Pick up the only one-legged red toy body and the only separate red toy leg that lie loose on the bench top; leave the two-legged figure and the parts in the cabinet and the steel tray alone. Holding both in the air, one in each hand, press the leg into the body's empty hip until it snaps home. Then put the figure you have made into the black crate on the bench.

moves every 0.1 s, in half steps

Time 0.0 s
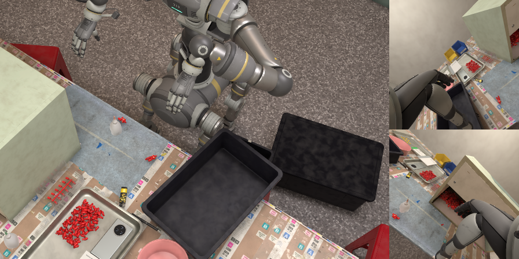C558 R425857562500600500443500418081t513490603i518589604m503590605r489590602l476588586e391834643 L506834489500600500556500583080t513510603i518411604m503410605r489410602l476412586e590827504

hold
Lm500501500
Li498500500m500516499r500509501l500502501
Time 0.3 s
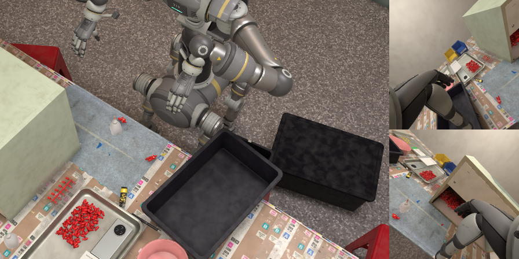C558 R425857562500600500443500418081t513490603i518589604m503590605r489590602l476588586e391834643 L506834489500600500556500583080t513510603i518411604m503411605r489410602l476412586e590827504

Li497500500m500537488r500536496l502520506
Li496500500m501547468r502554473l505545497
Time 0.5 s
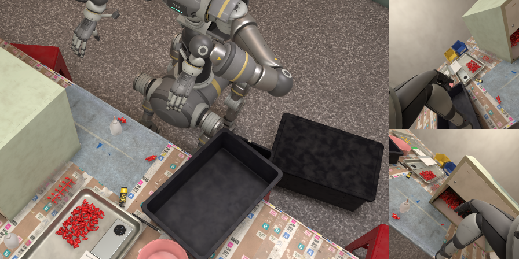C558 R425857562500600500443500418081t513490603i518589604m503590605r489590602l476588586e391834643 L506834489500600500556500583073t513510603i516411604m503437600r489433602l478424590e590827504

Li497500500m502536463r502545457l506552473
Lm501517472r502521461l504534460
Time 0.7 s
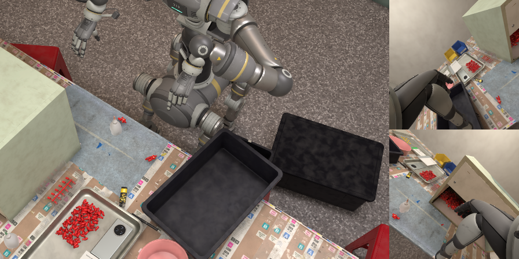C558 R425857562500600500443500418081t513490603i518589604m503590605r489590602l476588586e391834643 L506834489500600500556500583061t513510603i514411604m505461572r491466570l481464574e590827504

Li499500500
Lm500501494l500500487
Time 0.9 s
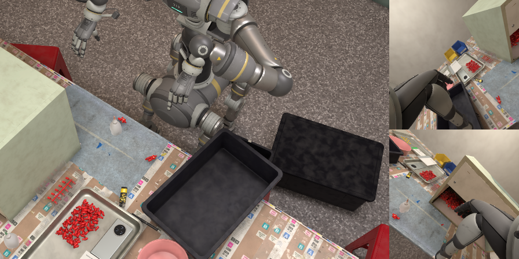C558 R425857562500600500443500418081t513490603i518589604m503590605r489590602l476588586e391834643 L506834489500600500556500583060t513511603i513411604m505464566r491467559l482468553e590827504

Lm500500496r500500498l500499497
Rm500499500 Lr500500498l500500498
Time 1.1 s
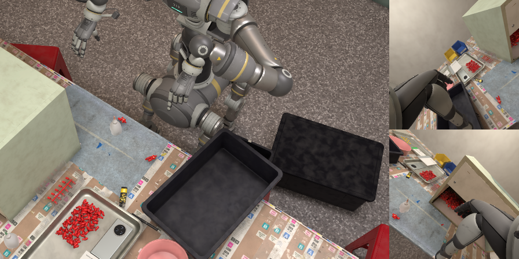C558 R425857562500600500443500418081t513490603i518589604m503590605r489590602l476588586e391834643 L506834489500600500556500583061t513511603i513411604m505463563r491467558l482467552e590827504

Ri498500500m500484499r500491501l500498501
Ri496500500m500463488r500464495l502480506 Lr500500498
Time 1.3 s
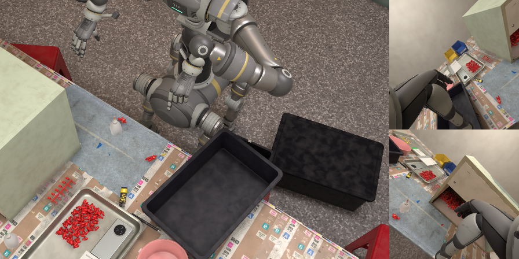C558 R425857562500600500443500418081t513490603i517589604m503586605r489588602l476587586e391834643 L506834489500600500556500583061t513511603i513411604m505463562r491467557l482467551e590827504

Ri496500500m501453468r502446473l505455497
Ri497500500m502464463r502456456l506448473
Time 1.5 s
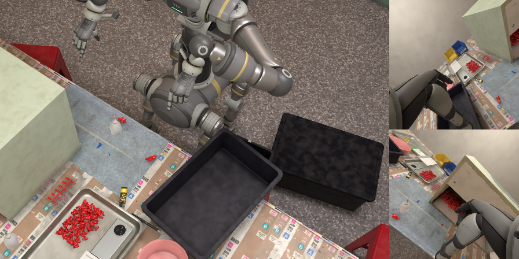C558 R425857562500600500443500418065t513490603i514589604m504546585r490543588l479555589e391834643 L506834489500600500556500583061t513511603i513411604m505463562r491467556l482468550e590827504

Rm502483472l504466460
hold
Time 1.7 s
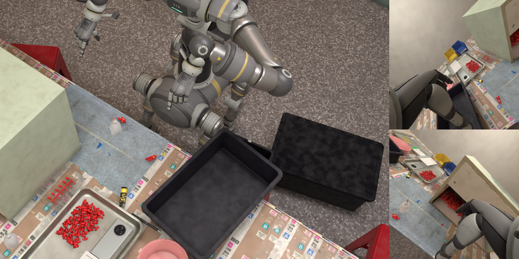C558 R425857562500600500443500418061t513490603i513589604m505537567r491533561l482532559e391834643 L506834489500600500556500583061t513511603i513411604m505463562r491467556l482468550e590827504

Rm500498494l500500487
Rm500500496r500500495l500501495
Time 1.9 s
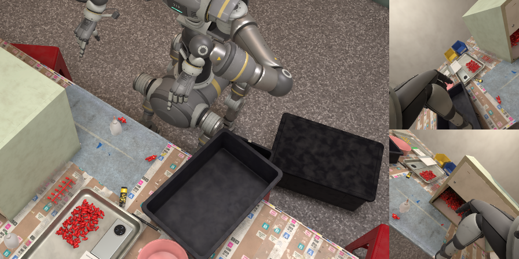C558 R425857562500600500443500418060t513489603i513589604m505536564r491533559l482532552e391834643 L506834489500600500556500583061t513511603i513411604m505463562r491467556l482468550e590827504

R490504506500498500500t500503501i500497501 L494510506501498502500t500496501i500503501
R473510513500494500500t500507501i500493501 L485528515503496505500t500493501i500507501
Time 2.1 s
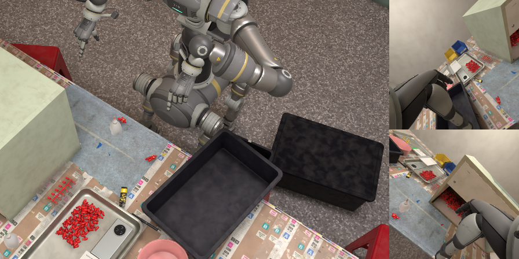C558 R424857562500600500444500417059t513491604i513587604m505537563r491533556l482533550e391834644 L506836490499600501555500583058t513509604i513413604m505463562r491467556l482468550e590828504

R458530512500490500500t500509499i500490498 L472550527503494510500t500490501i500510501
R450558501500486500500t500511494i500490493 L461568538505492513500t500490500i500511500
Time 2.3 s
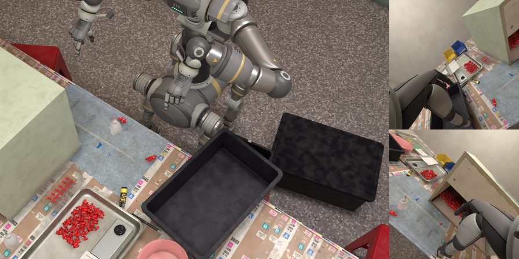C558 R419861563500600500448500415048t513498604i513579604m505537562r491533555l482533550e392834650 L502842494495600502553501585048t513502605i513420605m505463562r491467556l482468550e590830504

R448580485500482500500t500511489i500491489 L453580542507490517500t500489500i500510500
R451590477500482500500t500511488i500491489 L450586546507490517500t500489500i500510500
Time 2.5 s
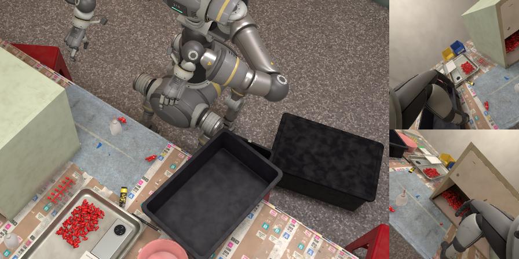C558 R413870561500600500454500411037t513505597i513573597m505537562r491533555l482533550e394836655 L497850498489599504550502587038t513496604i513426605m505463562r491467556l482468550e588834503

R455592473500482500500t500510491i500491493 L450586546507490517500t500489500i500511500
R456592470500482500500t501510496i501490497 L453588547507490517500t500489500i500511500
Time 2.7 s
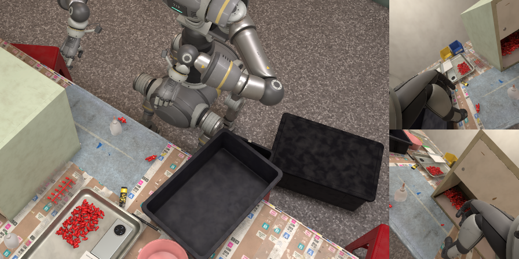C558 R408880558500600500460501408028t513511591i513567592m505537562r491533555l482533550e394839656 L491860503483598506546502588028t513489604i513433605m505463562r491467556l482468550e585839502

R459592468498482501500t501510498i501490499 L453588547507488517500t500490500i500510500e469550497
R461594467498482501500t501510500i500495500 L451588548508488518500t500492500i500505500
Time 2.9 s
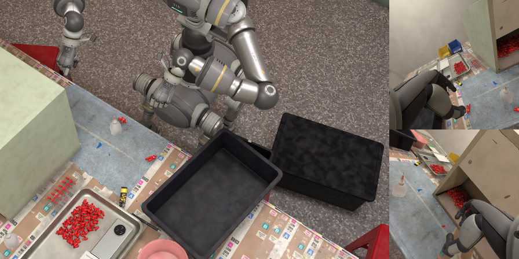C558 R404890555500600500466500406019t514517591i514561592m505537562r491533555l482533550e394842655 L486869508477597508542503591019t513483605i513439605m505464562r491467556l482468550e582844502

R461594467500482500500i501495500 L450586546508488518500t500498500i500504500
R461594467500482500500t500501500i500498499 L452588545509490516500t500498500
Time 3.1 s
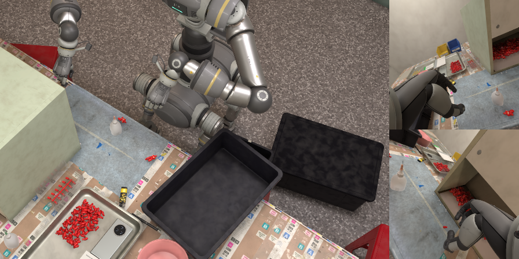C558 R400900551500600501473501404013t514522591i514559592m505537562r491533555l482533550e394845652 L481878514470595510538503592017t513481605i513440605m505464562r491467556l482468550e577851502

R463594466500480500500t500501498i502492497m500500498r500501498l501500499 L452588545507490517500t500495499i500507499r500500499l500500499
R464594468498480501500t500495499i500497500m499500500r500501500l501500500e501530461 L453588547507488517500t500499500i500501500e460572518
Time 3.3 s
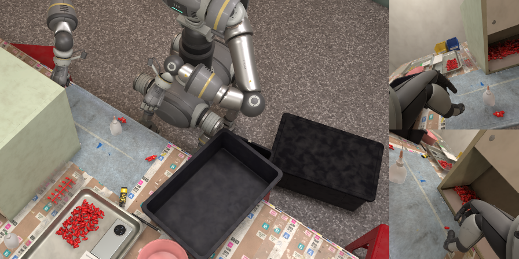C558 R396911548500600501480501402012t514521590i515555590m505537561r491534554l482533549e395849648 L475888519464593511535502594013t513479604i513443605m505464562r491467555l482468550e573859504

R467588470498484501500t500499500i500499501m500500501 L453588547507488517500t500496499i500504499e461572524
R470578475500488500500t500501500i499500501m500500501r500500501l500500501 L452588545507490517500t500501500i500498500l501500500e463572532
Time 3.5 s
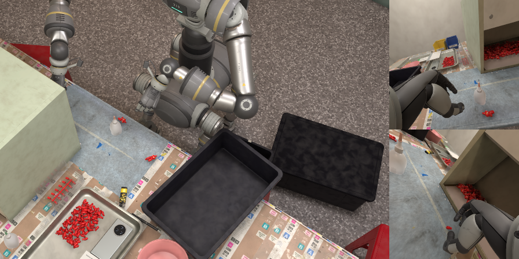C558 R393918545500600500485500401014t514519590i515555591m505537562r491534555l482533549e395852644 L471895522459591512531502595013t513479604i513443605m505464562r491467555l482468550e568867506

R481564483500492500500t501509498i501494497m500500499r500500499l500500499 L454590544507490517500i499498500e466574537
R488548491t500501500i500501500m500501500r500500501l500500501 L454590544507488517500r500500501e467572544
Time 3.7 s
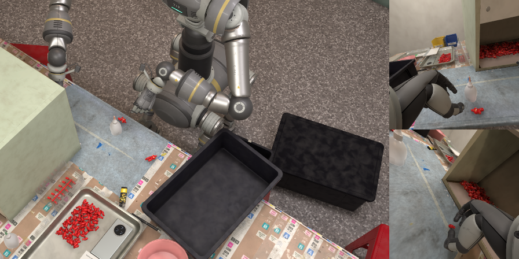C558 R391926543500600500488500401008t514524589i515553590m505537562r492534555l482533549e395855640 L465907528452587513527501596013t513479604i513442605m505464562r492467555l482467550e565875510

R495530496t500501500i500500501m500500501r500500501 L457586542506490515500e470564544
Rt500498501i499503502m500500501r500500501l500500501 L461576538504494511500e472552541
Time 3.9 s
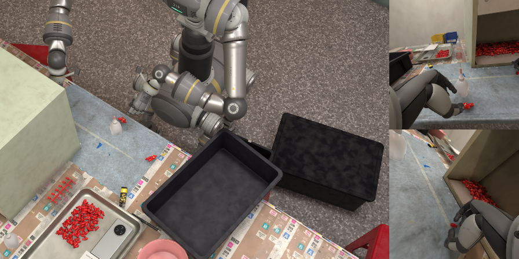C558 R390929543500600500488500401010t514523590i515555591m505537562r492534556l482533550e396857639 L460915533447584513524500597014t513479604i513442605m505464562r492467556l482468550e561882515

R500502500 L472562527502496508500e479538532
Ri500501500 L484548516e487524521
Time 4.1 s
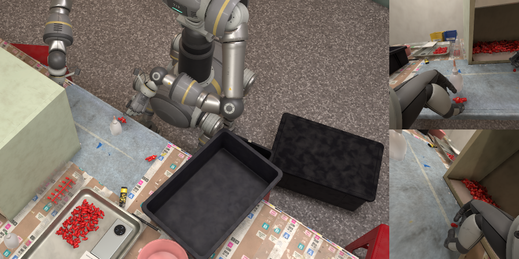C558 R390929543500600500488500401010t514523590i514555592m505537563r492534556l482533550e396857639 L458920535446583513522500597014t513479604i513442605m505464562r492467556l482468550e559886519

L492530507
hold
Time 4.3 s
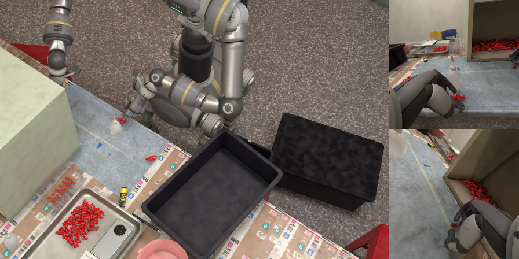C558 R390929543500600500488500401011t515523590i515556592m505537563r492534556l482533550e396857639 L457924536445583512522500597014t513479604i513442605m505464562r492467556l482468550e558888520

L500502500
hold
hold
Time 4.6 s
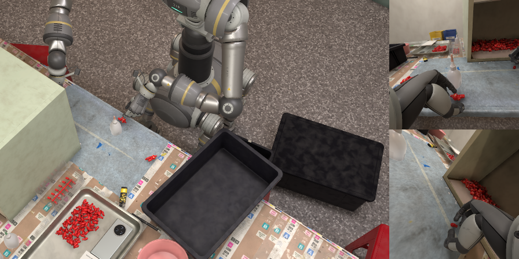C558 R390929543500600500488500401011t515523590i515556592m505537563r492534556l482533550e396857639 L457924536445583512522500597014t513479604i513442605m505464562r492467556l482468550e558888520

R493508492 L498510492
R483520482500504500500 L493524479
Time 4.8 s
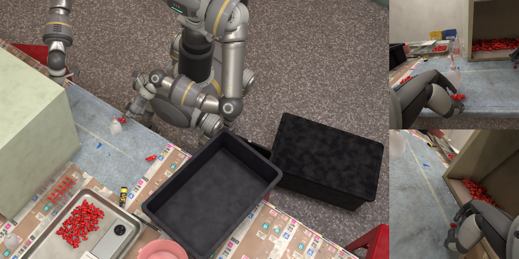C558 R389930542500600500488500401011t515523590i515556592m505537563r492534556l482533550e396857638 L456926535445583512522500597014t513479604i513442605m505464562r492467556l482468550e558888520

R480530477 L491534475
R482534480500504500500 L492536482
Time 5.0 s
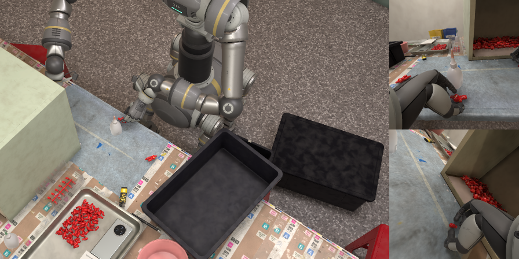C558 R387933539500600500486500401011t515523590i515556592m505537563r492534556l482533550e396859635 L455930532445583513522500597014t513479604i513442605m505464562r492467556l482468550e558888520

R488530486 L494530490
R493522492 L496522493
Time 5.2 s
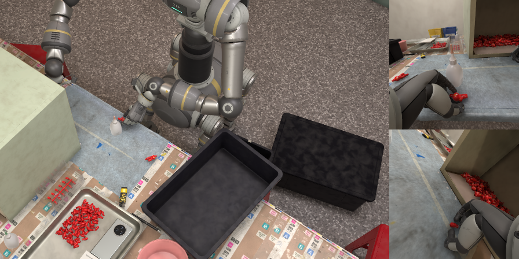C558 R386936538500600500485500401010t515523590i515555591m505537563r492534556l482533550e397861633 L455932531445583513522500597014t513479604i513442605m505464562r492467556l482468550e558889521

R496514497 L500514496
L502508499
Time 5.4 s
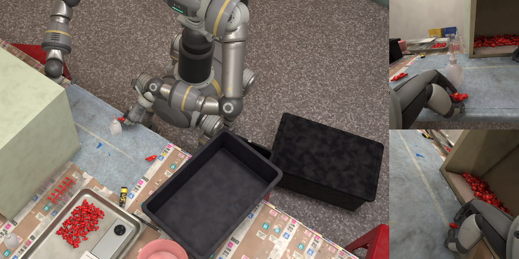C558 R386936538500600499485499401010t515523590i515554590m505537563r492534556l482533550e397861632 L455933531445582512522500597014t514480604i513442605m505464562r492467556l482468550e558889521

Rt500500501 Lt499499500
Ri499502502 Lt499494499i500505499m500500499r500499499
Ri499503502 Lt500490498i501509498m501500497r500500497l500500498
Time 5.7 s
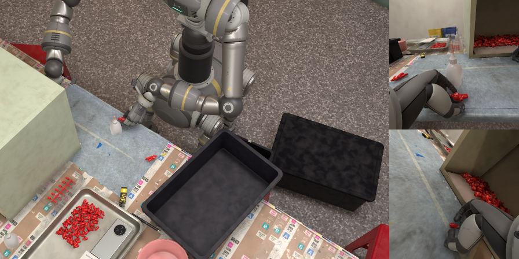C558 R386936538500600500485500401010t515523590i515554590m505537563r492534556l482533550e397862632 L455933531445582512522500597014t514479604i513442605m505463562r492467556l482468550e558889522

R499508503 L500506500t499492498i501508498
R501504502 L501502502t499495499i500505499m500500497l501500498
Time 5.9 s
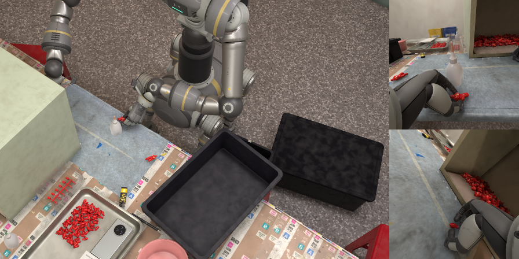C558 R386936538500600500485500401010t514523590i515554590m505537563r492534556l482533550e397862632 L455933531445582512522500597007t515474603i514446604m506463560r492467554l482467548e558889522

Rt500503501i500498502 Li500503500m500500497r500500498l501500498
R501504502t500504501i500497502 Lr500500498
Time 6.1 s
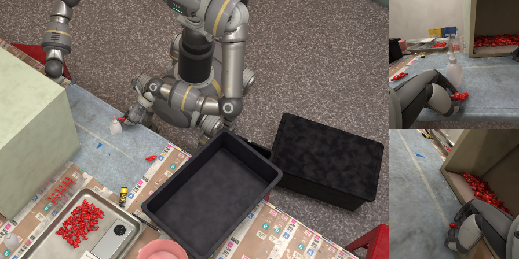C558 R386936538500600500485500401009t514524590i515555590m505537563r492534556l482533550e397861632 L455933531445583512522500597006t514474603i513446604m505463559r492467553l483467548e558889522

Ri500496501 Li500504500m500500497r500500498l500500498
R500506504t500503500i500495500 L500502500t499496499r500500498
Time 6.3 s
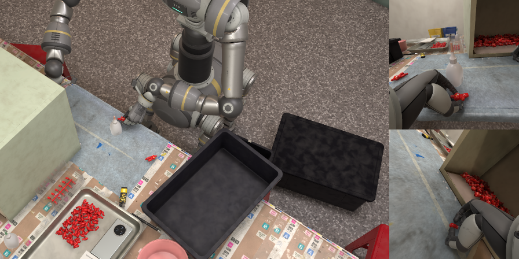C558 R386936538500600500485500401006t514526591i515553591m505537562r492534556l482533550e397861632 L455933531445582512522500597006t514474603i513447604m506463557r492467552l483467546e559889522

Rt500502500i500495500
Ri500496501 Lt500495499i500505499m500499498r500499498l500499499
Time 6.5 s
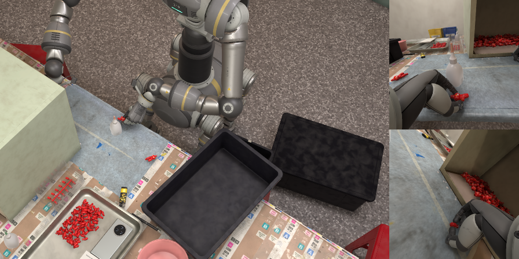C558 R386936538500600500485500401003t515528590i515550591m505536562r492534556l482533550e397861632 L455933531445583512522500597006t514474603i513447605m505463556r492467551l482467546e558889522

Rt500502500i500496501
Rt500499500i500500501
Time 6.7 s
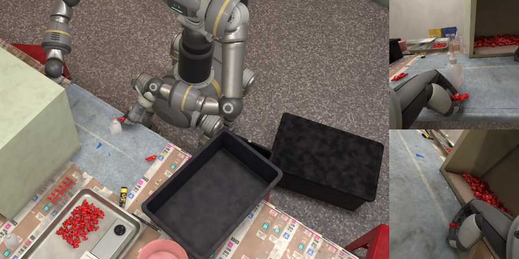C558 R386936538500600500485499401002t514528591i515548591m505536562r492534556l482533550e397861632 L455933531445582512522500597007t513474603i513447605m505463554r492466550l482467545e558889522

Rt500501499i500498499m500500499r500500498l500500499
Rt501503498i501498498m500500497l501500498
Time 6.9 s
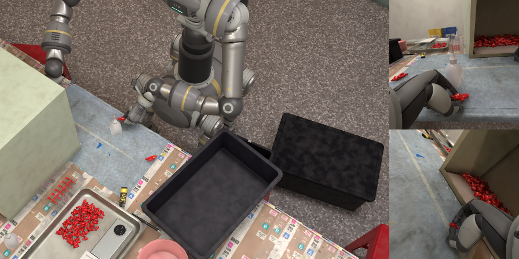C558 R386936538500600500485500401002t514528590i515548591m505536562r492534556l482533550e397861632 L455933531445582512522500597007t513474604i513447605m505462554r492466549l482466545e558889522

R501500502t501504498i501496498r500500497 L501498502t501494499r500499499l500499499e497492495
R501494502m500500497l501500498 L502492503e498492492
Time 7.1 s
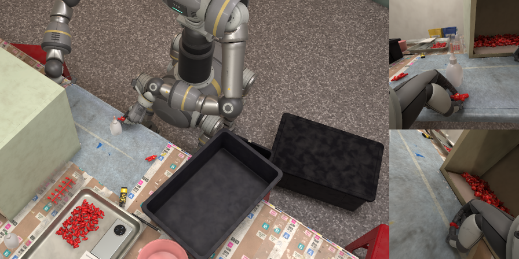C558 R386936538500600500485500401001t515529590i516547590m505537560r492534554l482533549e397861632 L455933531445583512522500597007t513474604i513447605m505462554r492466549l482466545e558889521

R501484502m500500497r500500498l500500498 L503484505t501495500
R500478500i500497499r500500498l500500498 L503478505t500498500i500503499m500500501r500499500l500500501
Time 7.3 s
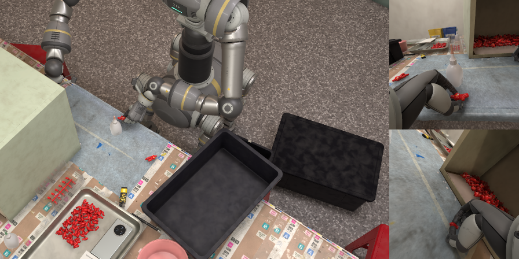C558 R386935538500600500485500401000t515529590i516547591m505537559r492534553l483533548e397861633 L455932531445583512522500597006t514474604i513447605m505462554r492465549l482465544e558888520

R500472500m500500497r500500498l500500498 L503472505m500501502r500500501
R500470500r500500498 L504470507t500497499r500500502
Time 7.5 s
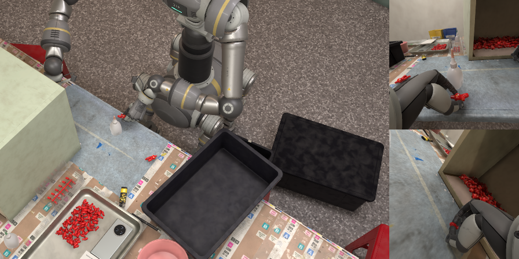C558 R386932538500600500485500401000t515529590i516547591m505537557r492534552l482533546e396859633 L455928532445583512522500598007t514474604i513447605m506463555r492465549l482466545e558888520

R500476500 L503476505t500496499m500500502l501501501
R500488500t500504499i501496499m500501498r500501498l500501498
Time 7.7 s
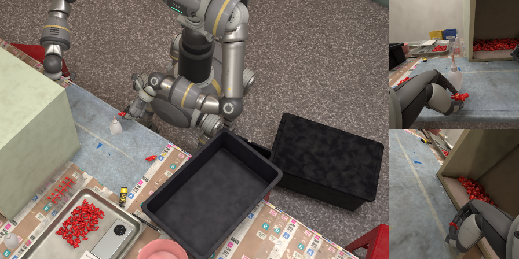C558 R386929538500600500485500401000t515529590i516547591m505537556r492534551l482533546e396858634 L456925533445583512522500597007t514474604i513447605m506463556r492465550l482466545e558887520

L500498500
hold
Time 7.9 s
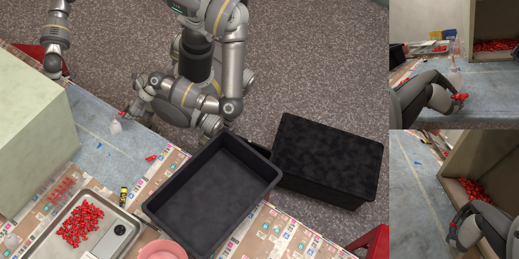C558 R386929538500600500485500401000t515529590i516547592m505537554r492534549l482534544e396858634 L456925533445583512522500597007t514474604i513447605m506463556r492465550l482466546e558887520

hold
R505490497t500507497i501493496r500501499 L502488499t500493498i501507498
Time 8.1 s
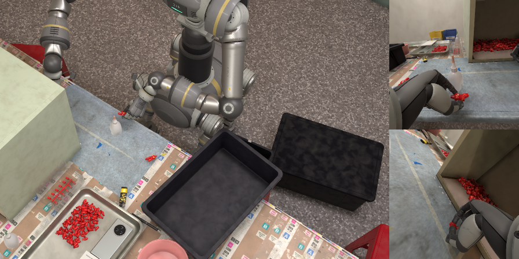C558 R386929538500600500485500401000t515529590i516547592m505538554r492534549l482534544e396858634 L456925533445583512522500597007t514474604i513447605m506463556r492465550l482466546e558887520

R511472491t501510495i502490494 L503468496t500492498i501508498m500500499r499499499l500499499e498486488
R531460478498496501500t501510495m500500499l500501499 L503460494506498499500t501492498m500500498r499499498e497482483
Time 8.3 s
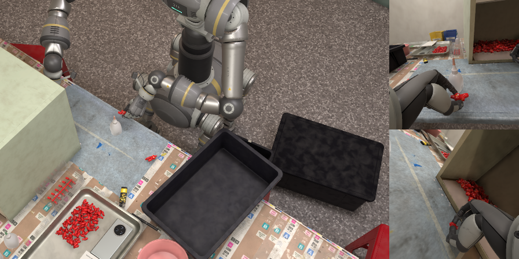C558 R387927538500600500485500401000t515530590i516546591m505538554r492535549l482534544e396857634 L456923533445583512522500597006t514474604i513447605m506463556r492465550l482466546e558886518

R558462461497492502500t501509496i502491495r500501499 L501466490517492497500l500499498e499484487
R580470446495488503500t500505498i501494497 L504474486526486497500m500500498r500499498e501488490
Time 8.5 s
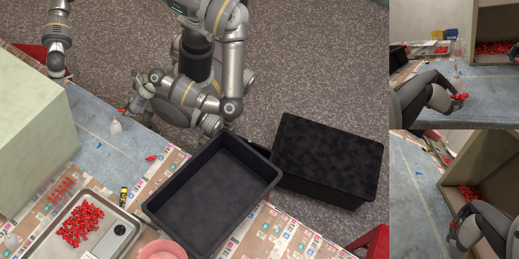C558 R392922534499600499488499401000t515530590i516546591m505538553r492535548l482535543e396857633 L456918532445582516520495598006t514474604i513447605m506463555r491464549l482465544e558884517

R588472437493484504500t500504499i501495498 L505472481531484499500
R591476438491482505500 L506472478534482499500
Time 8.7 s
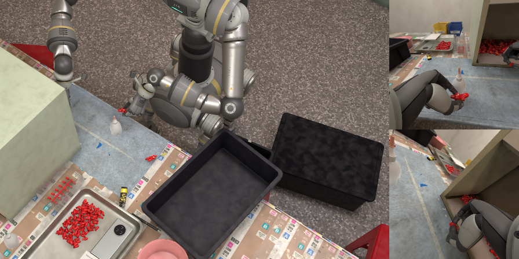C558 R399919529498600497492497400000t515530590i516546591m505538553r492536548l482535543e396858628 L457916531445581520515487598006t514474604i513447605m506463554r491464548l482465544e559883516

R589478439491482505500i501495497 L505472476534482499500
R590480440491482505500 L507474476533482498500
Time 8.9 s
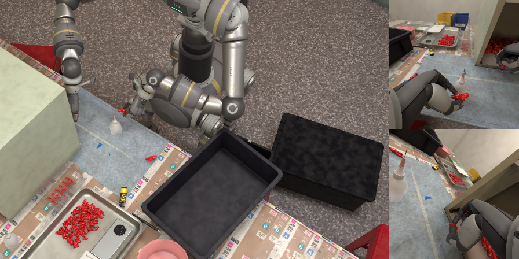C558 R411916520496600492500492400000t515529590i516546592m505538553r492536548l482535543e398860622 L457912528443577528507471595006t514474604i513447605m506463554r491464548l482465543e559882515

R591482438492482507500 L508474473533482498500
R591484438492482507500 L509476472533482498500
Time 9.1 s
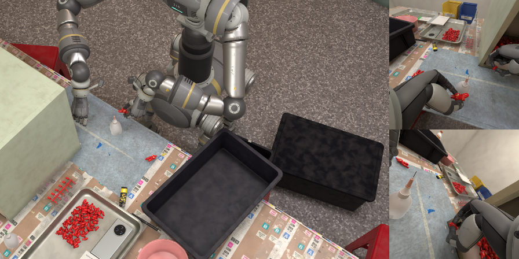C558 R421914514494599489507490401000t515529590i516546592m505538553r492536548l482535543e400862616 L458909525442574533500460592006t514474604i513447605m506463554r491464548l482465543e560881514

R591484438491482505500 L508476470533482498500e508484486
R589484439491482505500 L507478471533482498500e509484488
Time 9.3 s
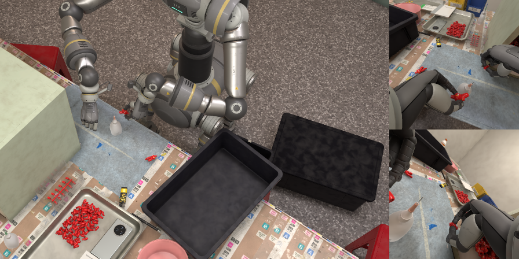C558 R428913508493599487512488402000t515529590i516546592m505538553r492536548l482535543e402863609 L459907523441571537496451587006t514474604i513447605m506463554r491464548l482465543e561879513

R589484439490482506500 L507480468534482499500e509488492
R586486441491484505500 L512486468534482499500e511492496
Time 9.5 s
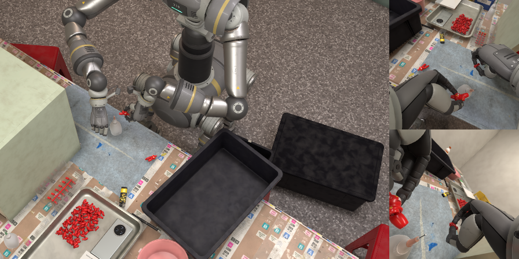C558 R440910500492598482521484404000t515529590i516546592m505538553r492536548l482535543e406864602 L460904519437566542488439578006t514474604i513447605m506463554r491464548l482465543e562878512

R577488445493486504500 L511490466533484498500e511492496
R561488457495492503500 L510494465533484498500e510494497
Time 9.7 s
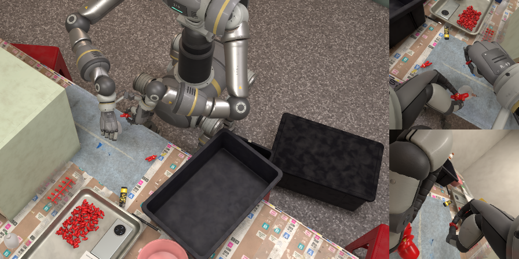C558 R449909494492597479526482405000t515529590i516546592m505538553r492536548l482535543e410865595 L461903516435560546483429569006t514474604i513447605m506463554r491464548l482465543e563877512

R545492470 L510496465533482498500e510496497
R527498483 L512502464533482498500
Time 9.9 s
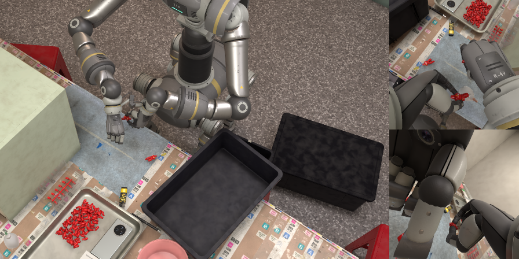C558 R454908491492597478527481406000t515529590i516546592m505538553r492536548l482535543e413866591 L462902512432555549479422558006t514474604i513447605m506463554r491464548l482465543e564876511

L511504462531482499500
R499500498 L510508465532482500500
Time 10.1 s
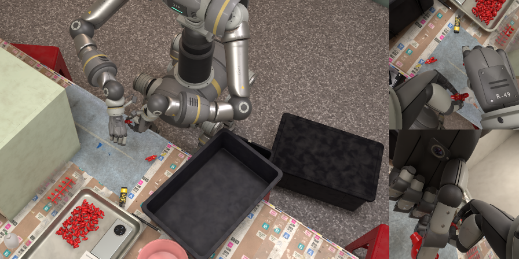C558 R455908489491597478527481406000t515529590i516546592m505538553r492536548l482535543e414866590 L463902508429550551475416547006t514474604i513447605m506463554r491464548l482465543e564876511

L511512466534482499500
R500500500 L511514466533482498500
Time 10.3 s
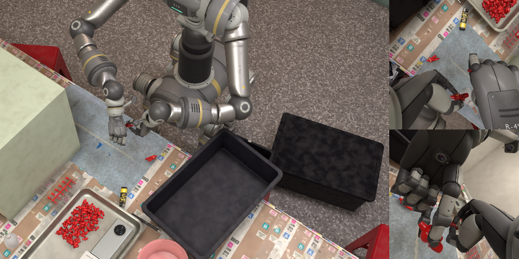C558 R455908489491597478527481406000t515529590i516546592m505538553r492536548l482535543e414866590 L464903505427545551473412538006t514474604i513447605m506463554r491464548l482465543e565877512

L509516467533482498500
L509516472531484499500
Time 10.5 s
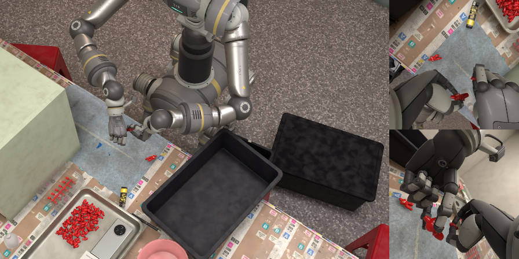C558 R455908489491597478527481406000t515529590i516546592m505538553r492536548l482535543e414866590 L465904501423537551469407521006t514474604i513447605m506463554r491464548l482465543e565878512

L509516475527486499500
L509516475520490498500
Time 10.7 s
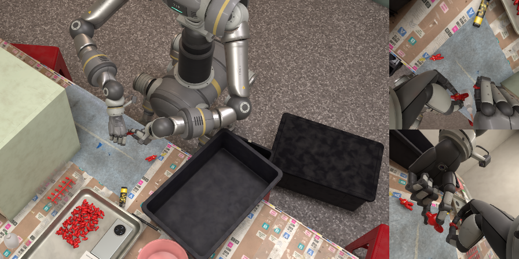C558 R455908489491597478527481406000t515529590i516546592m505538553r492536548l482535543e414866590 L466906498420532551468406510006t514474604i513447605m506463554r491464548l482465543e564878513

L509518472509494500500
L506514478
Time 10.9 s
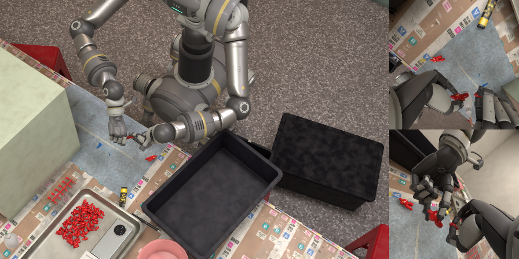C558 R455908489492597478527481406000t515529590i516546592m505538553r492536548l482535543e414866590 L467908495419530550467406505006t514474604i513447605m506463554r491464548l482465543e564878513

L503506489500500500500
hold
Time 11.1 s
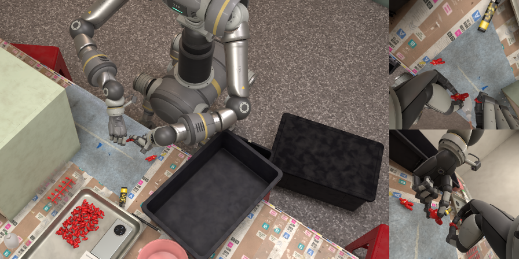C558 R455908489492597478527481406000t515529590i516546592m505538553r492536548l482535543e414866590 L467909494419530550468406505006t514474604i513447605m506463554r491464548l482465543e564878513

hold
R500500500503500501500
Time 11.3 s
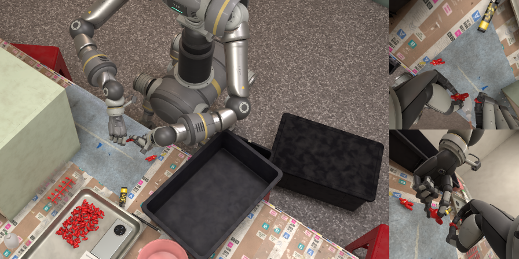C558 R455908489492597478527481406000t515529590i516546592m505538553r492536548l482535543e414866590 L467908494419530550467406505006t514474604i513447605m506463554r491464548l482465543e564878513

R504502500505504502500 L497498502497496499500
R507502501505508502500 L494496501495492498500
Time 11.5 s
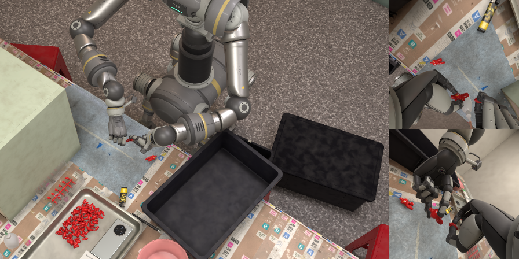C558 R455908489491597480526483405000t515529590i516546592m505538553r492536548l482535543e414866589 L467908494419531549467406505006t514474604i513447605m506463554r491464548l482465543e564878513

R508502502505508502500 L494498501
R508500502 L495500498
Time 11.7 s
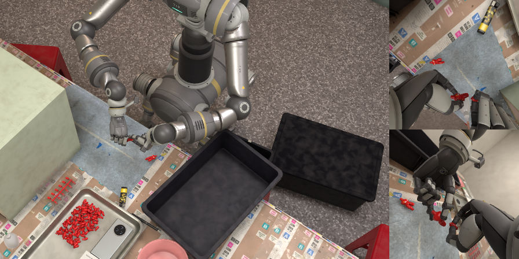C558 R456908490490598482523485404000t515529590i516546592m505538553r492536548l482535543e415866588 L466908494418532547467406506006t514474604i513447605m506463554r491464548l482465543e564878513

R507500501500500500500 L495500498
L495500498
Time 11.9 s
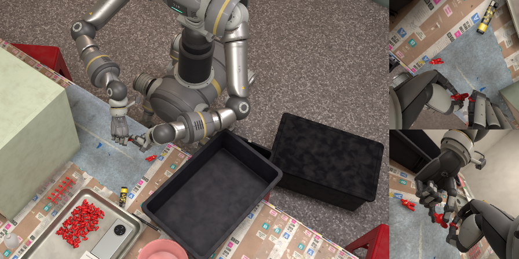C558 R457908490490598482523485404000t515529590i516546592m505538553r492536548l482535543e416866588 L466908494418532547467406506006t514474604i513447605m506463554r491464548l482465543e563878513

R503500501
hold
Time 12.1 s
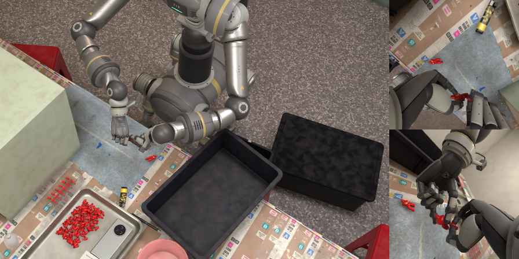C558 R457908490490598482523485404000t515529590i516546592m505538553r492536548l482535543e416866588 L465908494418532547467406506006t514474604i513447605m506463554r491464548l482465543e563878513

hold
hold
R501502502500496500500 Lt500492498i501508498m500499499r500500499
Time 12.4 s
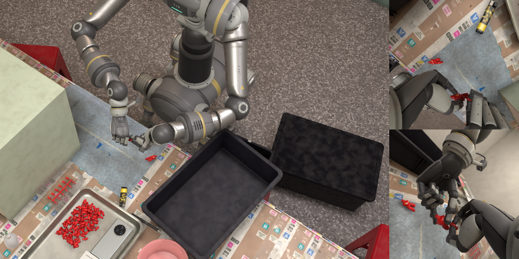C558 R457908490490598482524485404000t515529590i516546592m505538553r492536548l482535543e416866588 L465908494418532547467406506006t514473604i513447605m506463554r491464548l482465543e563878513

R501502502500492500500 Ll500500499
R501500502
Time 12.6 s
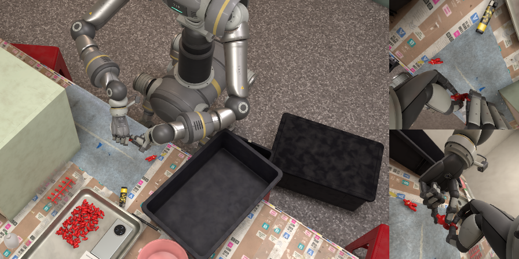C558 R457909490490598482527485405000t515529590i516546592m505538553r492536548l482535543e415866588 L465908494418532547467406506006t514473604i513447605m506462553r492464547l482465543e563878513

hold
R503500501
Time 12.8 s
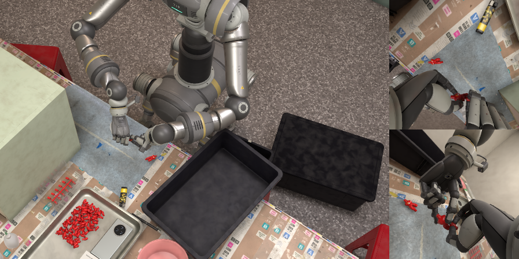C558 R458909490490598482527485405000t515529590i516546592m505538553r492536548l482535543e415866588 L465908494418532547467406506006t514473604i513447605m506462553r492464547l482465543e563878513

R503500501
R505500502
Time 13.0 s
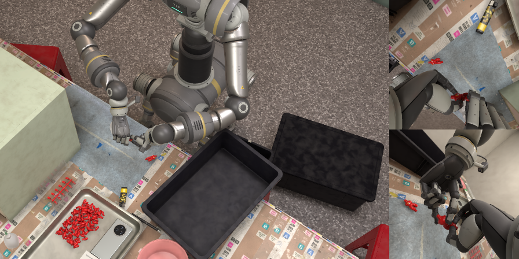C558 R458909490490598482527485405000t514529590i516546591m505538553r492536548l482535543e415866588 L465908494418532547467406506006t514473604i513447605m506462553r492464547l482465543e563878513

hold
R505502502
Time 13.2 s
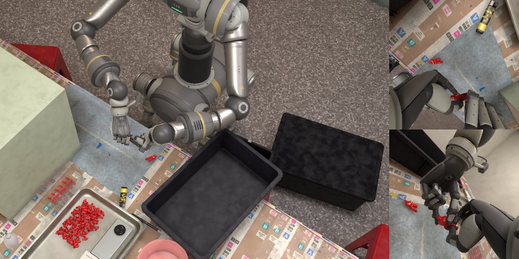C558 R458908490490598482527485405000t514529590i516546591m505538553r492536548l482535543e415866588 L465908494418532547467406506006t514473604i513447605m506462553r492464547l482465543e563878513

hold
R505500502
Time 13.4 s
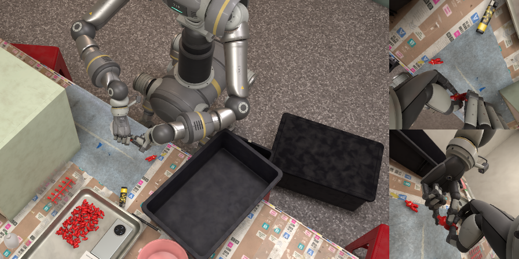C558 R459909491490598482527485405000t514529590i516546591m505538553r492536548l482535543e415866588 L465908494418532547467406506006t513473604i513447605m506462553r492464547l482465543e563878513

R505500502
Rt502506498i501494496r499500499 Lt502491497i502510497
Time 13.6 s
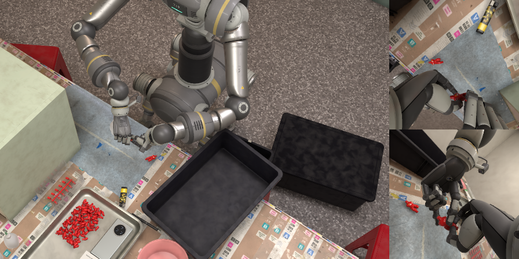C558 R459909491490598482527485405000t514529590i516546591m505538553r492536548l482535543e415866588 L465908494418532547466406506006t513473604i513447605m506462553r492464547l482465543e563878513

Rt502507497i501493495 Lt503489497i502512496
Rt502508497i502492495 Lt503487496i503514495
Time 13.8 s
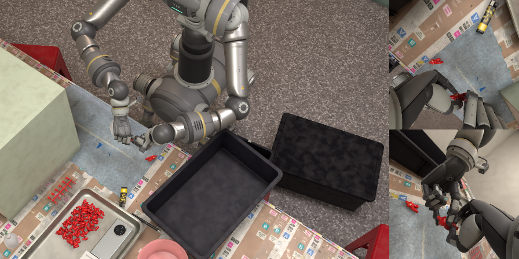C558 R459909491490598482527485405000t514530590i516546591m505538553r491536547l482535543e415866588 L465908494418532547466406506005t513472604i513447605m506462553r492464547l482465543e563878513

Rt502509496i502491495 Lt503486495i503516494
R504500503t502511495i502490494 Lt503483494i503519493
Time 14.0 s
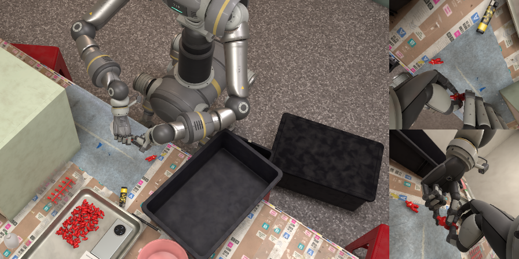C558 R459909491490598482527485405000t514530590i517546591m505538553r491536547l482535543e415866588 L466908494418532547466406506005t513472604i514447605m506462553r492464547l482465543e563878513

R506502503i501489493 Lt503482493i502520492
R508502502
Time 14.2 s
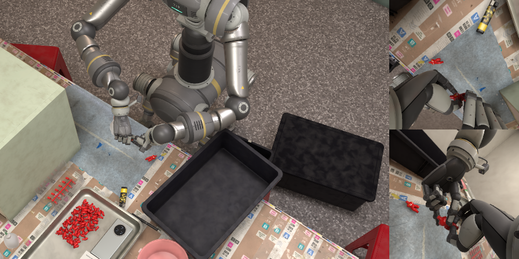C558 R459909491490598482527485405000t514530590i516546591m505538553r491536547l482535543e415866588 L466908494418532547466406506005t513472604i513447605m506462553r492464547l482465543e563878513

R511502503 Lt504482493
R511502503
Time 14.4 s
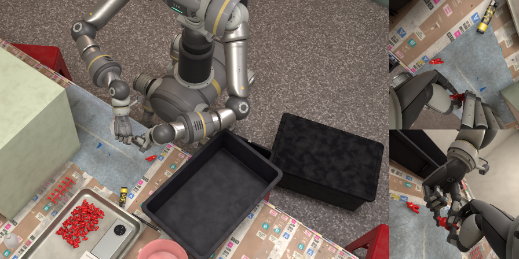C558 R460909491490598482527485405000t514530590i516546591m505538553r491536547l482535543e416866588 L466908494418532547466406506004t512471604i513447605m506462553r492464547l482465543e563878513

R509502504 L497498499
hold
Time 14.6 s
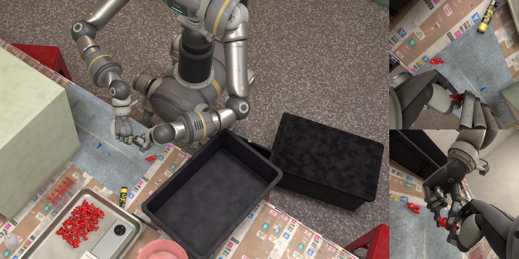C558 R460909491490598481526485405000t514530590i516546591m505538553r491536547l482535543e416866588 L466908494418532547466406506004t512471603i513447605m506462553r492464547l482465543e563879513

R505502502
hold
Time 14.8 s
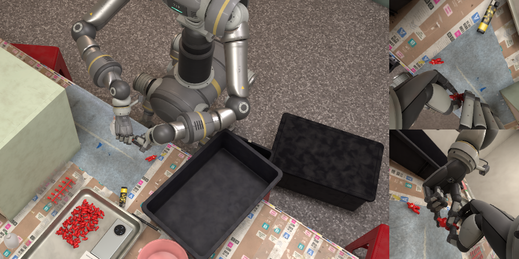C558 R460909491490598482526485405000t513530590i516546591m505538553r491536547l482535543e416866588 L466908494418532547466406506004t512471603i513447605m506462553r492464547l482465543e563879513

hold
Lt506484494i504520492
R500502500
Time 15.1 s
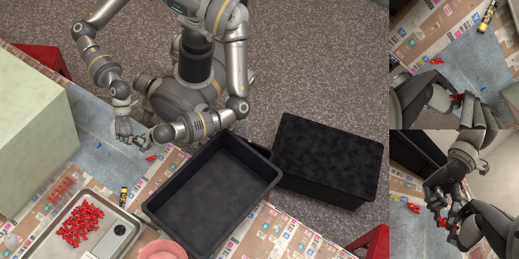C558 R460909491490598482526485405000t513530590i516546591m505538553r491536547l482535543e416866588 L466908494418532547466406506004t512471603i513447605m506462553r492464547l482465543e563879513

R497502499t504511494
R495502498
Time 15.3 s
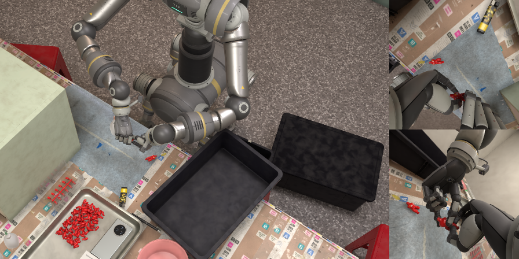C558 R460909491490598482527485405000t514530590i516546591m505538553r491536547l482535543e416866588 L466908494418532547466406506004t513471604i515446605m506462553r492464547l482465543e563879513

R493500499
hold
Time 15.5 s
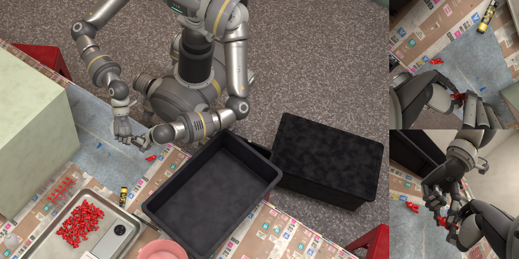C558 R459909491490598482527485405000t515530590i516546591m505538553r491536547l482535543e415866588 L466908494418532547466406506004t514471604i516447605m506462553r492464547l482465543e563878513

hold
hold
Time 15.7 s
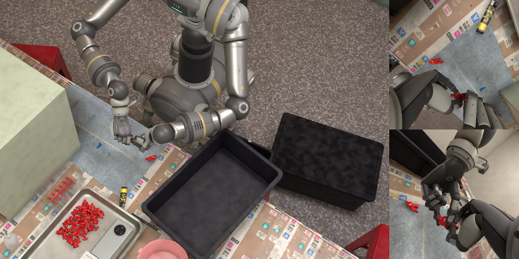C558 R459908491490598482527485405000t515530590i516546591m505538553r491536547l482535543e415866588 L465908494418532547467406506004t514471604i516447605m506462553r492464547l482465543e563878513

R500502500t502507497i502492495m500500499
R497502499t501505498i501494496
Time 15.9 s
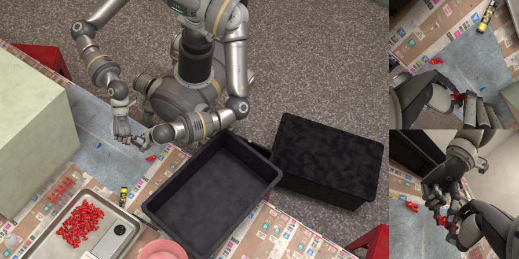C558 R459909491490598482527485405000t516530590i517546591m505538553r491536547l482535543e415866588 L465908494418532547466406506004t514471604i516447605m506462553r492464547l482465543e563878513

R497500499t501504499i501495497 Lt505483493i501521491
R497500499t500503499i499495498
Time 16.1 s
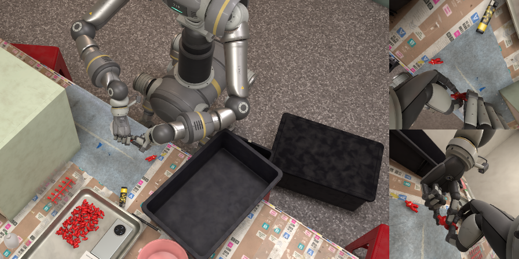C558 R459909491490598482527485405000t516530590i516546591m505538552r491536547l482535543e415866588 L465908494418532547467406506004t515472604i515447605m506462553r492464547l482465543e563878513

R495500498t500502499i500497499m500500502r500500501 Lt504486495i500518493
R492500498m500500503r500499502l501499502 Lt502492498i499511497
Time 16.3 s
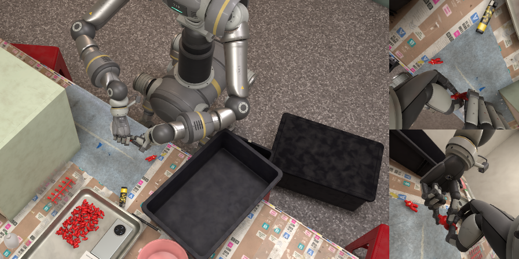C558 R458909490491598482527485405000t516530591i516547592m505537553r491536547l482535543e415866588 L465908494418532547467406506005t517473604i513448605m506462553r492464547l482465543e563878513

R492498498t500502499m500499504r500499503 Lt500493498i500508498
R492498498t500501499i501497498l501499502 Li501507498
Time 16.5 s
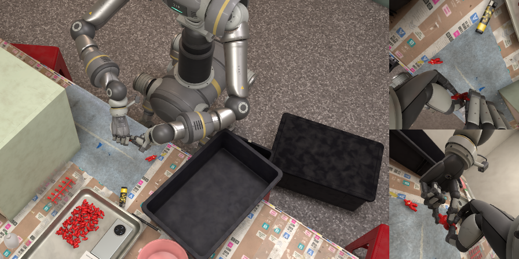C558 R457909490491598482527485405000t516529591i515547592m505537556r491535549l482534545e415866588 L465908493418532547467406506006t517474605i513449605m506462553r492464547l482465543e563878513

R494498497500500500500m500500503r500500502l500499502 Lt499491497i501506498
Ri500498499m500500502r500500502 Lt499488496i501508497
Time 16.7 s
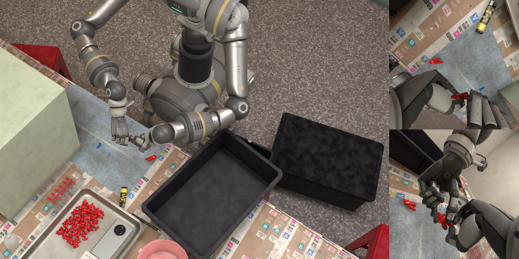C558 R457908490490598482527485405000t516529590i516546591m505537557r491535550l482534546e415865588 L465908494418532547467406506006t517473604i513448605m506462553r492464547l482465543e563878513

Rt499501500m500500502 Lt499491498i501507498
Rl501500501 Lt499492498
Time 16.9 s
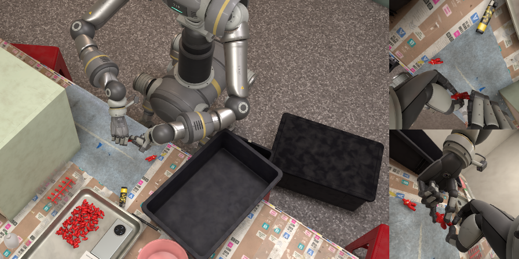C558 R457908490490598482527485405000t515530590i516545591m505537558r491535551l482533546e415865588 L465908494418532547467406506005t517473604i513448605m506462553r492464547l482465543e563878513

Rt499501500m500500501r500500501 Lt499493498
Rt500499500i500502500m500500502l501500501
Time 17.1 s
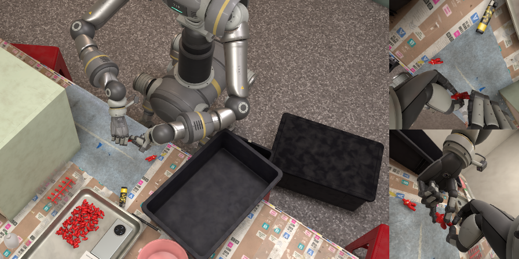C558 R457908490490598482527485405000t515530590i516545591m505536558r491535552l482533547e415865588 L465908494418532547467406506005t516473604i513447605m506462553r492464547l482465543e563878513

Rt500495501i499507501r500500502l500500501
Rt500493500i499510500m500500502l500499502
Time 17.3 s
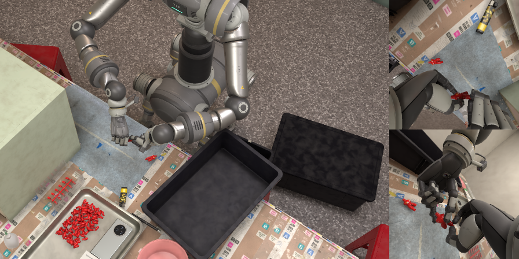C558 R457908490491598482527485405001t515529590i516548591m505536560r491535552l482533547e415865588 L465908494418532547467406506005t516473604i513447605m506462553r492464547l482465543e563878513

Ri499508500m500500502r500500502l500499502
Rm500500502l500500501
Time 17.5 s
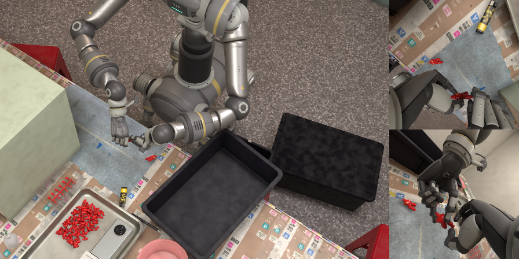C558 R457908490491598482527485405009t515524590i515555591m505536561r491535554l482532549e415865588 L465908494418532547467406506005t516473604i513447605m506462553r492464547l482465543e563878513

R501498502l500500501 Lt498493498i501509497
R502486503r500499501
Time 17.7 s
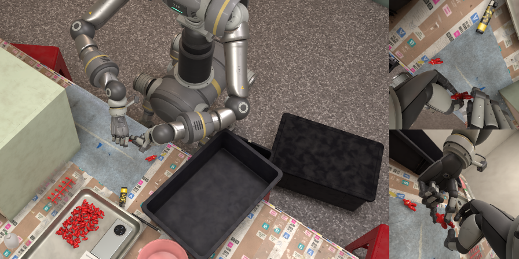C558 R457908490491598482527485405010t515523590i515556591m505536562r491535554l482533549e415865588 L465908494418532547467406506005t516473604i513448605m506462553r492464547l482465543e563878513

R499472507
R496454518
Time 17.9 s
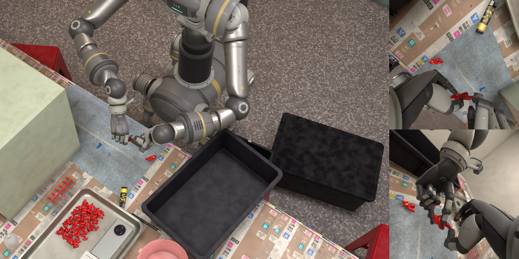C558 R457905491490598482527485405010t515523590i515556591m505536562r491534555l482532550e414864588 L465908494418532547467406506006t515473604i513448605m506462553r492464547l482465543e563878513

R494444526
R493460520
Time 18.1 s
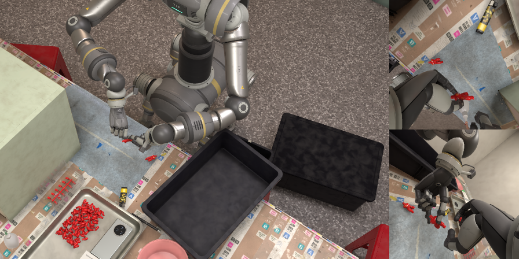C558 R456898494490598481527484405010t515523590i515556591m505536562r491534555l482532550e411861590 L465908494418532547467406506006t515473604i513448605m506462553r492464547l482465543e563878513

hold
hold
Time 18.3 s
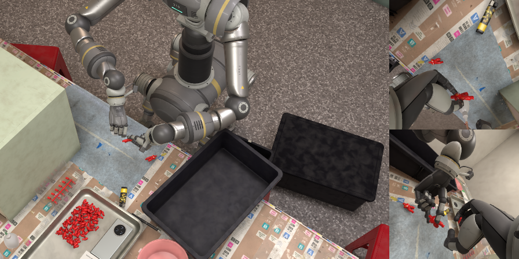C558 R456898494491598482527485405010t515523590i515556591m505536562r491534555l482532550e410860590 L465908493418532547467406506006t515473604i513448605m506462553r492464547l482465543e563878513

R499500498
hold
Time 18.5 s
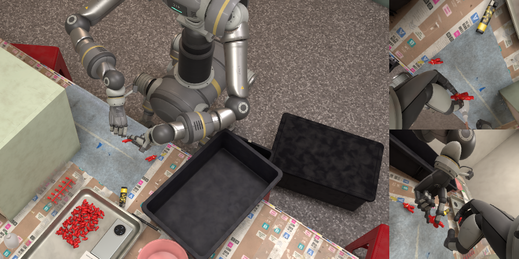C558 R456898494491598482527485405010t515523590i515556591m505536562r491534555l482532550e410860590 L465908494418532547467406506006t515473604i513448605m506462553r492464547l482465543e563878513

hold
R492490511 L515490485492500498500t498493498i501507498
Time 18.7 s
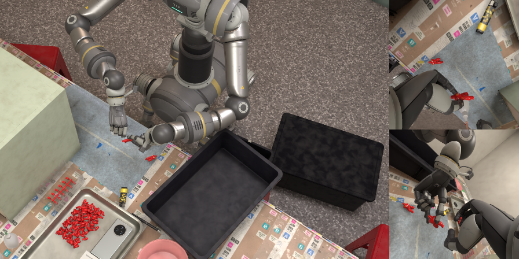C558 R456898494491598482527485405010t515523590i515556591m505536562r491534555l482532550e410860590 L465908493418532547466406506006t515473604i513448605m506462553r492464547l482465543e563878513

R485480522 L531480469485502494500
R478470535 L548466450476506490500t498494498l500500501
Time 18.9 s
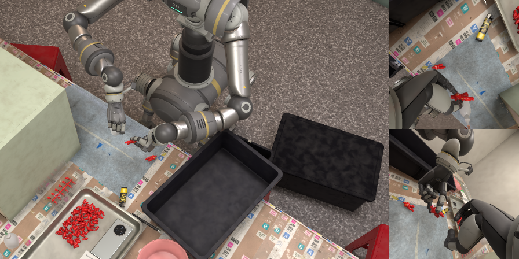C558 R454895497490598481527485405010t515523590i515556591m505536562r491534555l482532550e409859592 L470905489419538545464408513006t514473604i513448605m506462553r492464547l482465543e565876511

R474470540 L560462439471508489500t500494498i501506498m500500501r500500501
R476474534 L568458430465508487500
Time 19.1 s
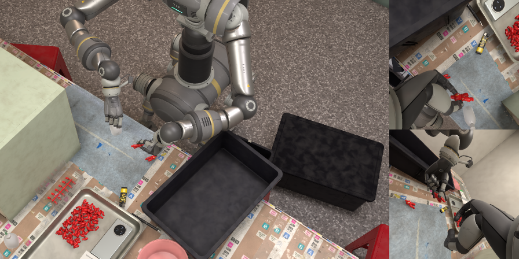C558 R451892502490598481527485405010t515523590i515556591m505536562r491534555l482532550e406857596 L477902482422546543461411525006t513474604i513448605m506462553r492464547l481465543e569872509

R482482526 L572458428465510487500m500501501
R490490515 L573460425465510487500t500494499e540452485
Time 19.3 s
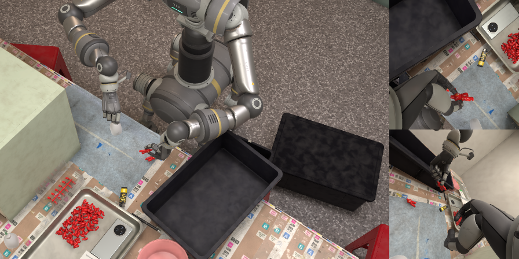C558 R450890504491598482527485405010t515523590i515556591m505536562r491534555l482532550e403856599 L483898476425553540459416534006t514473604i513448605m506462553r492464548l481465543e573868508

L572466423465508487500e540454489
L574472424465508487500
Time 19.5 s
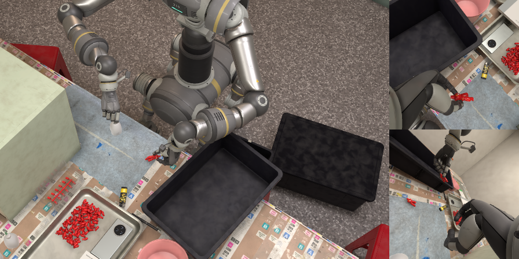C558 R449890504491598482527485405010t515523590i515556591m505536562r491534555l482532550e403856600 L490895468429561535456423546006t514474604i513448605m506463554r492464548l481465543e577863506

L574478424465508487500
L574484424465508487500
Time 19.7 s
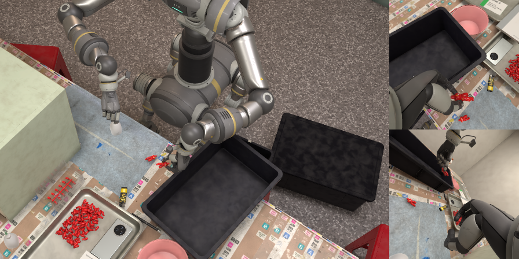C558 R449890504491598482527485405010t515523590i515556591m505536562r491534555l482532550e403856600 L499892460433569529454432557006t514474604i513448605m506463554r492464548l481465543e581859506

R500500500 L574492424464510486500
L574502424464510486500
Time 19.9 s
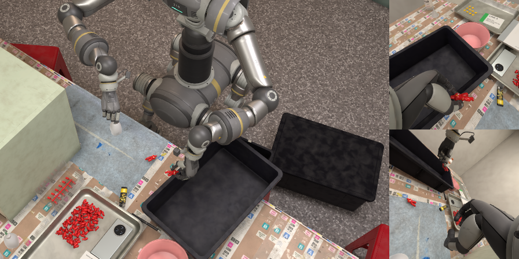C558 R449890504491598482527485405010t515523590i515556591m505536562r491534555l482532550e403856600 L509892449439577520453445569006t514474604i513448605m506463554r492464548l481465543e585857507

L574512424465508487500
L572526428465508487500t501493498m500500501l501500501
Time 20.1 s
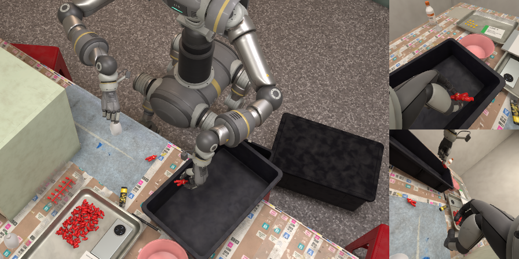C558 R449890504491598482527485405010t515523590i515556591m505536562r491534555l482532550e403856600 L515893443442580514453453575006t514474604i513448605m506463554r492464548l481465543e588856508

L569540431465508487500t501494498i501505499e529496511
L561560441465508487500t501493498i501506499
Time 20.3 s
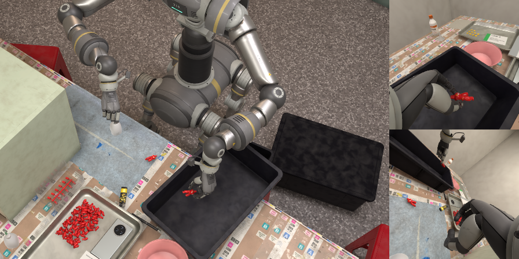C558 R449890504491598482527485405010t515523590i515556591m505536562r491534555l482532550e403856600 L524899433448585503454469583006t514473604i513447605m506463554r492464548l482465544e591856509

L550576449465508487500t500494498
L535590464465508487500i501507498
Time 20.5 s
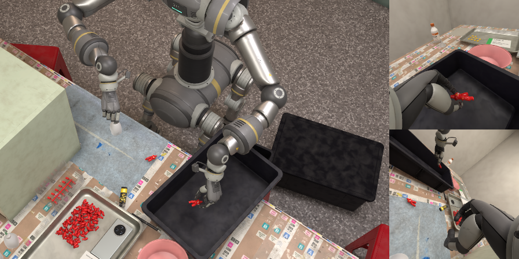C558 R449890504491598482527485405010t515523590i515556591m505536562r491534555l482532550e403856600 L529907428452587494455482588005t514473604i513447605m506463555r492464548l482465544e593857511

L522596478468508488500t500493498i501509497m500500499l500500499
L511590491475506491500t500491498i501510497r500500499
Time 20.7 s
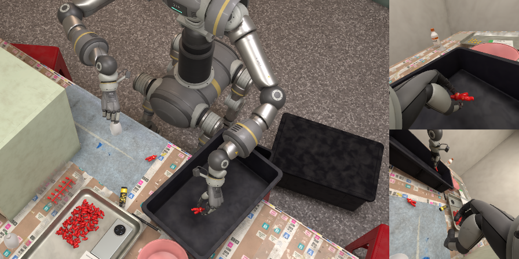C558 R449890504491598482527485405010t515523590i515556591m505536562r491534555l482532550e403856600 L531915426454588487457491590005t514473604i513448605m506463554r492464548l482465544e593862512

L503576498481504495500t500489497i501511497m500499499
L500558500t500494498i501506498
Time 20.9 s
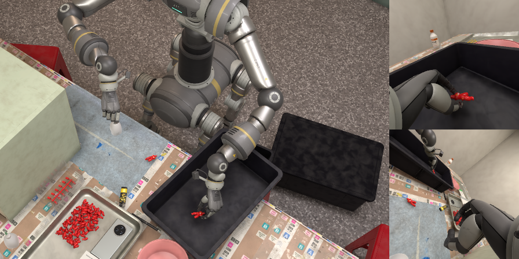C558 R449890504491598482527485405010t515523590i515556591m505536562r491534555l482532550e403856600 L532925426456588481459499591005t514473604i513448605m506462553r492464547l482465543e592866514

L498544501t500495499
L500530500m500500501r500500501
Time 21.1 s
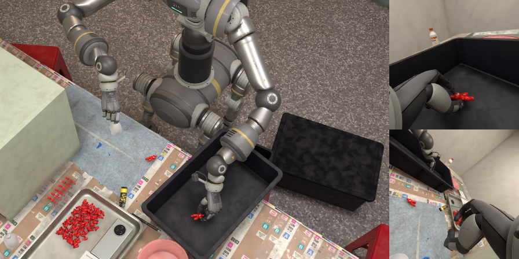C558 R449890504491598482527485405010t515523590i515556591m505536562r491534555l482532550e403856600 L531929426456588481459499591006t514474604i513448605m506462553r492464547l482465543e590868515

L500520500i501505499l500500501
L502512499
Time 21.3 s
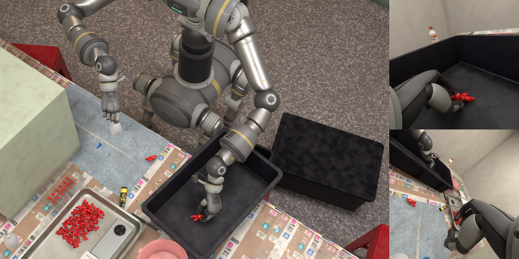C558 R449890504491598482527485405010t515523590i515556591m505536562r491534555l482532550e403856600 L532931426456588481459499591006t514474605i513448605m506462554r492464548l482465544e589869515

L500506500
Lt500493498i501507498
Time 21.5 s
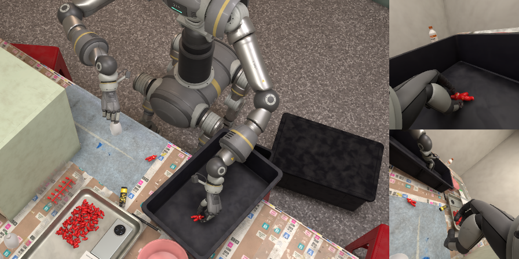C558 R449890504491598482527485405010t515523590i515556591m505536562r491534555l482532550e403856600 L532931426456588481459499591006t514473604i513447605m506462554r492464548l482465544e589870515

hold
hold
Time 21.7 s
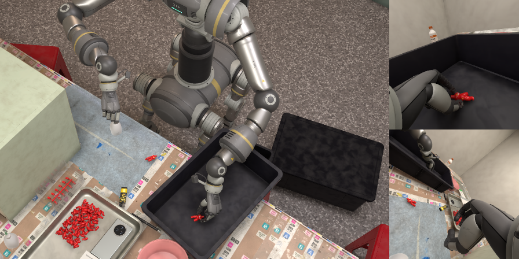C558 R449890504491598482527485405010t515523590i515556591m505536562r491534555l482532550e403856600 L532931426456588481459499591006t514473604i513447605m506462554r492464548l482465544e589870515

Lt500497499i500503499
Lt500501500i500499500
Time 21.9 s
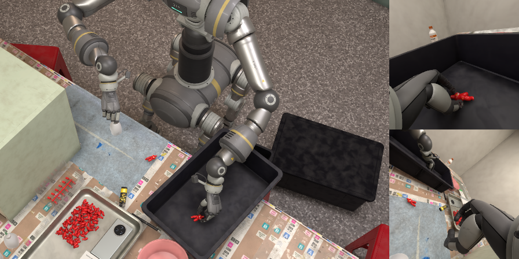C558 R449890504491598482527485405010t515523590i515556591m505536562r491534555l482532550e403856600 L532931426456588481459499591006t514474604i513447605m506462554r492464548l482465544e589870515

hold
Lt500501500i500499500
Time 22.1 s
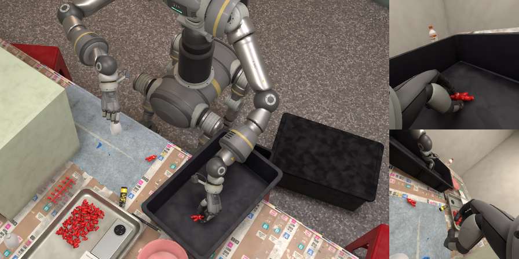C558 R449890504491598482527485405010t515523590i515556591m505536562r491534555l482532550e403856600 L532931426456588481459499591008t514475604i513446605m506462554r492464548l482465544e589870515

Lt500501500i500499500
Lt500502500i500499500
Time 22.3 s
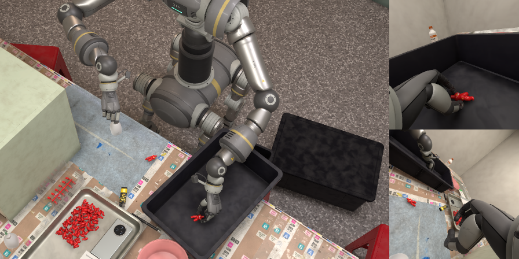C558 R449890504491598482527485405010t515523590i515556591m505536562r491534555l482532550e403856600 L532931426456588481459499591008t514475604i513445605m506462554r492464548l482465544e589870515

Lt500505500i500495500
Lt499506500i500495500m500501504r500502502l500500501
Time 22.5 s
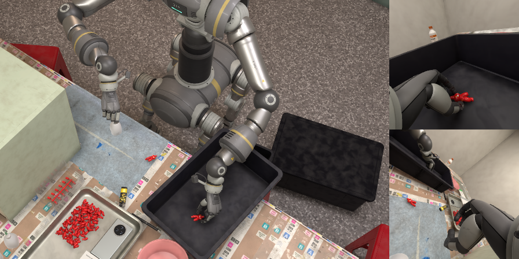C558 R449890504491598482527485405010t515523590i515556591m505536562r491534555l482532550e403856600 L532931426456588481459499591011t514477604i513444605m506462554r492464548l482465544e589870515

Lt499505500m500501506r500501503l501502503
Lt499503500i500498500m499501506
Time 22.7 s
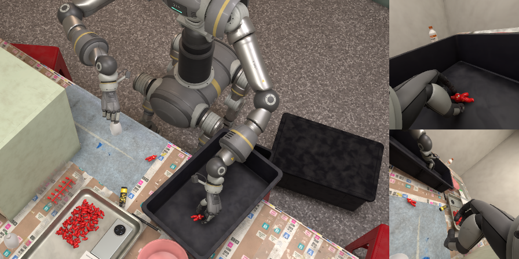C558 R449890504491598482527485405010t515523590i515556591m505536562r491534555l482532550e403856600 L532931426456588481459499591016t513481604i513440605m506463559r492465551l482466546e589870515

Lm499500504r500500502l500501502
Lr500500502l500500501
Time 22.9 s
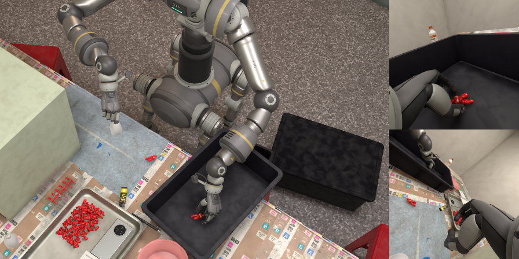C558 R449890504491598482527485405010t515523590i515556591m505536562r491534555l482532550e403856600 L532931426456588481459499591017t513482604i513440605m505464561r492465552l482467547e589870515

L500492500m500500502l500500501
L500480500r500500502l500500501e509484495
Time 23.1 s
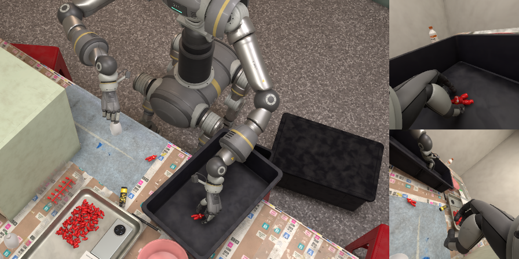C558 R449890504491598482527485405010t515523590i515556591m505536562r491534555l482532550e403856600 L532931426456588481459499591017t513482604i513440605m505463562r492465553l482467547e589870515

L500460500l500500501
L500438500r500500502l500500501
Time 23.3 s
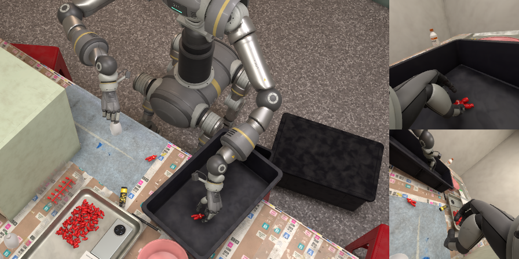C558 R449890504491598482527485405010t515523590i515556591m505536562r491534555l482532550e403856600 L532925426456588481459499591017t513482604i513440605m505464562r492465554l482467548e591867514

L500424500l500500501
L500410500l500500501
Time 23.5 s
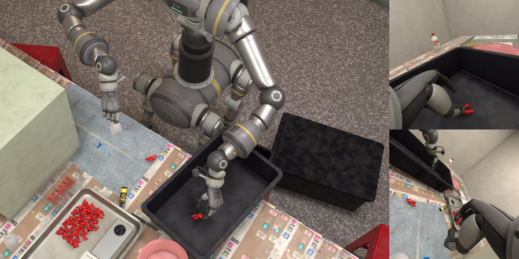C558 R449890504491598482527485405010t515523590i515556591m505536562r491534555l482532550e403856600 L532919426456588481459499591017t513482604i513440605m505464562r492465555l482467549e593864514

L500404500r500501501l501500501
L500406500
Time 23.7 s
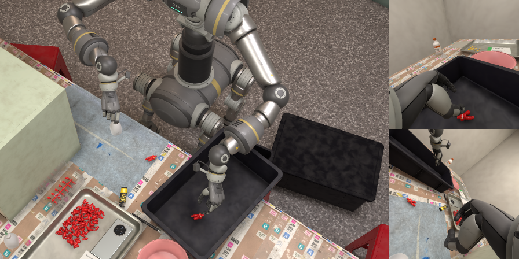C558 R449890504491598482527485405010t515523590i515556591m505536562r491534555l482532550e403856600 L532909426456588481459500591017t513482604i513440605m505464562r492466555l482467549e595860513

L500416500e515462494
L500432500
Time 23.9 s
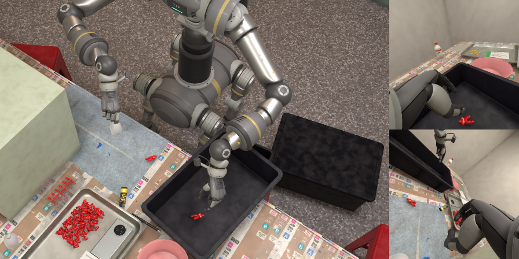C558 R449890504491598482527485405010t515523590i515556591m505536562r491534555l482532550e403856600 L532898426456588481459499591017t513482604i513440605m505464562r492466556l482467550e597856513

L500456500
L500482500
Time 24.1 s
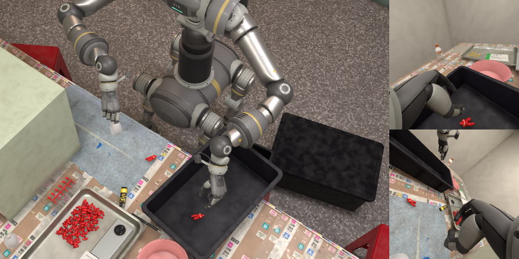C558 R449890504491598482527485405010t515523590i515556591m505536562r491534555l482532550e403856600 L532894426456588481459499591017t513482604i513440605m505464562r492466556l482467550e598854512

hold
L500500500
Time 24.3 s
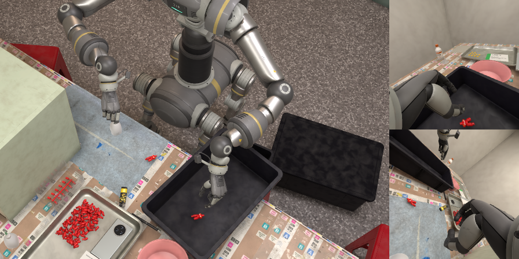C558 R449890504491598482527485405010t515523590i515556591m505536562r491534555l482532550e403856600 L532894426456588481459499591017t513482604i513440605m505464562r492466556l482467550e598854512

hold
hold
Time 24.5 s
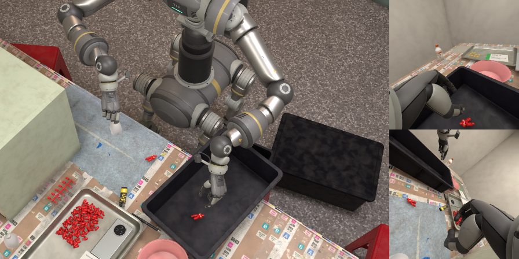C558 R449890504491598482527485405010t515523590i515556591m505536562r491534555l482532550e403856600 L532894426456588481459499591017t513482604i513440605m505464562r492466556l482467550e598854512

hold
hold
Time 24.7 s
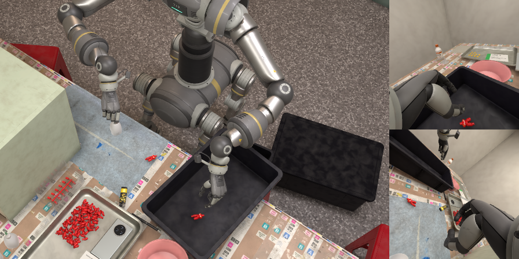C558 R449890504491598482527485405010t515523590i515556591m505536562r491534555l482532550e403856600 L532894426456588481459499591017t513482604i513440605m505464562r492466556l482467550e598854512

hold
hold
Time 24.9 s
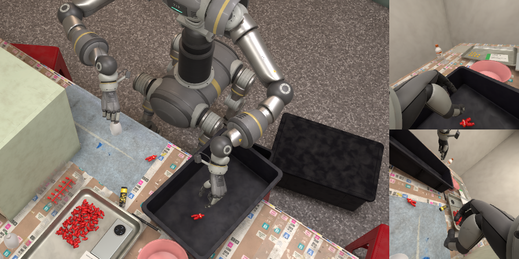C558 R449890504491598482527485405010t515523590i515556591m505536562r491534555l482532550e403856600 L532894426456588481459499591017t513482604i513440605m505464562r492466556l482467550e598854512

done
